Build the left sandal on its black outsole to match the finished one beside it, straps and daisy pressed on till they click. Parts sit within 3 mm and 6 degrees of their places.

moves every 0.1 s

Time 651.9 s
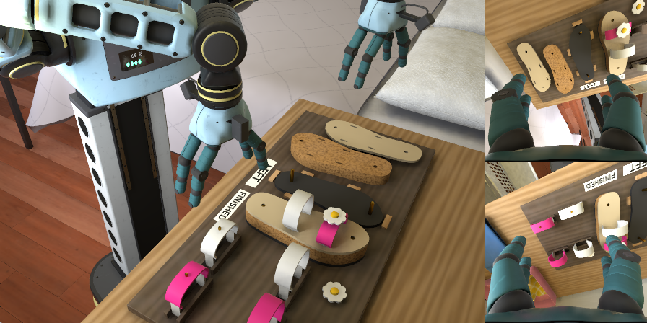C538 R493611383500600500577500564112t519434631i519566631m481566631r481434631e418539380 L563599447500600500423500436112t519566631i519434631m481434631r481566631e556556522

R499500500 L499499500
B500500505
B500500518
R499499501 B500500535
L499500502 B500500551
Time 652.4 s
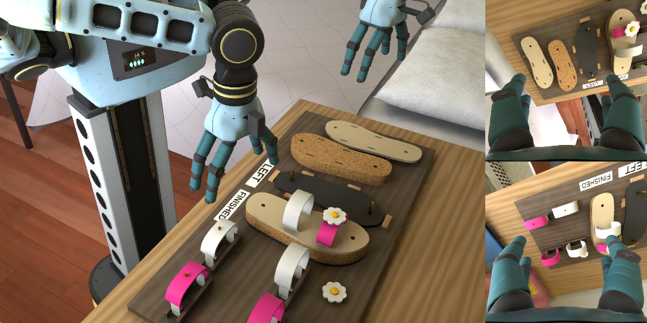C538 R500611387500600500572500569112t519434631i519566631m481566631r481434631e424539379 L565599455500600500428500431112t519566631i519434631m481434631r481566631e554556528

R499499502 B500500561
B500500566
B500500566
B500500560
B500500548
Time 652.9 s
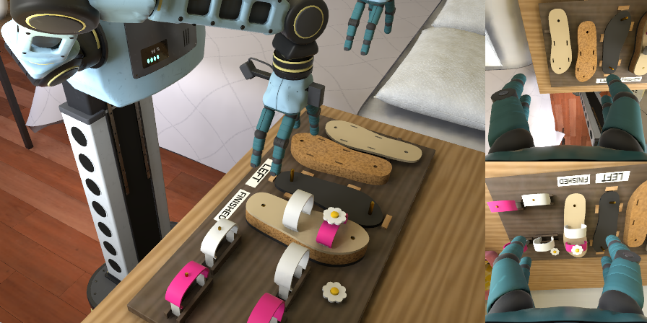C538 R520611404500600500555500584112t519434631i519566631m481566631r481434631e448539379 L568599486500600500445500416112t519566631i519434631m481434631r481566631e541556554

B500500533
B500500515
hold
hold
L498504496t500495500i500505500m500505500r500495500 B500500500
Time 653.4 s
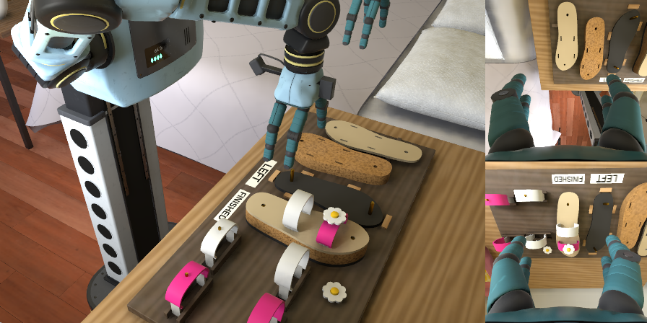C538 R523611408500600500551500586112t519434631i519566631m481566631r481434631e454539380 L568599491500600500449500414112t519566631i519434631m481434631r481566631e536556560

L497510493
L496522485t500495500i500505500m500505500r500495500
L495532477t500495500i500505500m500505500r500495500
L494543469500499500500t500497501i500505501m500505501r500495501
L494549465t500485502i500523503m500523503r500476503
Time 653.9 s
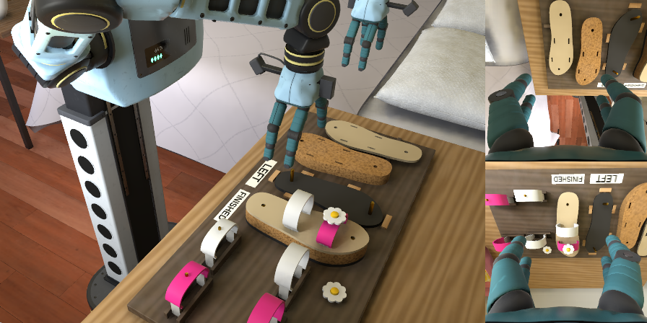C538 R524611408500600500551500586112t519434631i519566631m481566631r481434631e454539380 L567611483500600501450500414098t519557632i519443632m481443632r481557632e539557555

L493553463t500495501i500508502m500508502r500492502e515504469
L493554462499499499500t500485501i500523501m500523501r500478501e515505465
L493555462t500507498i500490497m500490497r500511497e515507462
L493554462
L493552464499499499500
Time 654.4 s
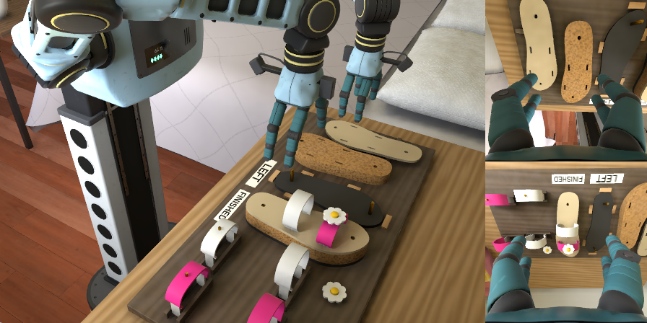C538 R524611408500600500551500586112t519434631i519566631m481566631r481434631e454539380 L565633467500600501450501413091t519555631i519448632m481448632r481553632e546559540

L493549467
L494543476
L496537485r500501500
L498527493i500499500m500499500
L498518497
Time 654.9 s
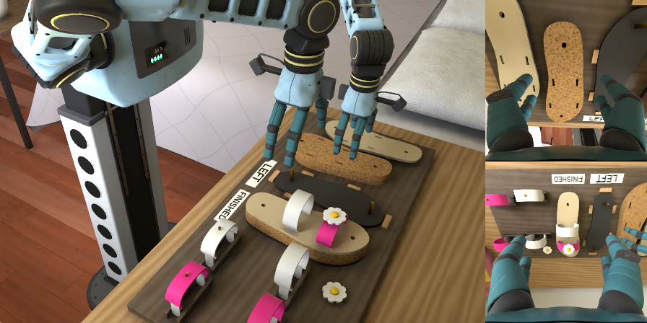C538 R523611408500600500551500586112t519434631i519566631m481566631r481434631e454539380 L563650459500600501451501413097t519557631i519443631m481443631r481557631e549566529

L499510499
hold
hold
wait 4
L498498501
hold
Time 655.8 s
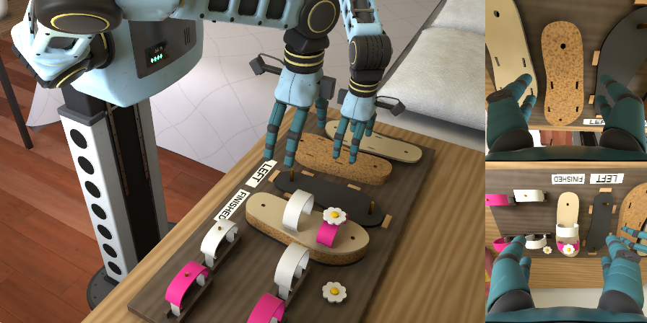C538 R523611408500600500551500586112t519434631i519566631m481566631r481434631e454539380 L563652459501600500451501413098t519557631i519443631m481443631r481557631e549567528

hold
hold
hold
L499504500t500497501i500504501m500504501r500496501e500500496
L499510501t500492501i500513502m500513502r500488502e501503494
L499519501t500497501i500505501m500505501r500496501e502508493
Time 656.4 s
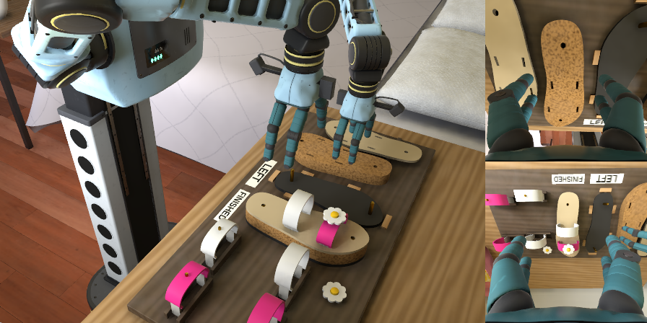C538 R523611408500600500551500586112t519434631i519566631m481566631r481434631e454539380 L563653459501600500451501413091t519554632i519447632m481447632r481553632e549567528

L500526501t500492501i500513501m500513501r500488501e502511494
L500529501t500502499i500496499m500496499r500503499e502513493
L500527501
L499520500
L499513500
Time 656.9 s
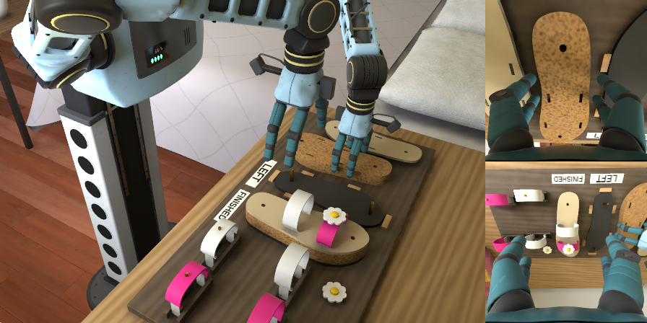C538 R524611408500600500551500586112t519434631i519566631m481566631r481434631e454539380 L563663459500600501451501413089t519553631i519448632m481448632r481552632e550572525

L499507500
hold
hold
Lt500494500i500505500m500505500r500496500
Lt500488500i500511500m500511500r500490500
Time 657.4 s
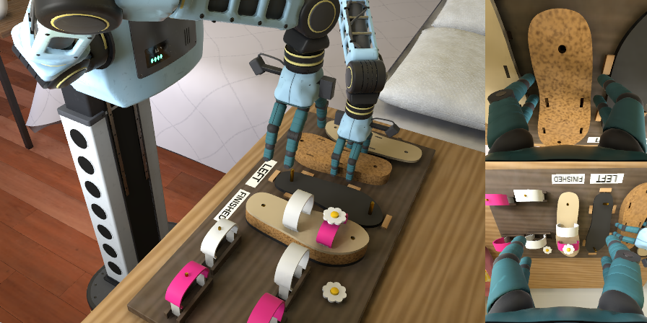C538 R523611408500600500551500586112t519434631i519566631m481566631r481434631e454539380 L563665459501600500451501413088t519552631i519448631m481448631r481552632e550573525

Lt500488500i500511500m500511500r500489500
Lt500495500i500509500m500509500r500491500
Li500500499m500501500r500500499
Lt500494500i500509500m500510500r500491500
Lt500487499i500518499m500519499r500481499
Lt500483499i500525498m500526498r500474498
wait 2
R495501497500496500500t500512500i500488500m500488500r500512500 L499493501
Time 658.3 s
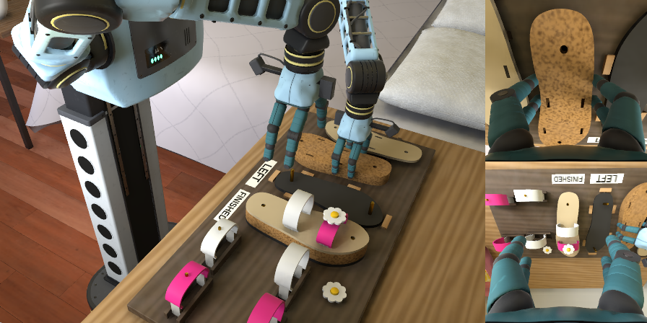C538 R523611408500600500551500586112t519434631i519566631m481566631r481434631e454539380 L563665459501600500451501413069t519541631i519456631m481455631r481545631e550573525

R490502493500492500500 L498485501
R484504487500486500500t500511500i500489500m500489500r500511500 L497470500500504501500
R479506483500481500500t500506499i500491499m500491499r500509499 L496459497500510501500
R476507480500478500500t500509500i500487501m500487501r500513501 L493459494500525500500e497483504
R475507480500477500500t500503500i500498500m500498500r500502500 L489468491500539500500e498488498
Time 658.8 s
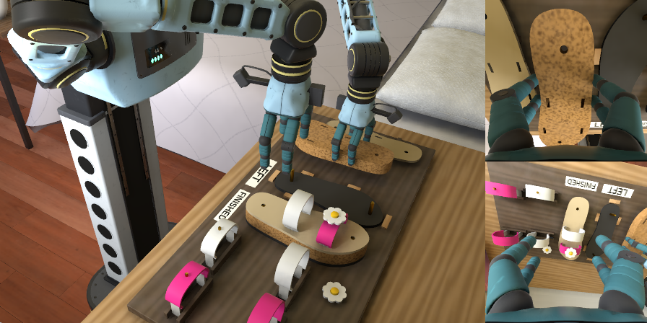C538 R518613403500600500533500594082t519450631i519549632m481549632r481451632e448541375 L562654459500600500442500419069t519541631i519456631m481455631r481545631e549568528

R475507479500477500500t500510500i500486500m500486500r500514500 L487481489500549500500e499494493
R475507479500477500500t500499500i500502499m500502499r500498499 L486491488501553500500e500499490
R475508479500477501500t500498500 L486497487500554500500e501504489
R475507480499477501500 L486499487500555500500e501504488
R476507481499477500500 L486500488500554501500e501505489
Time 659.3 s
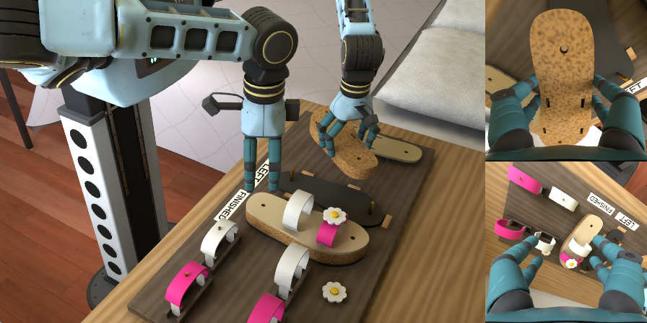C538 R507617394500600500500500600079t519452631i519547631m481547631r481453631e437545367 L557649453500600500402500480069t519541631i519456631m481455631r481545631e549567525

R477506482499479500500i500501500m500501500r500499500e477516486 L486499488500554501500e500504488
R481505486500483500500e482518487 L486499488500554500500e500504488
R487504490500488501500e488516490 L486499488500555500500e500504489
R492502494500493501500 L486499488500555500500e500504488
L486500489500555501500e500505489
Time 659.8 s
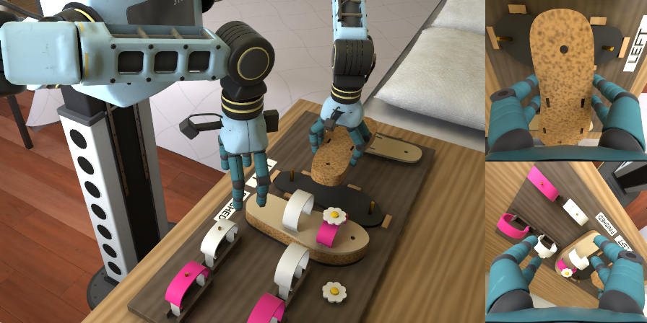C538 R501619388500600500477500597080t519452631i519548631m481548631r481452631e429552362 L552649448500600500413500549069t519541631i519456631m481455631r481545631e549568520

L487500489500554501500e500505489
L486499489500554500500e499503487
L486499489500554500500e499504488
L486499488499555500500e499505488
L486499488499555500500e499505489
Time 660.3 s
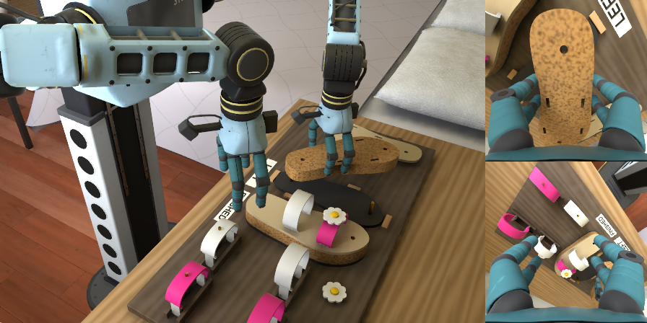C538 R500619387500600500476500597080t519452631i519548631m481548631r481452631e429552362 L546649443500600500482500598069t519541631i519456631m481455631r481545631e549570515

L487500488500554500500e498503486
L488501490500549500500
L489503491500542500500
L492506495500528500500
L496508498
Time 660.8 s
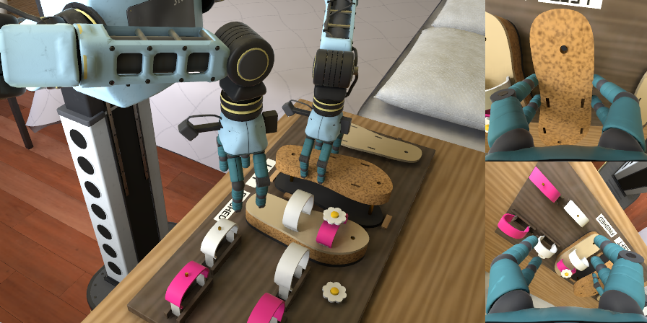C538 R500619387500600500476500597080t519452631i519548631m481548631r481452631e429552362 L541650438500600500547500588069t519541631i519456631m481455631r481545631e549572511

L498507500499505500500
hold
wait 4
L500499501
R499499502
L500499502
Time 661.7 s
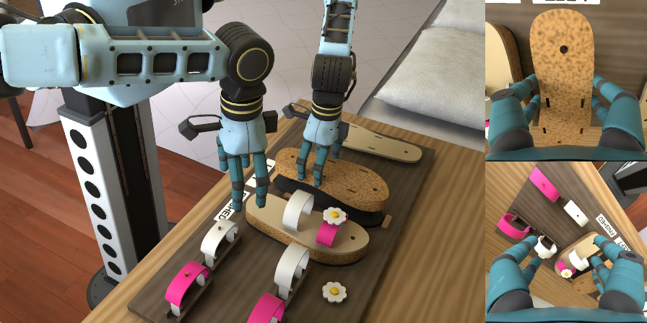C538 R500619388500600500476500597080t519452631i519548631m481548631r481452631e429552362 L541652438500600500551500586069t519541631i519456631m481455631r481545631e549573511

hold
hold
hold
L500502502
L501505503
L501507503
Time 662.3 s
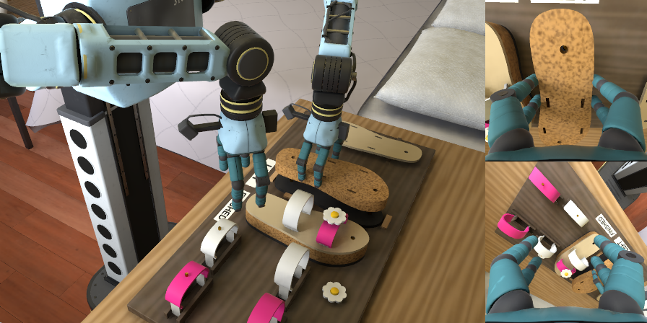C538 R500619388500600500476500597080t519452631i519548631m481548631r481452631e429552362 L541654439500600500551500586069t519541631i519456631m481455631r481545631e549573511

L500508502
L500510502
L499512501
L499516501
L499518501
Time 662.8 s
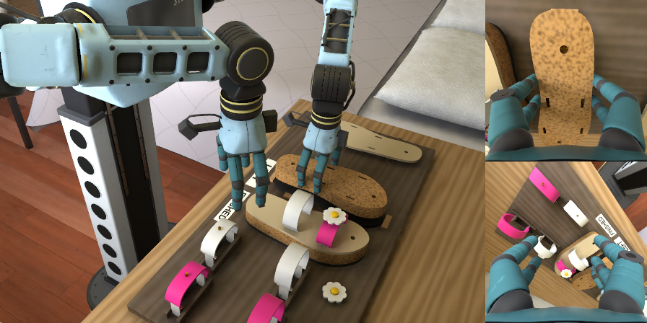C538 R500619388500600500476500597080t519452631i519548631m481548631r481452631e429552362 L542659439500600500551500586069t519541631i519456631m481455631r481545631e549576510

L500517501
L500514501e499504495
L500508501e499501496
Le500501499
hold
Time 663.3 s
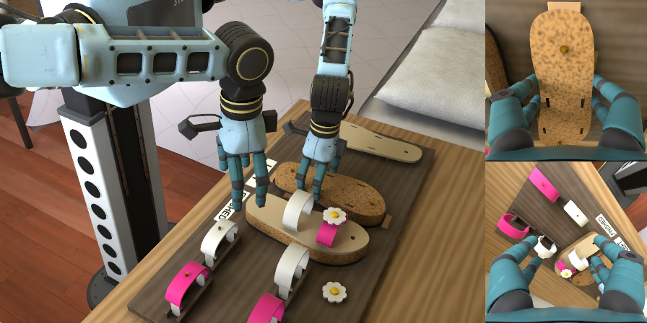C538 R500619388500600500476500597080t519452631i519548631m481548631r481452631e429552362 L542663439500600500551500586069t519541631i519456631m481455631r481545631e549578509

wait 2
L499500501
Lt500492500i500512500m500513500r500487500
Lt500499500i500499500m500499500r500499500
Lt500502500i500498500m500498500r500502500
Lt500504500i500496500m500496500r500504500
Lt500512500i500490500m500490500r500510500
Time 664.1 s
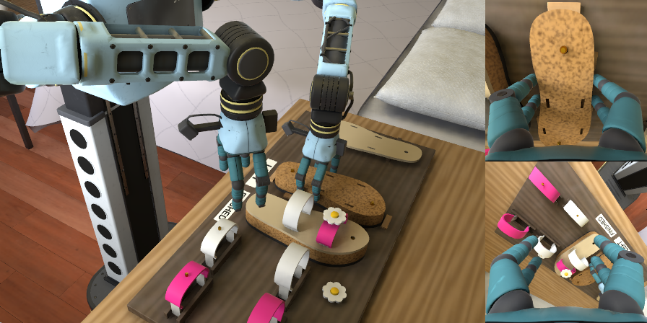C538 R500619388500600500476500597080t519452631i519548631m481548631r481452631e429551362 L542664439500600500551500586076t519545631i519453631m481452631r481548631e549578509

Lt500514500i500488500m500488500r500512500
Lt500510500i500492500m500494500r500507500
Lt500504500i500497500
L500496501t500499500i500501500m500502500r500499500
L500490501
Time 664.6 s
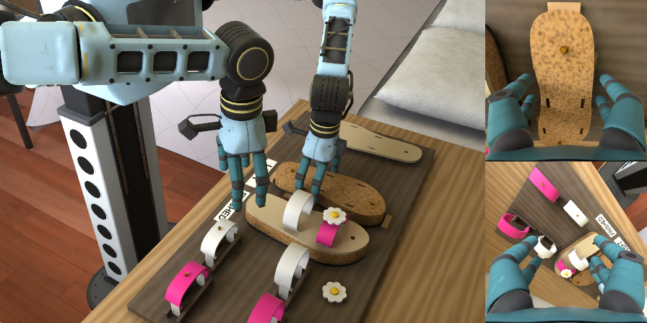C538 R500619388500600500476500597080t519452631i519548631m481548631r481452631e429551362 L542663439500600500551500586096t519556631i519444631m481444632r481556631e549578509

L501478502
L504464505
L514460512
L530465522
L544477532e503490533
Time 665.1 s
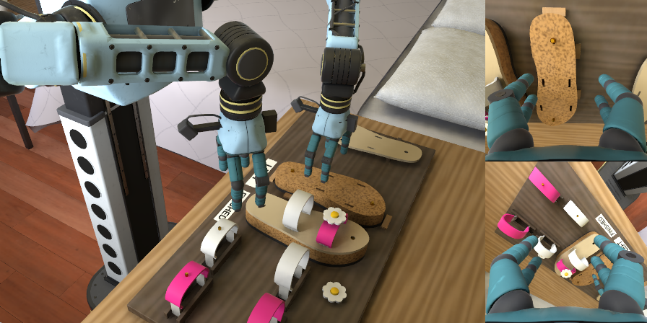C538 R500619388500600500476500597080t519452631i519548631m481548631r481452631e429551362 L548650443500600499551501586094t519555631i519445631m481445632r481556631e550573515

L553488538e502494535
L556495540
L557498541501501499500
L557499541
L557499541
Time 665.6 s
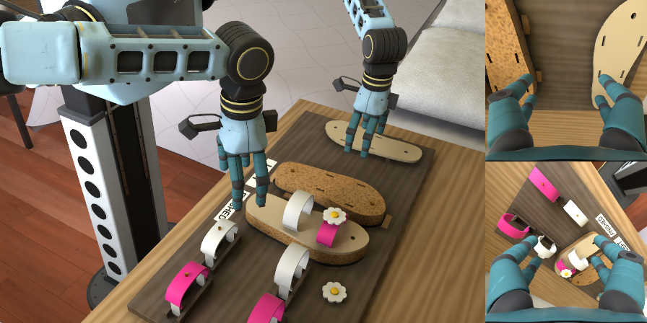C538 R500619388500600500476500597080t519452631i519548631m481548631r481452631e429551362 L572648459500600499552501586094t519555631i519445631m481445632r481556631e550572530

L555500540e499504516
L553500539e499502511
L545504534
L534511525
L521517515
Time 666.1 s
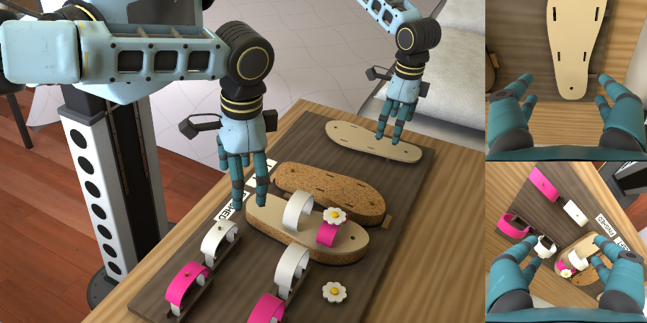C538 R500619388500600500476500597080t519452631i519548631m481548631r481452631e429551362 L591650473500600500552500586094t519555631i519445631m481445632r481556631e550574535

L510517507
L503512503
L499506501
hold
hold
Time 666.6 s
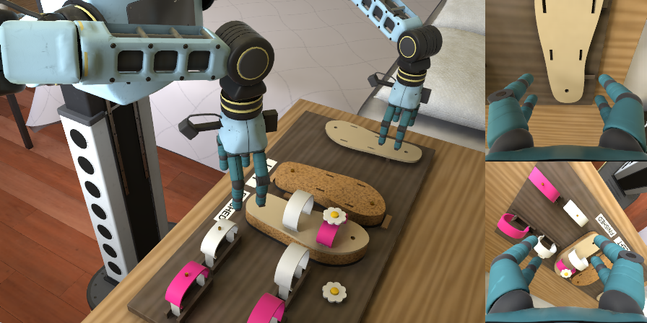C538 R500619388500600500476500597080t519452631i519548631m481548631r481452631e429551362 L593654474500600500552500586094t519555631i519445631m481445632r481556631e550577534

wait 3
L499499500
hold
hold
L498503500
L498508500
L498517500
L499523501
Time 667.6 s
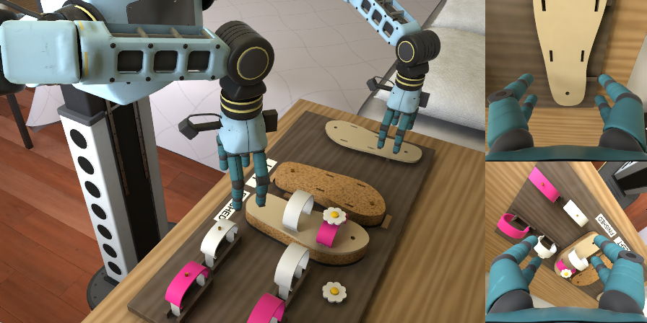C538 R500619388500600500476500597080t519452631i519548631m481548631r481452631e429551362 L593658474500600500552500586094t519555631i519445631m481445632r481556631e550578534

L499526501
L499524501
L499518501
L499512500
hold
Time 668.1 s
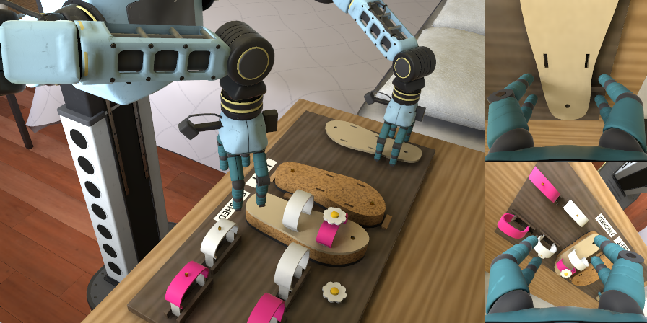C538 R500619388500600500476500597080t519452631i519548631m481548631r481452631e429551362 L593666474500600500552500586094t519555631i519445631m481445632r481556631e550582532

hold
L499500501
Lt500495500i500505500m500505500r500495500
Lt500489500i500511500m500511500r500489500
Lt500489500i500511500r500489500
Lt500489500i500511500m500510500r500489500
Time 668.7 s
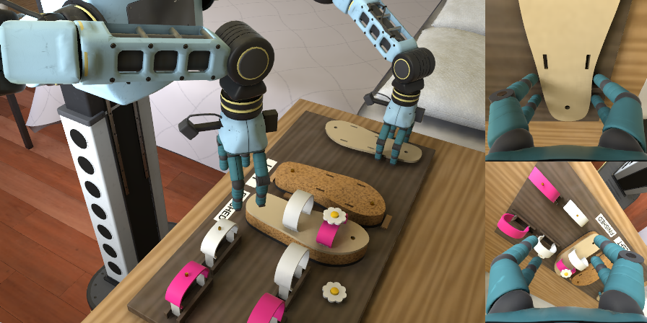C538 R500619388500600500476500597080t519452631i519548631m481548631r481452631e429551362 L593667474500600500552500586076t519546631i519453631m481453632r481547632e550583532

Lt500496500i500504500m500503500r500496500
Lt500501500i500499500m500504500r500502500
Lm500504500
hold
Lt500498500i500502500m500501500r500498500
Lt500493500i500509500m500508500r500490500
Lt500489499i500516499m500515498r500483499
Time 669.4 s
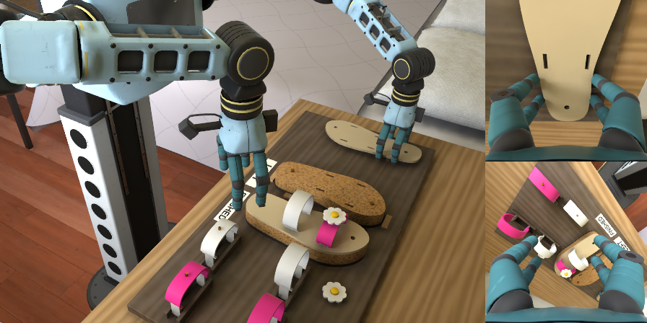C538 R500619388500600500476500597080t519452631i519548631m481548631r481452631e429551362 L593667474500600500552500586070t519542631i519456631m481459632r481544631e550583532

Lt500489499i500518499m500518498r500482499
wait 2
R495502497500496500500t500511500i500488500m500488500r500512500 L499493500
R491506494500492500500 L499485500
R485510488500486500500t500511500i500488500m500488500r500512500 L498471499500498500500e501486503
R480514484500482500500t500511500i500489500m500489500r500511500e480520491 L495459498500494500500e500480505
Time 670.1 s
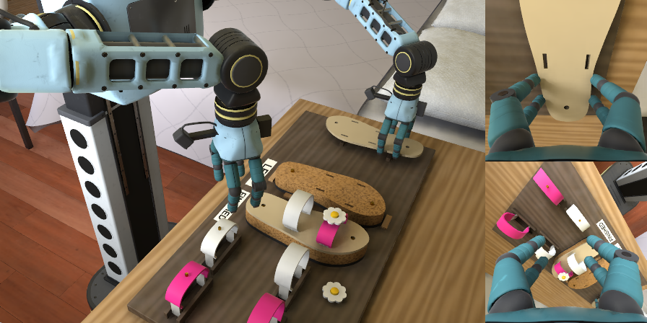C538 R497621385500600500466500594057t519464631i519536631m481536631r481464631e427552361 L593661474501600500551500586069t519542631i519456631m481459631r481544631e550581533

R477516481500479500500t500509498i500487498m500487498r500513498e475526490 L487454494500482500500e500477507
R475517480500477500500t500504500i500496500m500496500r500504500e473527491 L479457489500469501500e498479504
R476517480499477500500t500510498i500486497m500486497r500514497e474526493 L472469485500457501500
R476518480499477500500t500520495i500472491m500472491r500528491e474526495 L468483483500451501500
R476518480499477500500t500499501i500502501m500502501r500498501 L466493482500447501500
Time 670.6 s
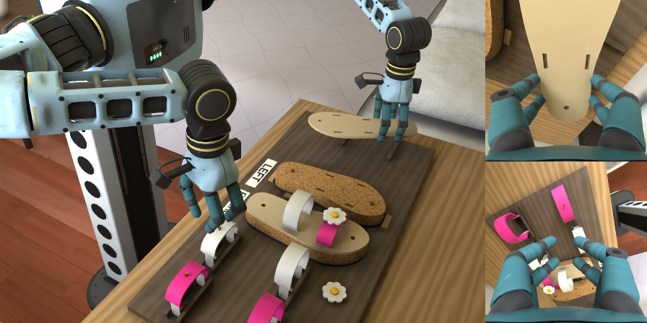C538 R488628377500600500437500578014t519483628i519513627m481513627r481487627e415563357 L583647469501600500502500600069t519542631i519456631m481459631r481544631e550572535

R476518480500477500500t500492502 L466498482500447501500
R476518480500477500500 L466499482500446501500
R476520481500478500500 L465499482500446500500e501495488
R481524485499482500500i500503500m500503500r500497500 L465499481500446500500e501494486
R486528490499487500500e489515501 L466500482500447500500e500493486
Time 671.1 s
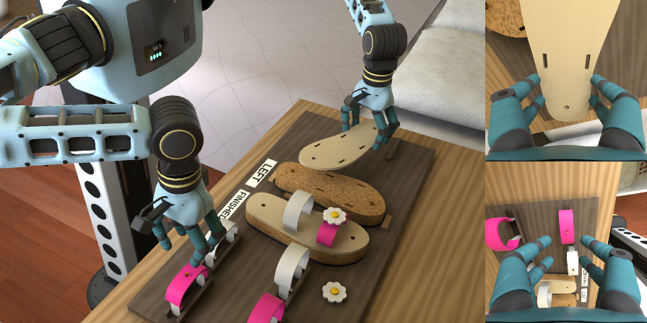C538 R479637369500600501416500555041t519471631i519529631m481529631r481471631e404572358 L569647461501600501431500572069t519542631i519456631m481459631r481544631e550570532

R492525495 L466500482499447501500e500493486
R496519498 L467500482499446501500
R499510500 L466499482499446500500
L466499482500446500500
L466499482500447500500
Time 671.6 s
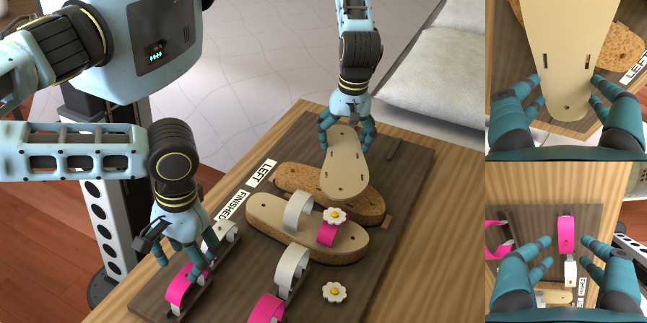C538 R477644368500600500414500552041t519471631i519529631m481529631r481471631e402575358 L555647453501600501400501503069t519542631i519456631m481459631r481544631e550568526

L466500482499447500500e498494479
L466500482499446500500e497492477
L466500482499446500500
L467502483500448501500
L469507484499452501500
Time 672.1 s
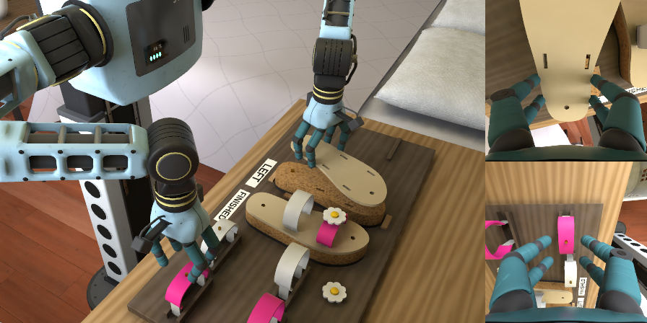C538 R477644368500600500414500552041t519471631i519529631m481529631r481471631e403575358 L542648445500600501421501438069t519542631i519456631m481459631r481544631e549565516

L476515488499463500500
L484522493499475500500
L492522497500487500500e499508488
L497518500e499505491
Le500503497
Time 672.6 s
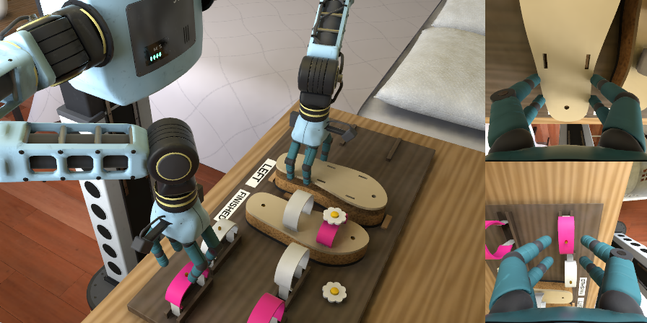C538 R477644368500600500414500552041t519471631i519529631m481529631r481471631e403575358 L536656442500600501448501414069t519542631i519456631m481459631r481544631e548567510

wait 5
L500500501
L500500502
hold
hold
L500502501499499500500
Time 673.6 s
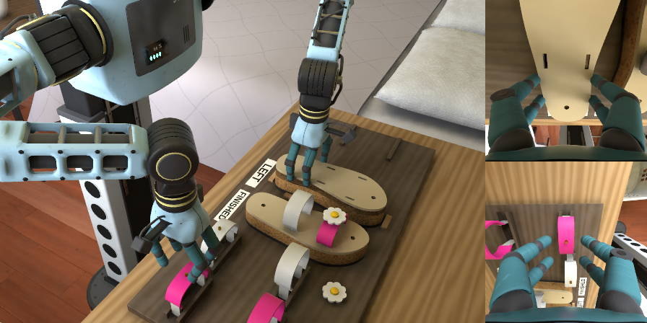C538 R477644368500600500414500552041t519471631i519529631m481529631r481471631e403575358 L536656442500600501448500414069t519542631i519456631m481459631r481544631e548568510

L500504501
L500507501
L500507501499499499500
L500507501
L499506501
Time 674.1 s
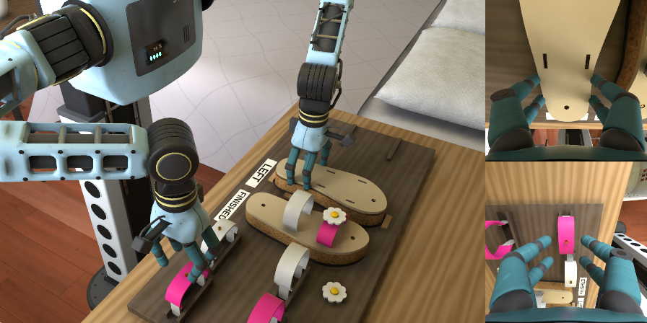C538 R477644368500600500414500552041t519471631i519529631m481529631r481471631e403575358 L536659442500600500450500414069t519542631i519456631m481459631r481544631e548569509

L499504502500500500500
hold
hold
hold
R499505501 Lt500492500i500513500m500513499r500488500
R499511501 Lt500497500i500504500m500504500r500496500
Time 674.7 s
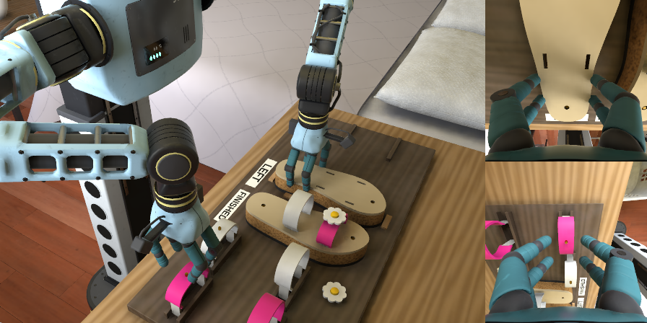C538 R477644368500600500414500552041t519471631i519529631m481529631r481471631e403575358 L536660442500600500450500414069t519542631i519456631m481459631r481544631e548570509

R499519501e504506498 Lt500501500i500499500m500499500r500501500
R500524501 Lt500503500i500497500m500497500r500503500
R500522502 Lt500505500i500495500m500495500r500505500
R500516502 Lt500513500i500487500m500485500r500513500
R499509502 Lt500511500i500491500m500488500r500509500
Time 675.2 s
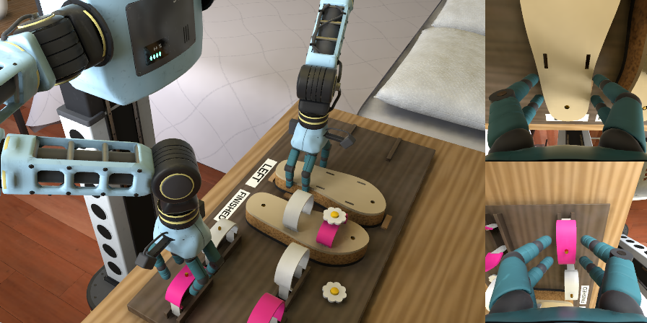C538 R477652368500600500414500552041t519471631i519529631m481529631r481471631e404577357 L536660442500600500450500414083t519549631i519450631m481453632r481551631e548570509

Lt500506500i500495500r500504500
hold
Rt500505500i500495500m500495500r500505500
R500499501
Rt500505500i500495500m500495500r500505500
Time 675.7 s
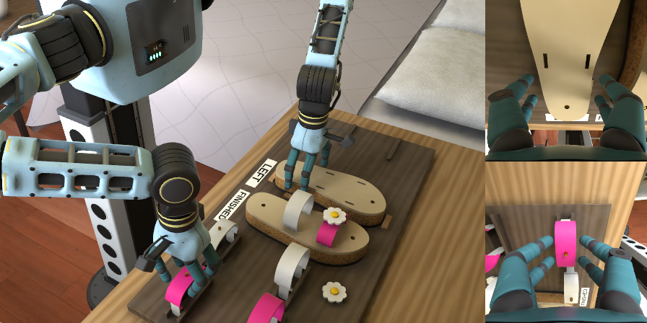C538 R477654368500600500414500552035t519475631i519526631m481526631r481474631e404577357 L536660442500600500450500414094t519555631i519445631m481445632r481555631e548570509

Rt500505500i500495500m500495500r500505500
Rt500505500i500495500m500495500r500505500
Rt500501500i500498500m500498500r500502500
Rt500504498i500493498m500494498r500506498
Ri500492497m500492497r500507497
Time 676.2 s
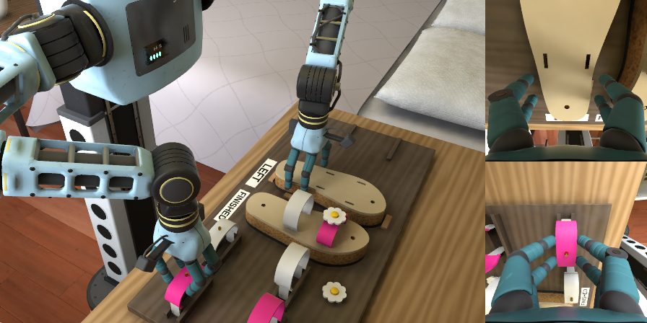C538 R477654368500600500414500552028t519479631i519522631m481522631r481478631e404577357 L536660442500600500450500414094t519555631i519445631m481445631r481555631e548570509

Rm500493498r500507498
Rt500504499i500493498
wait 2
R500493501 L500493501
R500485501 L500484501
R500469501 L500468501
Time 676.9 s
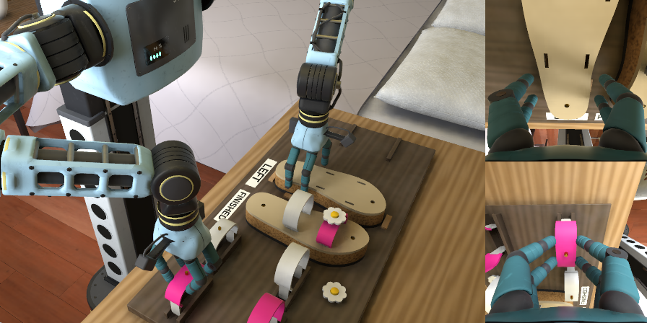C538 R477652368500600500414500552026t519479630i519521630m481521631r481479631e404577358 L536658442500600500450500414094t519555631i519445631m481445631r481555631e548569510

R500455502 L500453503e498478512
R503443505 L505443511e497471521
R508439509 L512441521
R522445518 L522454536
R536456527 L530469549
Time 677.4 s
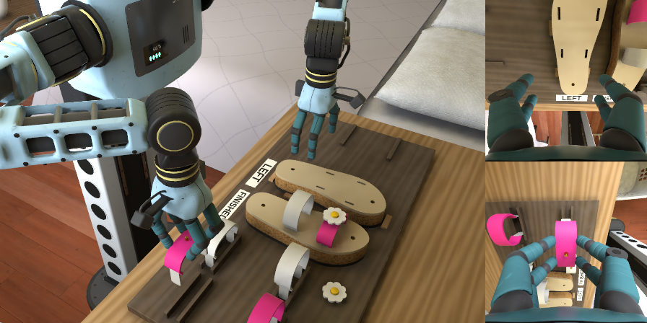C538 R480631370501600500414501552026t519479630i519521630m481521631r481479631e404573358 L539637447501600499450500414094t519555631i519445631m481445631r481555631e547559521

R548473535e559470496 L536485558
R554486540e566471501 L539494562
R555495542 L538498563
R555498543 L537499563501501500500e487511555
R556500542 L536500561e485512550
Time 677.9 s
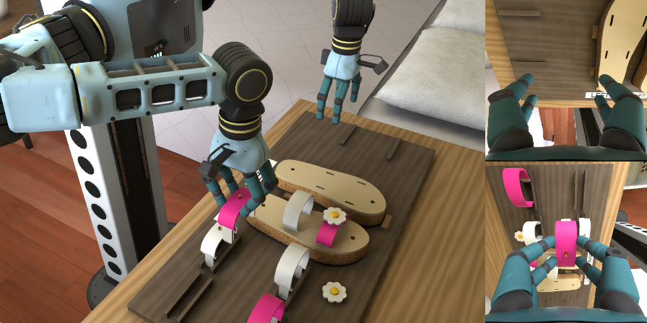C538 R502624385499600499414499552026t519479630i519521630m481521631r481479631e431562358 L555634472500600499449499414094t519555631i519445631m481445631r481555631e545562547

R556500543 L535500558e484512544
R557500542 L531501551
R557500542 L525500542502500500500
R557500542 L517501531
R556501541 L511501520
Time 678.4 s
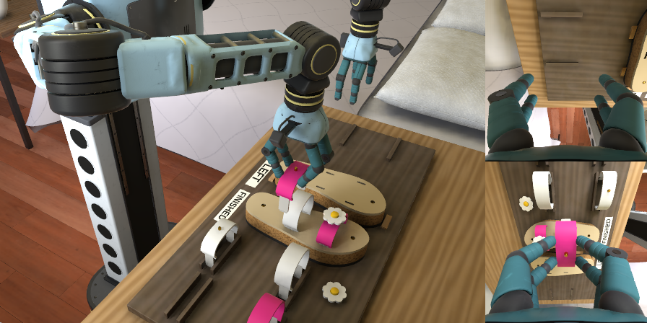C538 R526624402499600500414499552026t519479630i519521630m481521631r481479631e458560369 L568634492500600499449499414094t519555631i519445631m481445631r481555631e539567562

R555500541
R555501541 L502500505
R555503541
R553508539
R545518533
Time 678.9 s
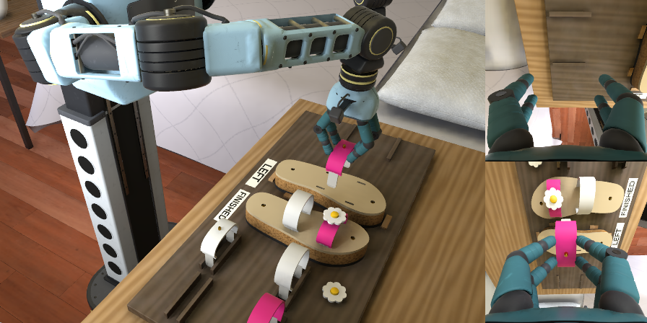C538 R550625419498600500414499552026t519479630i519521630m481521631r481479631e479564390 L569634494500600500449500414094t519555631i519445631m481445631r481555631e538567563

R535529526 L498499499
R522535516
R512536508
R505529502
R501521500
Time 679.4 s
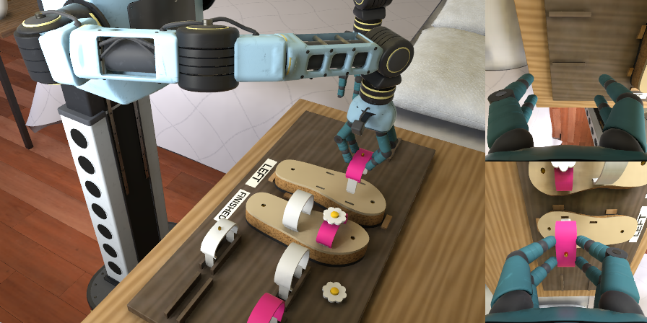C538 R560638427499600500414499552026t519479630i519521630m481521631r481479631e487574404 L569634494500600500449500414094t519555631i519445631m481445631r481555631e538567563

hold
hold
hold
R498500499
hold
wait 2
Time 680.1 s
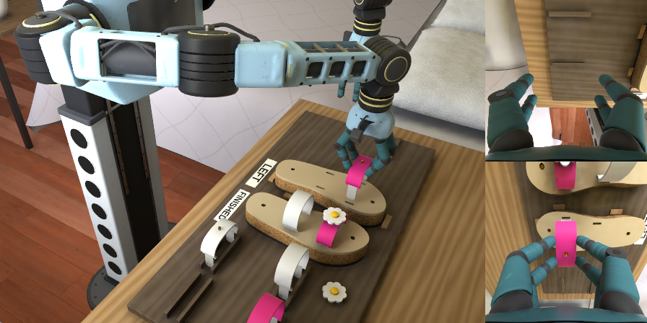C538 R560641427500600500414500552026t519479630i519521630m481521631r481479631e487575404 L569634494500600500449500414094t519555631i519445631m481445631r481555631e538567563

hold
R497499499 L498499499
hold
hold
L498499499
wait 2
R498502499
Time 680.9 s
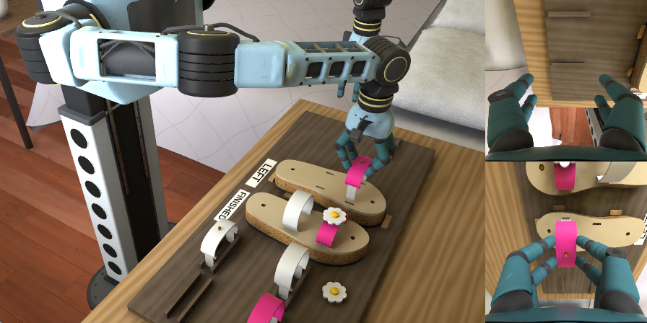C538 R560640426500600500414500552026t519479630i519521630m481521631r481479631e487575404 L569634494500600500449500414094t519555631i519445631m481445631r481555631e538567563

R499505499
R499508499501499500500
R499509499
R498510499
R498511500
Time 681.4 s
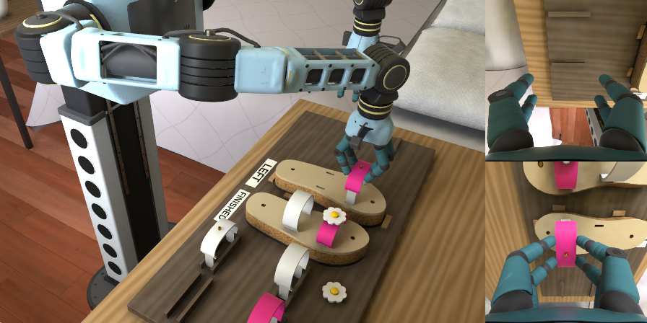C538 R560644426500600501414499551026t519479630i519521630m481521631r481479631e487577404 L569634494500600500449500414094t519555631i519445631m481445631r481555631e538567563

R498515500
R498518500
R498517499
R498514500
R498508500
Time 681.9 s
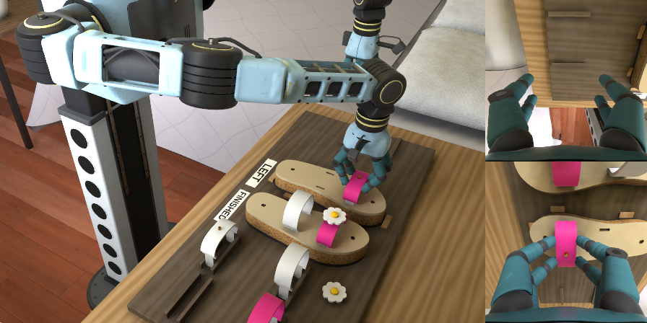C538 R560651426500600501414499551026t519479630i519521630m481521631r481479631e487580405 L569634494500600500449500414094t519555631i519445631m481445631r481555631e538567563

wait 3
Rt500503500i500496499m500495499r500505499
Rt500501500i500499500m500498500r500502500
Rt500499500i500501500m500501500r500499500
Rt500497500i500503500m500503500r500497500
Rt500496500i500504500m500504500r500496500
Ri500503500
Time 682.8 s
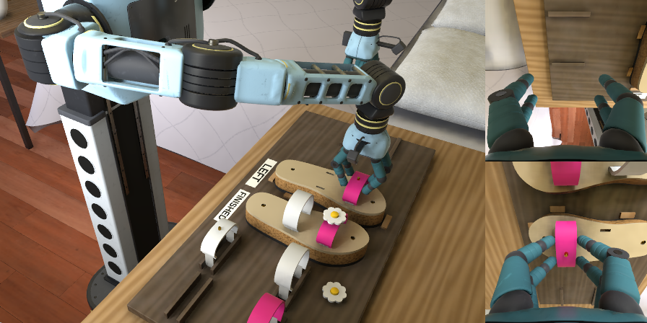C538 R560652426500600501414500551032t519476631i519524631m481524631r481476631e487581405 L569634494500600500449500414094t519555631i519445631m481445631r481555631e538567563

Rt500498500r500497500
Rt500499500i500502500m500502500
Rt500499500
R498494500
R498489500499500500500t500505500i500496500m500495500r500505500
R498486500t500505500m500495500
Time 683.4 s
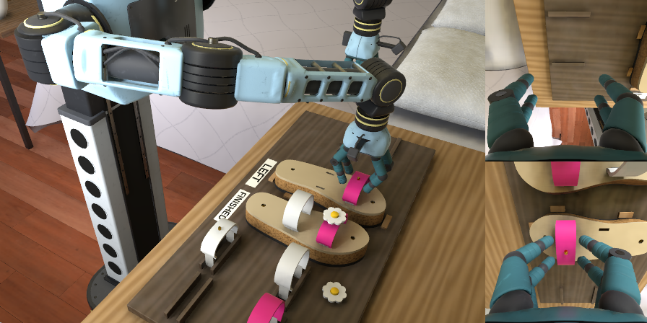C538 R560650426500600500414500551033t519476631i519525631m481525631r481475631e487580405 L569634494500600500449500414094t519555631i519445631m481445631r481555631e538567563

R498487500i500496500m500495500r500505500
R499491500t500504500i500496500m500495500r500505500
Rt500504500i500496500m500495500r500505500
Rt500504500i500496500m500495500r500505500
R498500499t500504500i500496500m500495500r500505500
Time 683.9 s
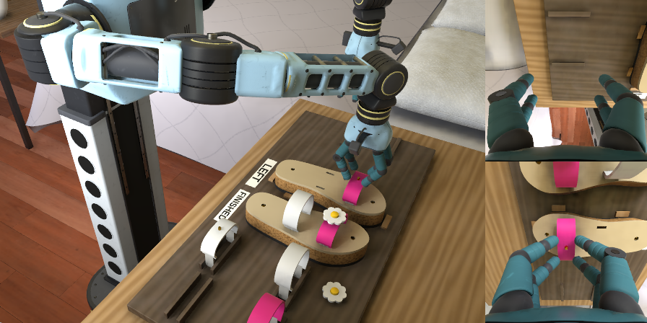C538 R560647426500600500414500551022t519482631i519520631m481518631r481482631e487579405 L569634494500600500449500414094t519555631i519445631m481445631r481555631e538567563

Rt500504500i500496500m500495500r500505500
Rt500504500i500496500m500495500r500505500
R498500500t500504500i500496500m500495500r500505500
R498501500t500504500i500496500m500495500r500505500
R498503500t500504500i500496500m500495500r500505500
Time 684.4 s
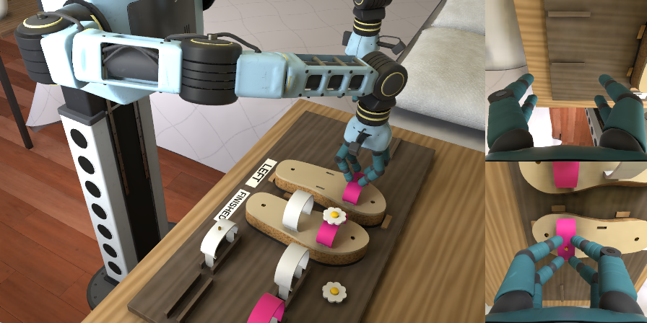C538 R560647426500600500414500551009t519489631i519514631m481510631r481490631e487579405 L569634494500600500449500414094t519555631i519445631m481445631r481555631e538567563

R498506500t500504500i500496500m500495500r500505500
R498509500t500504500i500496500m500495500r500505500
R498511500t500505500i500496500m500496500r500504500
R498514499t500504500i500496500
R498516499i500496500
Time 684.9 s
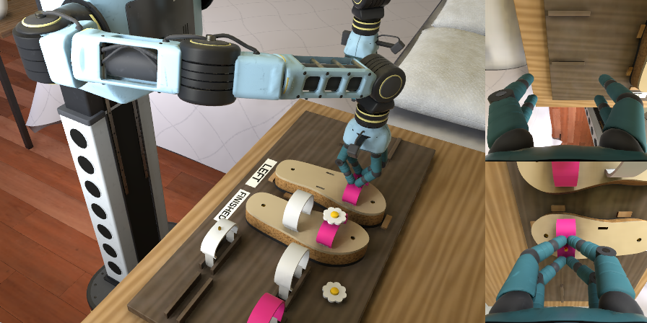C538 R560649426501600500414501551000t519494631i519509631m481507631r481493631e487580405 L569634494500600500449500414094t519555631i519445631m481445631r481555631e538567563

Ri500496500
R499516499t500501500i500497500m500499500r500501500
Rt500512494i500482491m500482490r500519490
Rt500523485i500467476m500466475r500534475
Rt500529478i500458463m500458461r500543461
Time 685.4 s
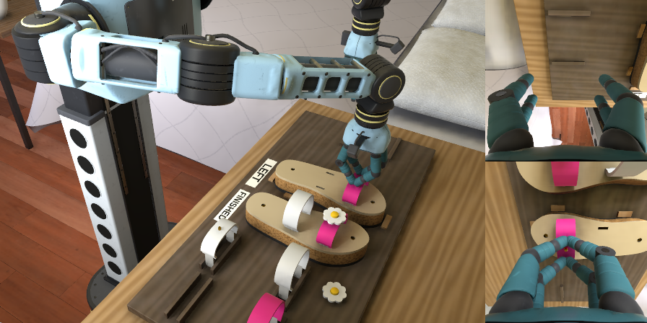C538 R560649427501600500414501551000t519497629i519506629m481504630r481495630e488580406 L569634494500600500449500414094t519555631i519445631m481445631r481555631e539567563

Ri500460465m500459463r500542463
R499511498t500523483i500464470m500464469r500537469
R499506498t500505495i500483489m500484488r500517488
R498494498t500482501i500512500m500513500r500488500
R497478497t500475503i500523502m500525502r500476502
R492461490t500478503
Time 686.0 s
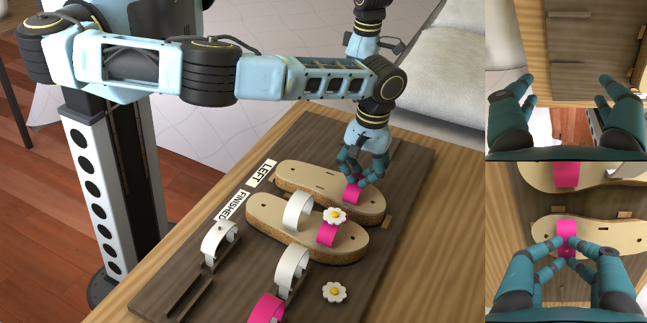C538 R560648426500600500414500551015t519483630i519513629m481513629r481487630e487579405 L570634494500600500449500414094t519555631i519445631m481445631r481555631e538567563

R483452481
R474458469
R467472457e473475453
R463485450
R460494446
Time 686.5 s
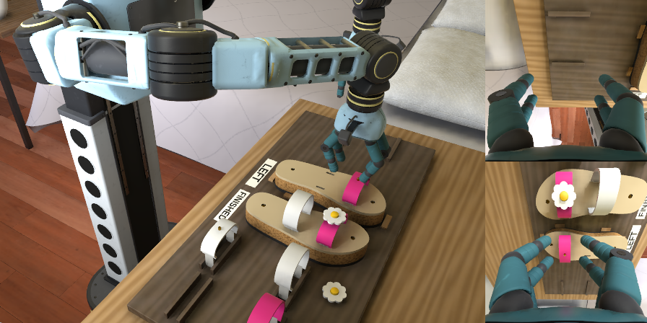C538 R551633413501600499414501551041t519471631i519529631m481529631r481471631e478568388 L569634494500600500449500414094t519555631i519445631m481445631r481555631e538567563

R459497446
R458498446
R459499446
R459500445
R460500447
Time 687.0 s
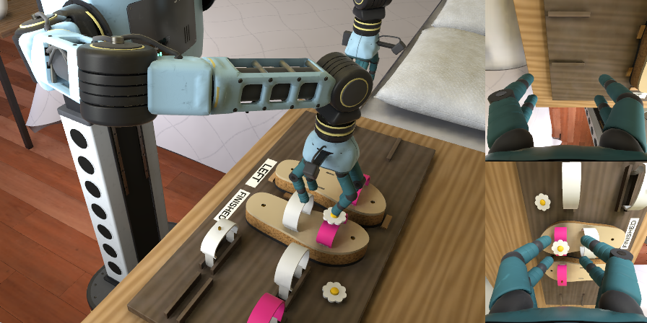C538 R534632391501600500414501551042t519471631i519529631m481529631r481471631e461565370 L569634494500600500449500414094t519555631i519445631m481445631r481555631e538568563

R462500450
R468505458
R477513470
R486518482
R493517492e498505498
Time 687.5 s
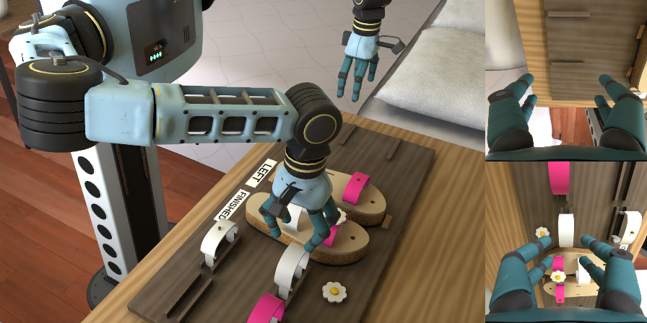C538 R523635376500600500414500551042t519471631i519529631m481529631r481471631e448567362 L569634494500600500449500414094t519555631i519445631m481445631r481555631e538567563

R497511497e501502500
R498506500e502500501
hold
hold
hold
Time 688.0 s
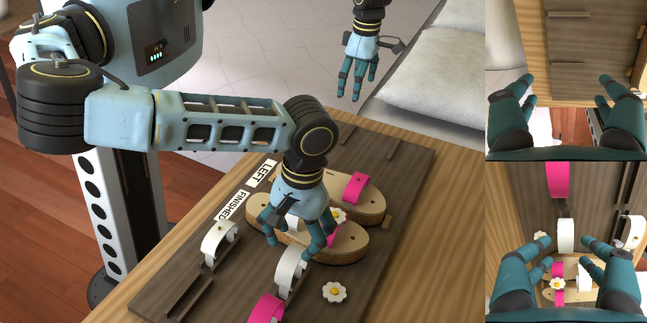C538 R522639374500600500414500551042t519471631i519529631m481529631r481471631e448568362 L569634494500600500449500414094t519555631i519445631m481445631r481555631e538568563

hold
hold
R500500500
hold
R500500501
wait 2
R499499500
hold
R499500500
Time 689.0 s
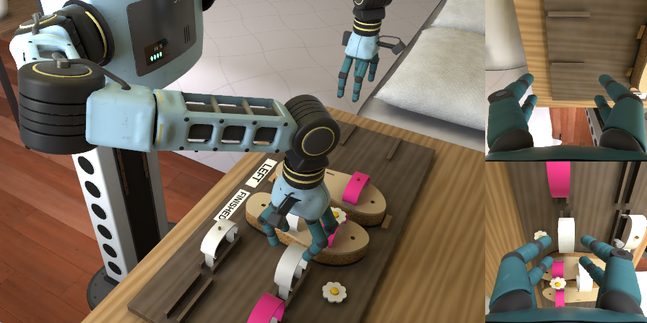C538 R522639374500600500414500551042t519471631i519529631m481529631r481471631e448568362 L569634494500600500449500414094t519555631i519445631m481445631r481555631e538568563

R499504500
R498510500
R498517500
R498522500
R499520500
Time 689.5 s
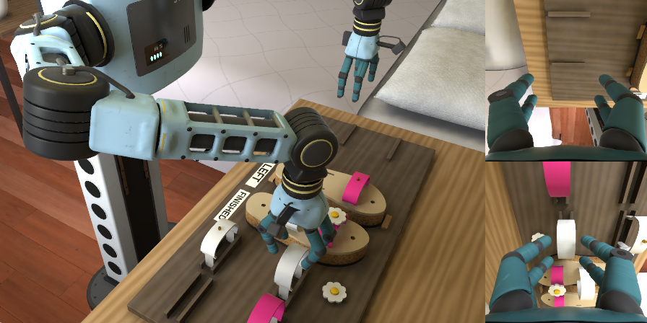C538 R522645374500600500414500551042t519471631i519529631m481529631r481471631e449570362 L569634494500600500449500414094t519555631i519445631m481445631r481555631e538568563

R499515500
R499508500
hold
hold
Rt500505500i500495500m500495500r500505500
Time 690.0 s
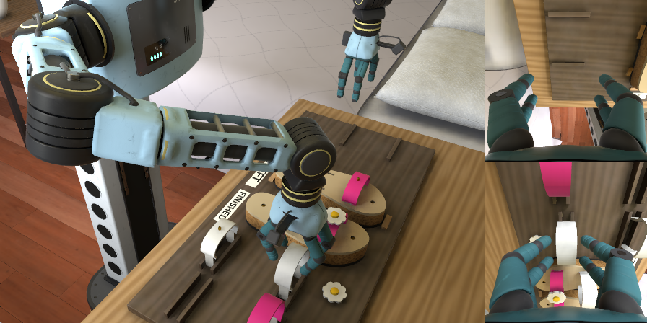C538 R522648374500600500414500551041t519471631i519529631m481529631r481471631e449571362 L569634494500600500449500414094t519555631i519445631m481445631r481555631e538568563

hold
Rt500505500i500495500m500495500r500506500
Rt500505500i500495500m500495500r500506500
Rt500505500i500495500m500495500r500505500
Rt500501500i500499500m500498500r500502500
Rt500504499i500494499m500493498r500506498
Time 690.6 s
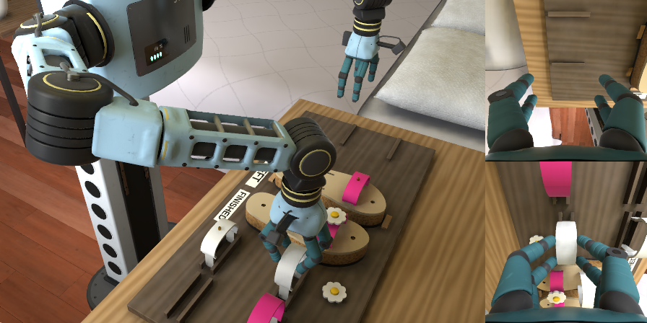C538 R522648374500600500414500551028t519478631i519522631m481522632r481478632e449571362 L569634494500600500449500414094t519555631i519445631m481445631r481555631e538568563

Rt500505498i500492497m500491497r500509497
hold
hold
R499493500i500493498m500493498
R499485500
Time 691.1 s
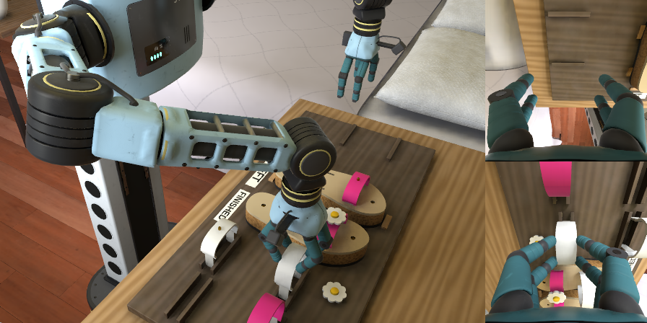C538 R522647374500600500414500551026t519479631i519521630m481521631r481479631e449571362 L569634494500600500449500414094t519555631i519445631m481445631r481555631e538568563

R499469500
R499455501
R500443505
R503438512
R508445526e511476511
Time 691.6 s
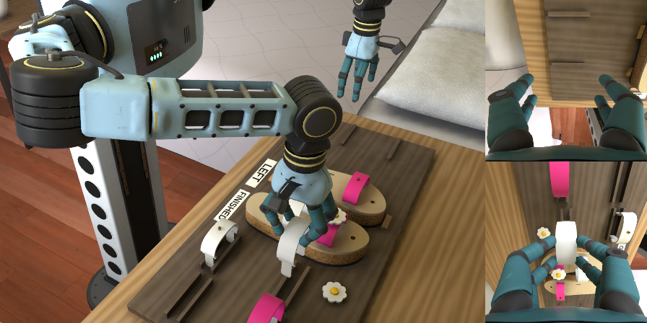C538 R523629376500600500414500551026t519479631i519521630m481521631r481479631e447565362 L569634494500600500449500414094t519555631i519445631m481445631r481555631e538568563

R514457541e521477517
R520473555
R522487562
R523495566
R523499566
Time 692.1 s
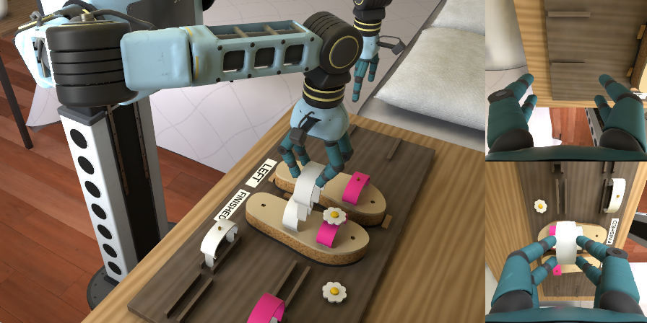C538 R531618397499600499414500551026t519479631i519521630m481521631r481479631e459558371 L569634494500600500449500414094t519555631i519445631m481445631r481555631e538567563

R523500566
R523501566
R522503565
R521507562
R518518553
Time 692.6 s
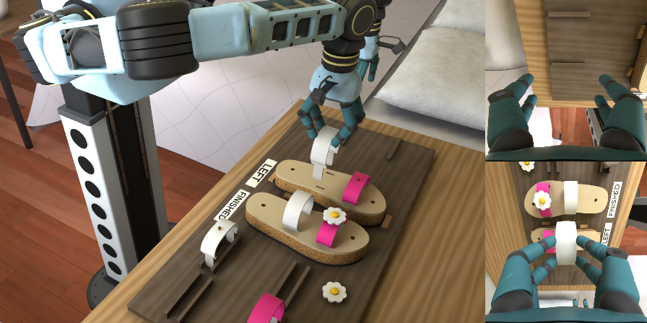C538 R541619424499600499414500551026t519479631i519521630m481521631r481479631e475558387 L569634494500600500449500414094t519555631i519445631m481445631r481555631e538567563

R514528542
R509535527
R505536515
R501529506
R499520502
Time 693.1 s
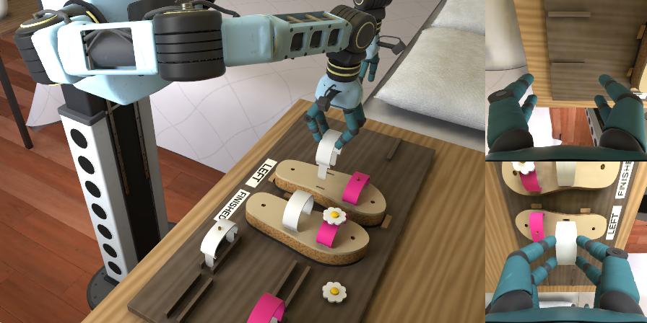C538 R546632436499600499414499551026t519479631i519521630m481521631r481479631e482565395 L569634494500600500449500414094t519555631i519445631m481445631r481555631e538567563

R498510500
hold
R499501499
hold
hold
hold
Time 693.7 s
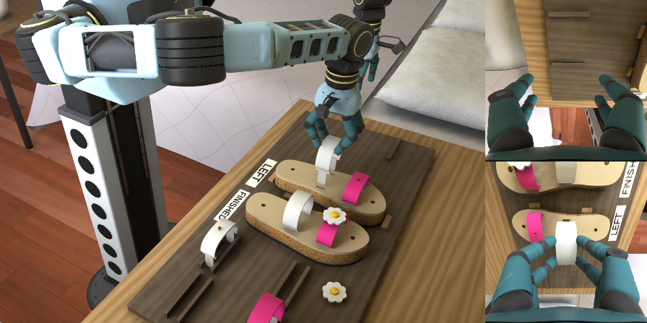C538 R546634436500600500414500551026t519479631i519521630m481521631r481479631e482566395 L569634494500600500449500414094t519555631i519445631m481445631r481555631e538567563

R498502499
R498505499
R498508499
R499509499
R499510500
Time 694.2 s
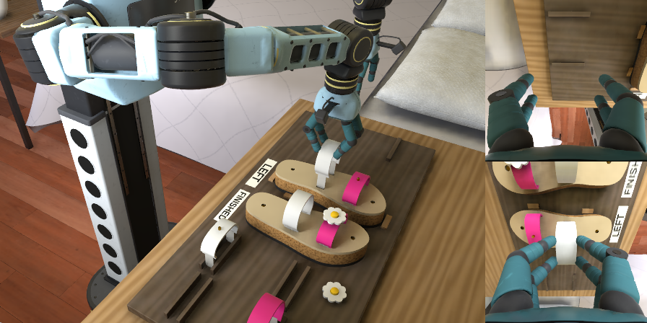C538 R546637436500600500414500551026t519479631i519521630m481521631r481479631e482567395 L569634494500600500449500414094t519555631i519445631m481445631r481555631e538567563

R499511500
R498515500
R498518500
R498518500
R499514499500500499500
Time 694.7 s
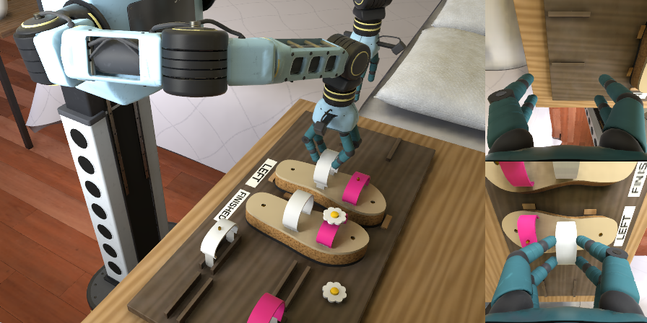C538 R546644436500600500414500551026t519479631i519521630m481521631r481479631e483570395 L569634494500600500449500414094t519555631i519445631m481445631r481555631e538567563

R499508499
hold
R498501500
hold
hold
hold
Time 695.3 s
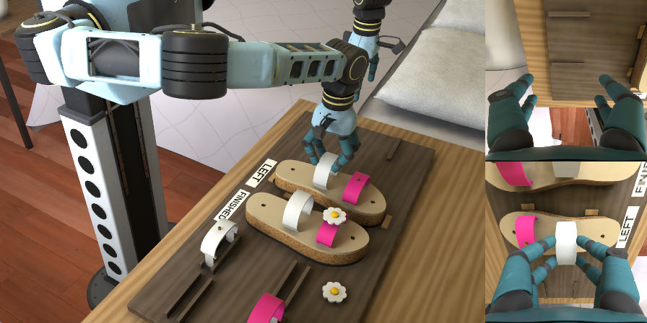C538 R545645436500600500414500551027t519479630i519522630m481522631r481479631e483571395 L569634494500600500449500414094t519555631i519445631m481445631r481555631e538567563

Rt500502499i500497499m500496499r500504499
Rt500499500i500499500m500499500r500499500
Rt500498500i500502500m500502500r500498500
Rt500496500i500504500m500504500r500496500
Rt500496500i500504500m500504500r500496500
Rr500496500
Rm500502500
Rt500499500
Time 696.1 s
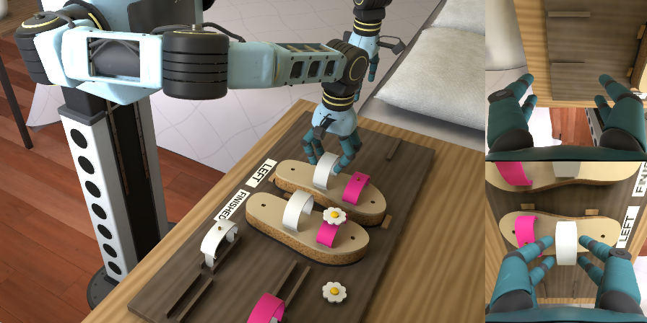C538 R546646436500600500414500551036t519474631i519526631m481526631r481474631e483571395 L569634494500600500449500414094t519555631i519445631m481445631r481555631e538567563

R499496500i500501500
R499491500
R499487500t500504501i500496501m500495500r500505500
R498486500
R498489500t500505500i500496500m500495500r500505500
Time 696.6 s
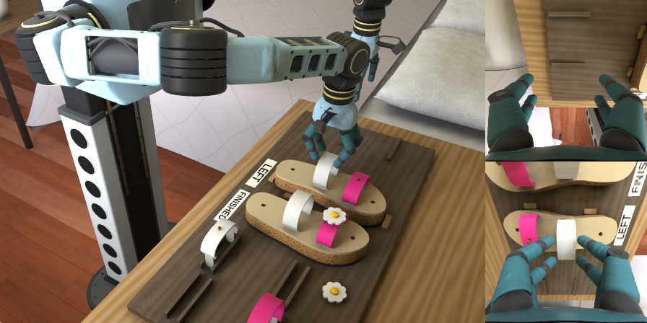C538 R546642436500600500414500551030t519477631i519523631m481523631r481477631e483570395 L569634494500600500449500414094t519555631i519445631m481445631r481555631e538567563

Rt500506500i500495500m500495500r500505500
Rt500506500i500494500m500495500r500505500
Rt500505500m500495500r500505500
R499500499t500506500i500495500m500495500r500505500
Rt500506500i500495500m500495500r500505500
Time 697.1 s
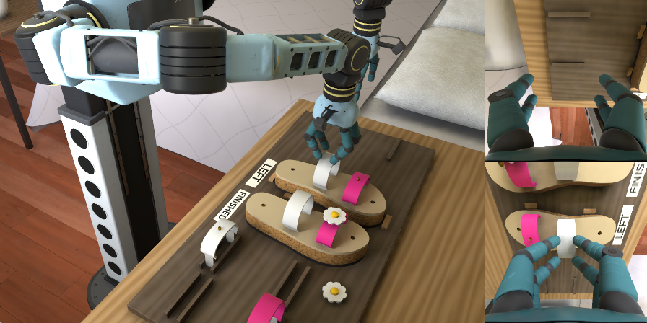C538 R546641436500600500414500551015t519486631i519517631m481516631r481484631e483569395 L569634494500600500449500414094t519555631i519445631m481445631r481555631e538567563

Rt500506500i500495500m500495500r500505500
R498501500t500506500i500495500m500495500r500505500
R498502500t500506500i500495500m500495500r500505500
R498505500t500506500i500495500m500495500r500505500
R499508500i500495500m500495500r500505500
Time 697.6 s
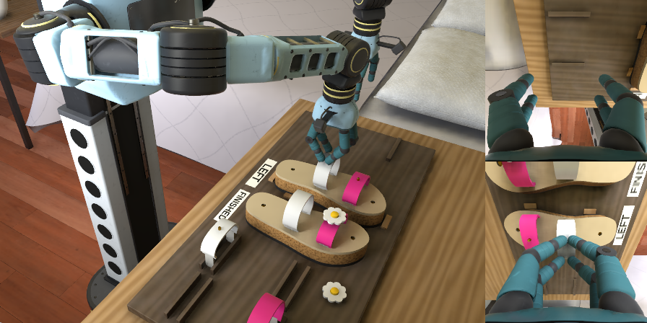C538 R546642436500600500414501551000t519495631i519510631m481509631r481491631e483569395 L569634494500600500449500414094t519555631i519445631m481445631r481555631e538567563

R499510499i500495500m500495500r500505500
R499514500t500506497i500491496m500492496r500508496
R499517500t500519489i500472484m500474484r500526484
R500517499t500528480i500460468m500462468r500538468
Rt500530477i500458463m500459463r500540463
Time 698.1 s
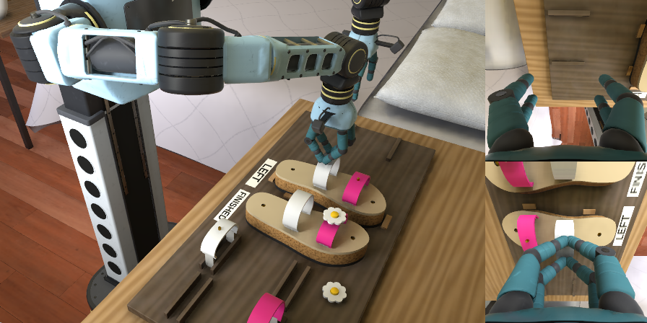C538 R545643436500600499414501551000t519497630i519507630m481505629r481495630e483570396 L568634494500600500449500414094t519555631i519445631m481445631r481555631e538567563

Rt500529478m500460464r500540464
Ri500459464
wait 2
R502509498t500524482i500463470m500464470r500536470e500499501
R501501496t500506494i500482488m500484488r500516488
R501491487t500483501i500510500m500512500r500488500
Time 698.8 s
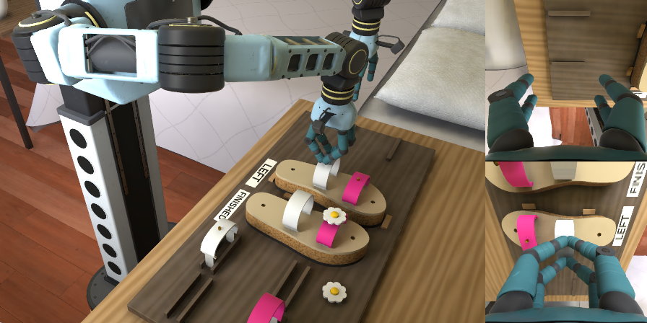C538 R545643436500600500414500551000t519495629i519506629m481506629r481495629e483570396 L569634494500600500449500414094t519555631i519445631m481445631r481555631e538567563

R500481475t500475502i500521502m500523502r500477502
R496482457500499500500i500522503
R492491443500498500500
R493502433500497500500
R494508430500497500500r500497500
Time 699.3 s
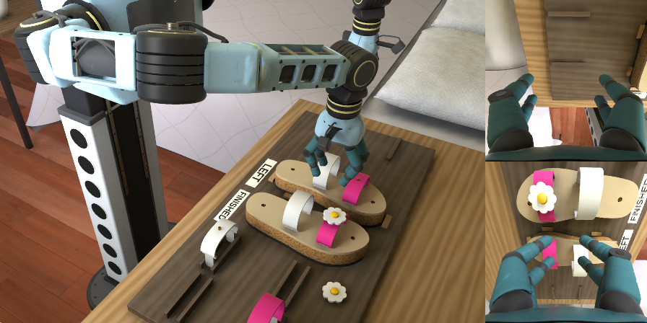C538 R544639419500600500413500549038t519472631i519527631m481527631r481474631e477567385 L569634494500600500449500414094t519555631i519445631m481445631r481555631e538567563

R495510428500497500500
R495510428500497500500
R494510428
R494510429499497500500
R494512432
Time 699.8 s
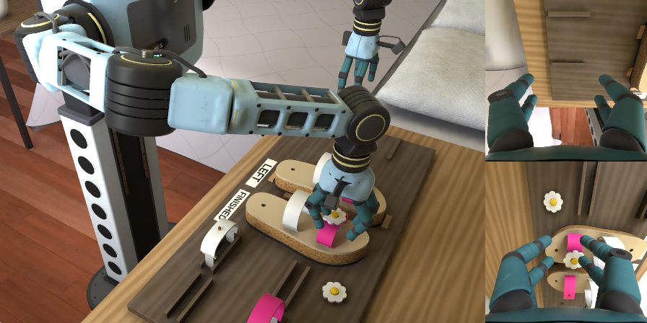C538 R543643386500600500411500545040t519472631i519528631m481528631r481472631e469571375 L569634494500600500449500414094t519555631i519445631m481445631r481555631e538567563

R495516439499498500500
R496524455
R497529472
R498527487499499499500
R498520496
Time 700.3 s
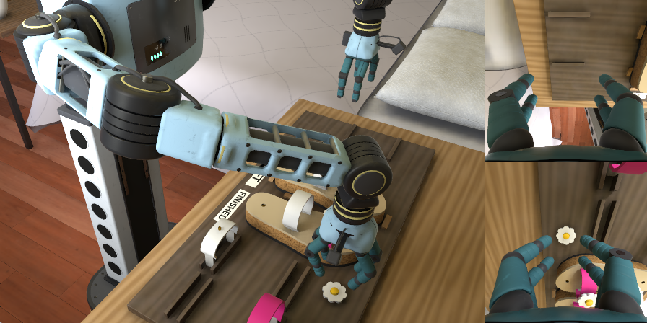C538 R542653371500600500410500544040t519472631i519528631m481528631r481472631e467578373 L569634494500600500449500414094t519555631i519445631m481445631r481555631e538567563

R498511499
hold
R499501500
hold
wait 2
R499503500
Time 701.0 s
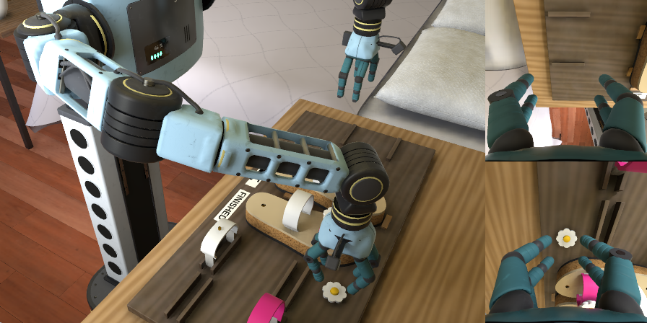C538 R542656371500600500410500543040t519472631i519528631m481528631r481472631e467579373 L569634494500600500449500414094t519555631i519445631m481445631r481555631e538567563

R498508500
R498517500
R498524500
R499527500
R499525500
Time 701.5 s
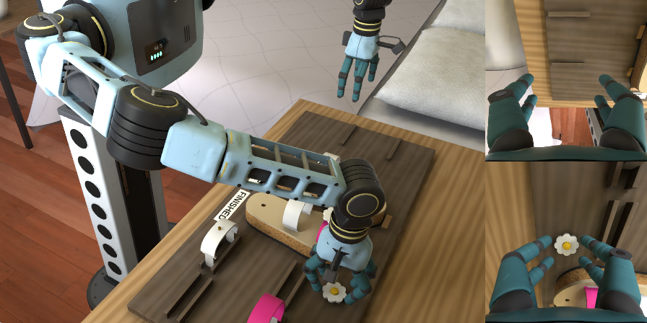C538 R542664370500600500410500543040t519472631i519528631m481528631r481472631e468583374 L569634494500600500449500414094t519555631i519445631m481445631r481555631e538567563

R499518501500500500500
R498512501
R499506500
hold
hold
Rt500506500i500494500m500494500r500506500
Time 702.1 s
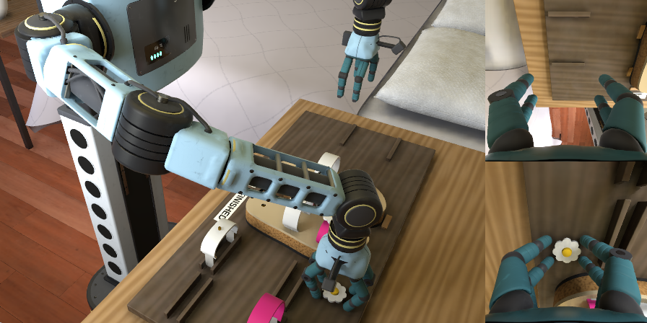C538 R542668371500600500410500543040t519472631i519528631m481528631r481472631e470586375 L569634494500600500449500414094t519555631i519445631m481445631r481555631e538567563

Rt500505500i500496500m500496500r500504500
Rt500504499i500493498m500492498r500507498
Rt500505499i500491498m500489498r500509498
Rm500490498r500509498
Ri500494499
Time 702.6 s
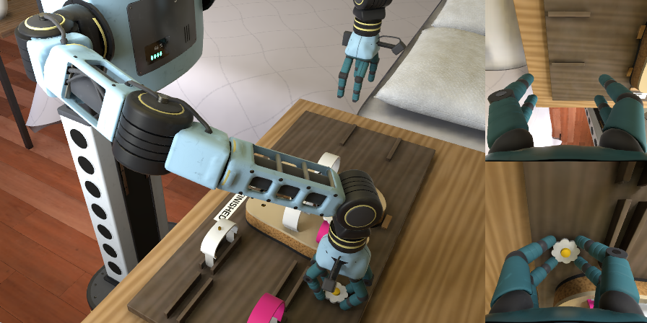C538 R542668370500600500410500543026t519478630i519520630m481520630r481479630e470586375 L569634494500600500449500414094t519555631i519445631m481445631r481555631e538567563

Rt500504499
Rm500496499
Ri500495499
hold
hold
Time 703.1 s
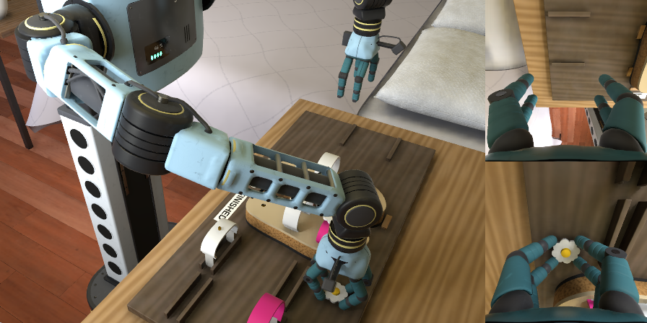C538 R542668371500600500410500543024t519480630i519520630m481519630r481480630e470586375 L569634494500600500449500414094t519555631i519445631m481445631r481555631e538567563

R498493500
R498484500
R498468500
R499453502
R502442510
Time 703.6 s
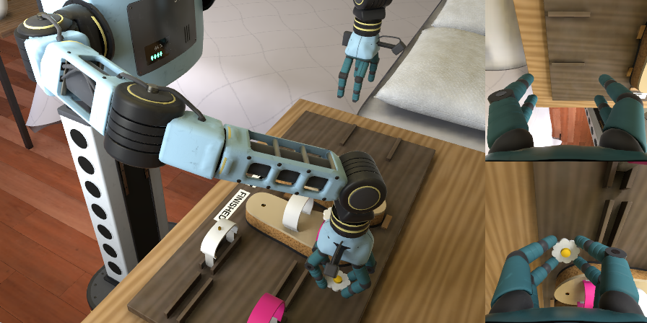C538 R542657371500600500410501543024t519479630i519520630m481519630r481480630e468581373 L569634494500600500449500414094t519555631i519445631m481445631r481555631e538567563

R505440521501501500500e503468503
R511452537501502500500e511474512
R516468552
R519483563500503501500
R521492568500503501500
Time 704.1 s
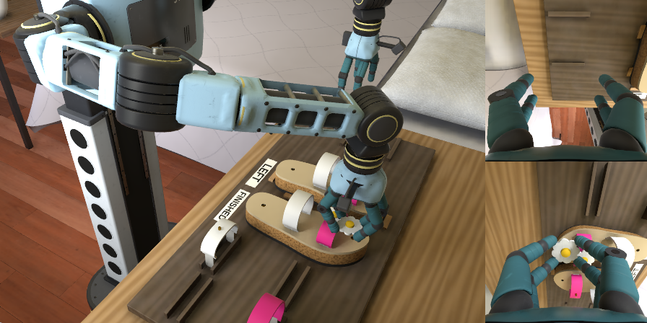C538 R548641389500600500411500546024t519479630i519520630m481519630r481480630e472571378 L569634494500600500449500414094t519555631i519445631m481445631r481555631e538568563

R521497569500504500500
R521499569
R520499567500503499500
R519500563501503500500
R516501554
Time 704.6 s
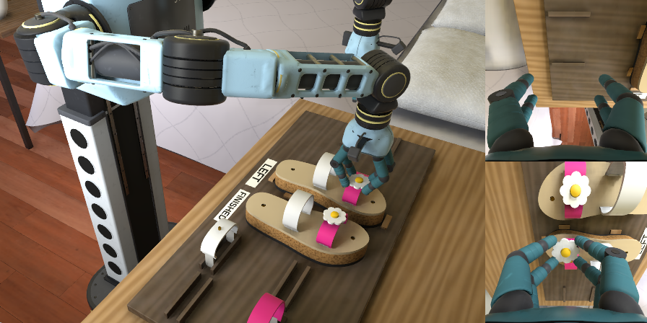C538 R557641417499600500413500550024t519479630i519520630m481519630r481480630e483573395 L569634494500600500449500414094t519555631i519445631m481445631r481555631e538568563

R512503544501502499500
R507506528500501499500
R503509514
hold
hold
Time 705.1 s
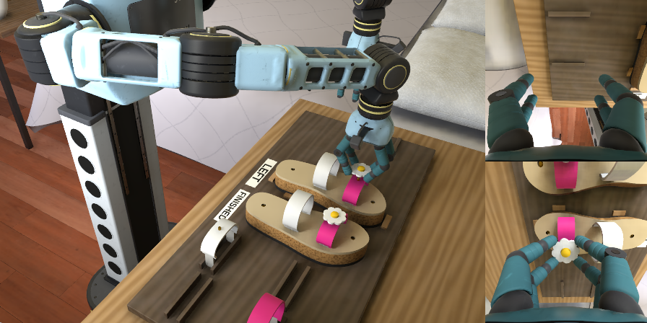C538 R560644426500600500414500551024t519479630i519520630m481519630r481480630e487576405 L569634494500600500449500414094t519555631i519445631m481445631r481555631e538568563

R498501500
R498500500t499502499i500494498m500495498
hold
hold
hold
hold
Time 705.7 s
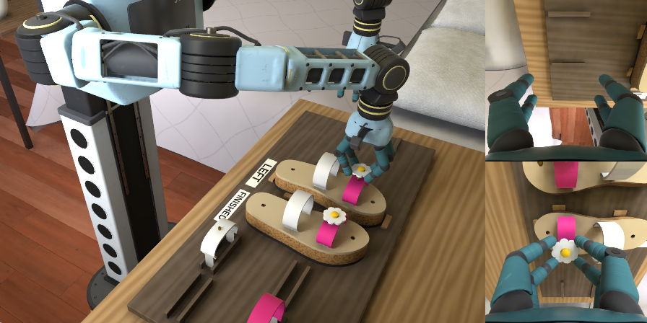C538 R560644426500600500414500551024t519479630i519519630m481519630r481480630e487576405 L569634494500600500449500414094t519555631i519445631m481445631r481555631e538568563

R497499499
hold
hold
hold
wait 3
R498501500500504500500
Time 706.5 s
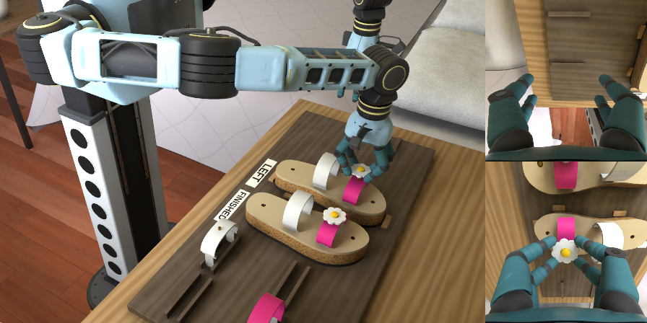C538 R560644426500600500414500551024t519479630i519519630m481519630r481480630e487576404 L569634494500600500449500414094t519555631i519445631m481445631r481555631e538568563

R498502500500507500500
R498504500500510500500
R498504500500510500500
R498505500500508500500
R498506500
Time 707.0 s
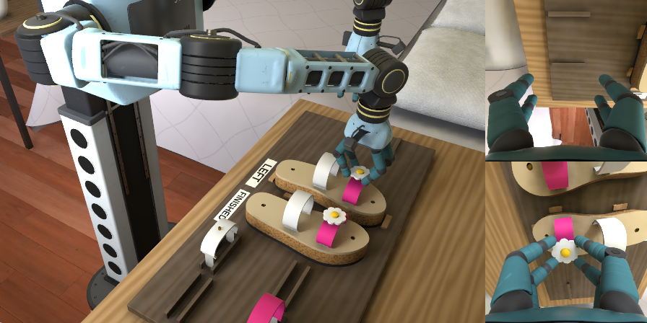C538 R560646426499600500421500561024t519479630i519519630m481519630r481480630e487577405 L569634494500600500449500414094t519555631i519445631m481445631r481555631e538568563

R498506500
R498506499
hold
hold
R498500500
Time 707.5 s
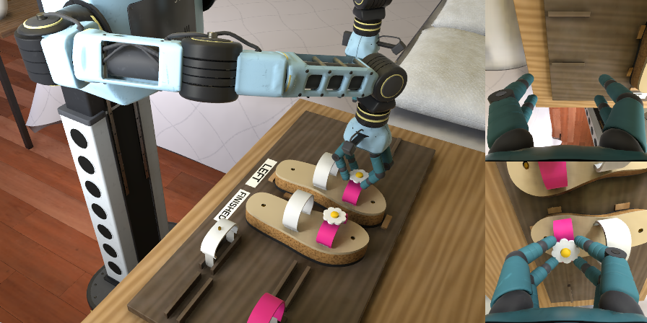C538 R560648426499600500422500562024t519479630i519519630m481519630r481480630e487578405 L569634494500600500449500414094t519555631i519445631m481445631r481555631e538568563

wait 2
Rt500501500i500498499m500498499r500503499
Rt500501500i500501500m500501500r500501500
Rt500498500i500502500m500502500r500498500
Rt500496500i500503500m500503500r500496500
hold
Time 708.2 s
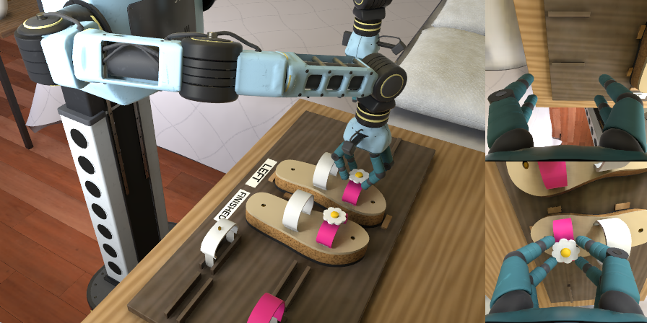C538 R560648426500600500422500562030t519476630i519522630m481522630r481477630e487578405 L569634494500600500449500414094t519555631i519445631m481445631r481555631e538568563

hold
Ri500503500m500503500r500497500
Rt500499501i500504501m500503501r500497501
R498497499m500503501
R498492499t500499501
R498488499t500505500i500496500m500496500r500505500
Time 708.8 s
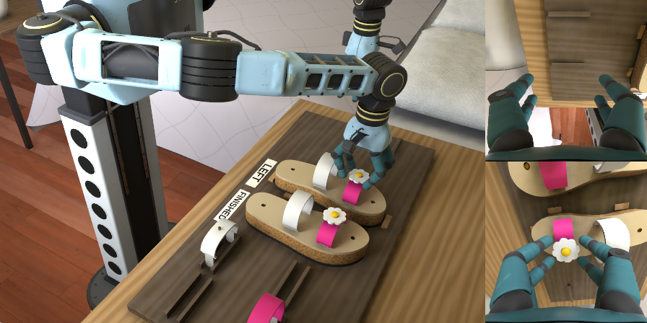C538 R560647426500600500422500562037t519474631i519526631m481526631r481474631e487578405 L569634494500600500449500414094t519555631i519445631m481445631r481555631e538568563

R498487500i500495500r500505500
R498490500t500505500i500495500m500495500r500505500
Rt500505500i500495500m500496500r500505500
Rt500505500i500495500m500496500r500505500
Rt500505500i500495500m500496500r500505500
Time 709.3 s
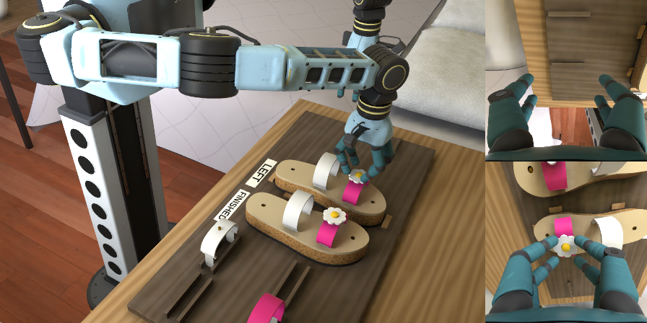C538 R560644426500600500422500562020t519482631i519519631m481519631r481481631e487576404 L569634494500600500449500414094t519555631i519445631m481445631r481555631e538568563

R498500499t500505500i500495500m500496500r500505500
Rt500505500i500495500m500496500r500505500
Rt500505500i500495500m500496500r500505500
R498500500t500505500i500495500m500496500r500505500
R498502500t500505500i500495500m500496500r500505500
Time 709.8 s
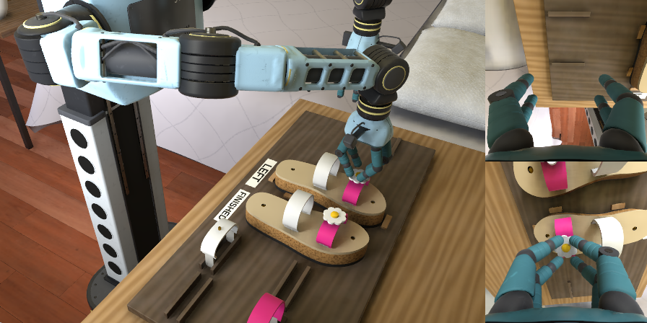C538 R560644426500600500422500562006t519490631i519511631m481514631r481488631e487576404 L569634494500600500449500414094t519555631i519445631m481445631r481555631e538568563

R498505500t500505500i500495500m500501500r500505500
R499508500500500499500t500505500i500495500r500505500
R499510500i500495500r500505500
R498513500t500506497i500491496m500490497r500509496
R498516500t500518489i500473483m500471485r500526483
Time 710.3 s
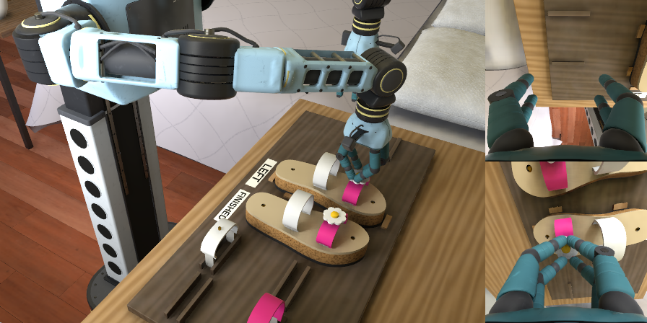C538 R560646426501600500422501562000t519494631i519507631m481513630r481494631e487577405 L569634494500600500449500414094t519555631i519445631m481445631r481555631e538567563

R499516500t500528480i500461467m500459470r500538468
Rt500529479i500459464m500460467r500537466
Rm500461468
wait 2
R501507498
R500499498t500527481i500461466m500462469r500535468
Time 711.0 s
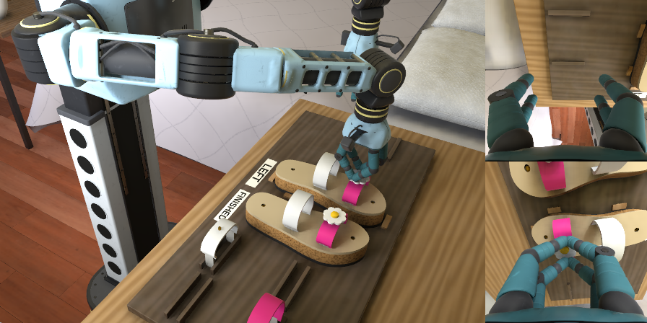C538 R559646427500600499422500562000t519496629i519505629m481508629r481498628e488578405 L568634494500600500449500414094t519555631i519445631m481445631r481555631e538567563

R500481498t500511495i500476487m500477489r500520488
R497462498t500472507i500521507m500521507r500475508
R483447496t500447504i500556503m500550504r500444504
R467444493t500444501i500560501m500557501r500438501
R454451489t500462495
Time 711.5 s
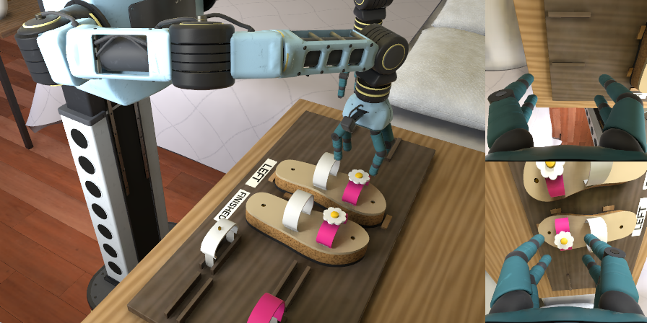C538 R558635426501600500422501562059t519460636i519535637m481535636r481467636e484568398 L569634494500600500449500414094t519555631i519445631m481445631r481555631e538568563

R449459487
R453468487m500508497e469472464
R460474490
R470481493
R479488495
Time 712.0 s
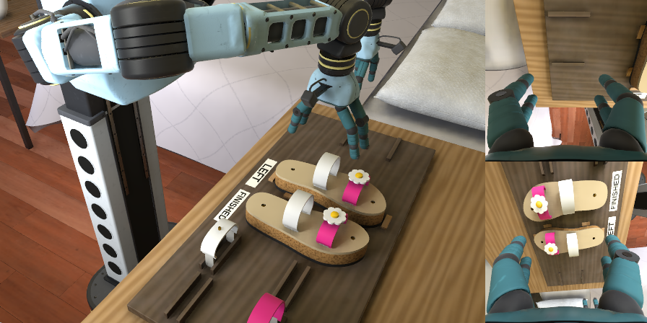C538 R539619421502600500422501562112t519434631i519565632m481566631r481434631e471556383 L569634494500600500449500414094t519555631i519445631m481445631r481555631e538567563

R488493497
hold
hold
hold
hold
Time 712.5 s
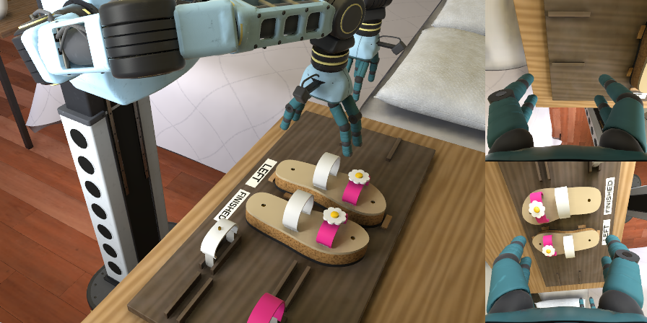C538 R536617420500600500422500562112t519434631i519565632m481566631r481434631e470555381 L569634494500600500449500414094t519555631i519445631m481445631r481555631e538567563

hold
hold
hold
hold
hold
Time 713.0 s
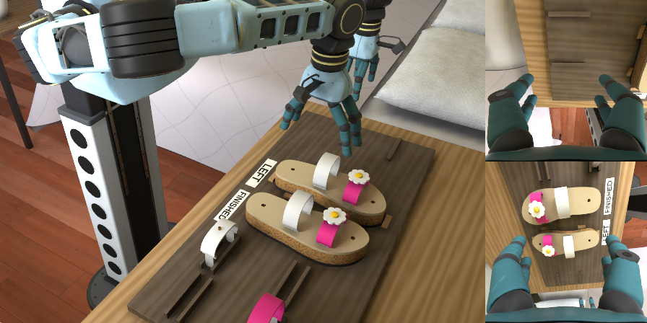C538 R536617420500600500422500562112t519434631i519565632m481566631r481434631e470555381 L569634494500600500449500414094t519555631i519445631m481445631r481555631e538567563

done
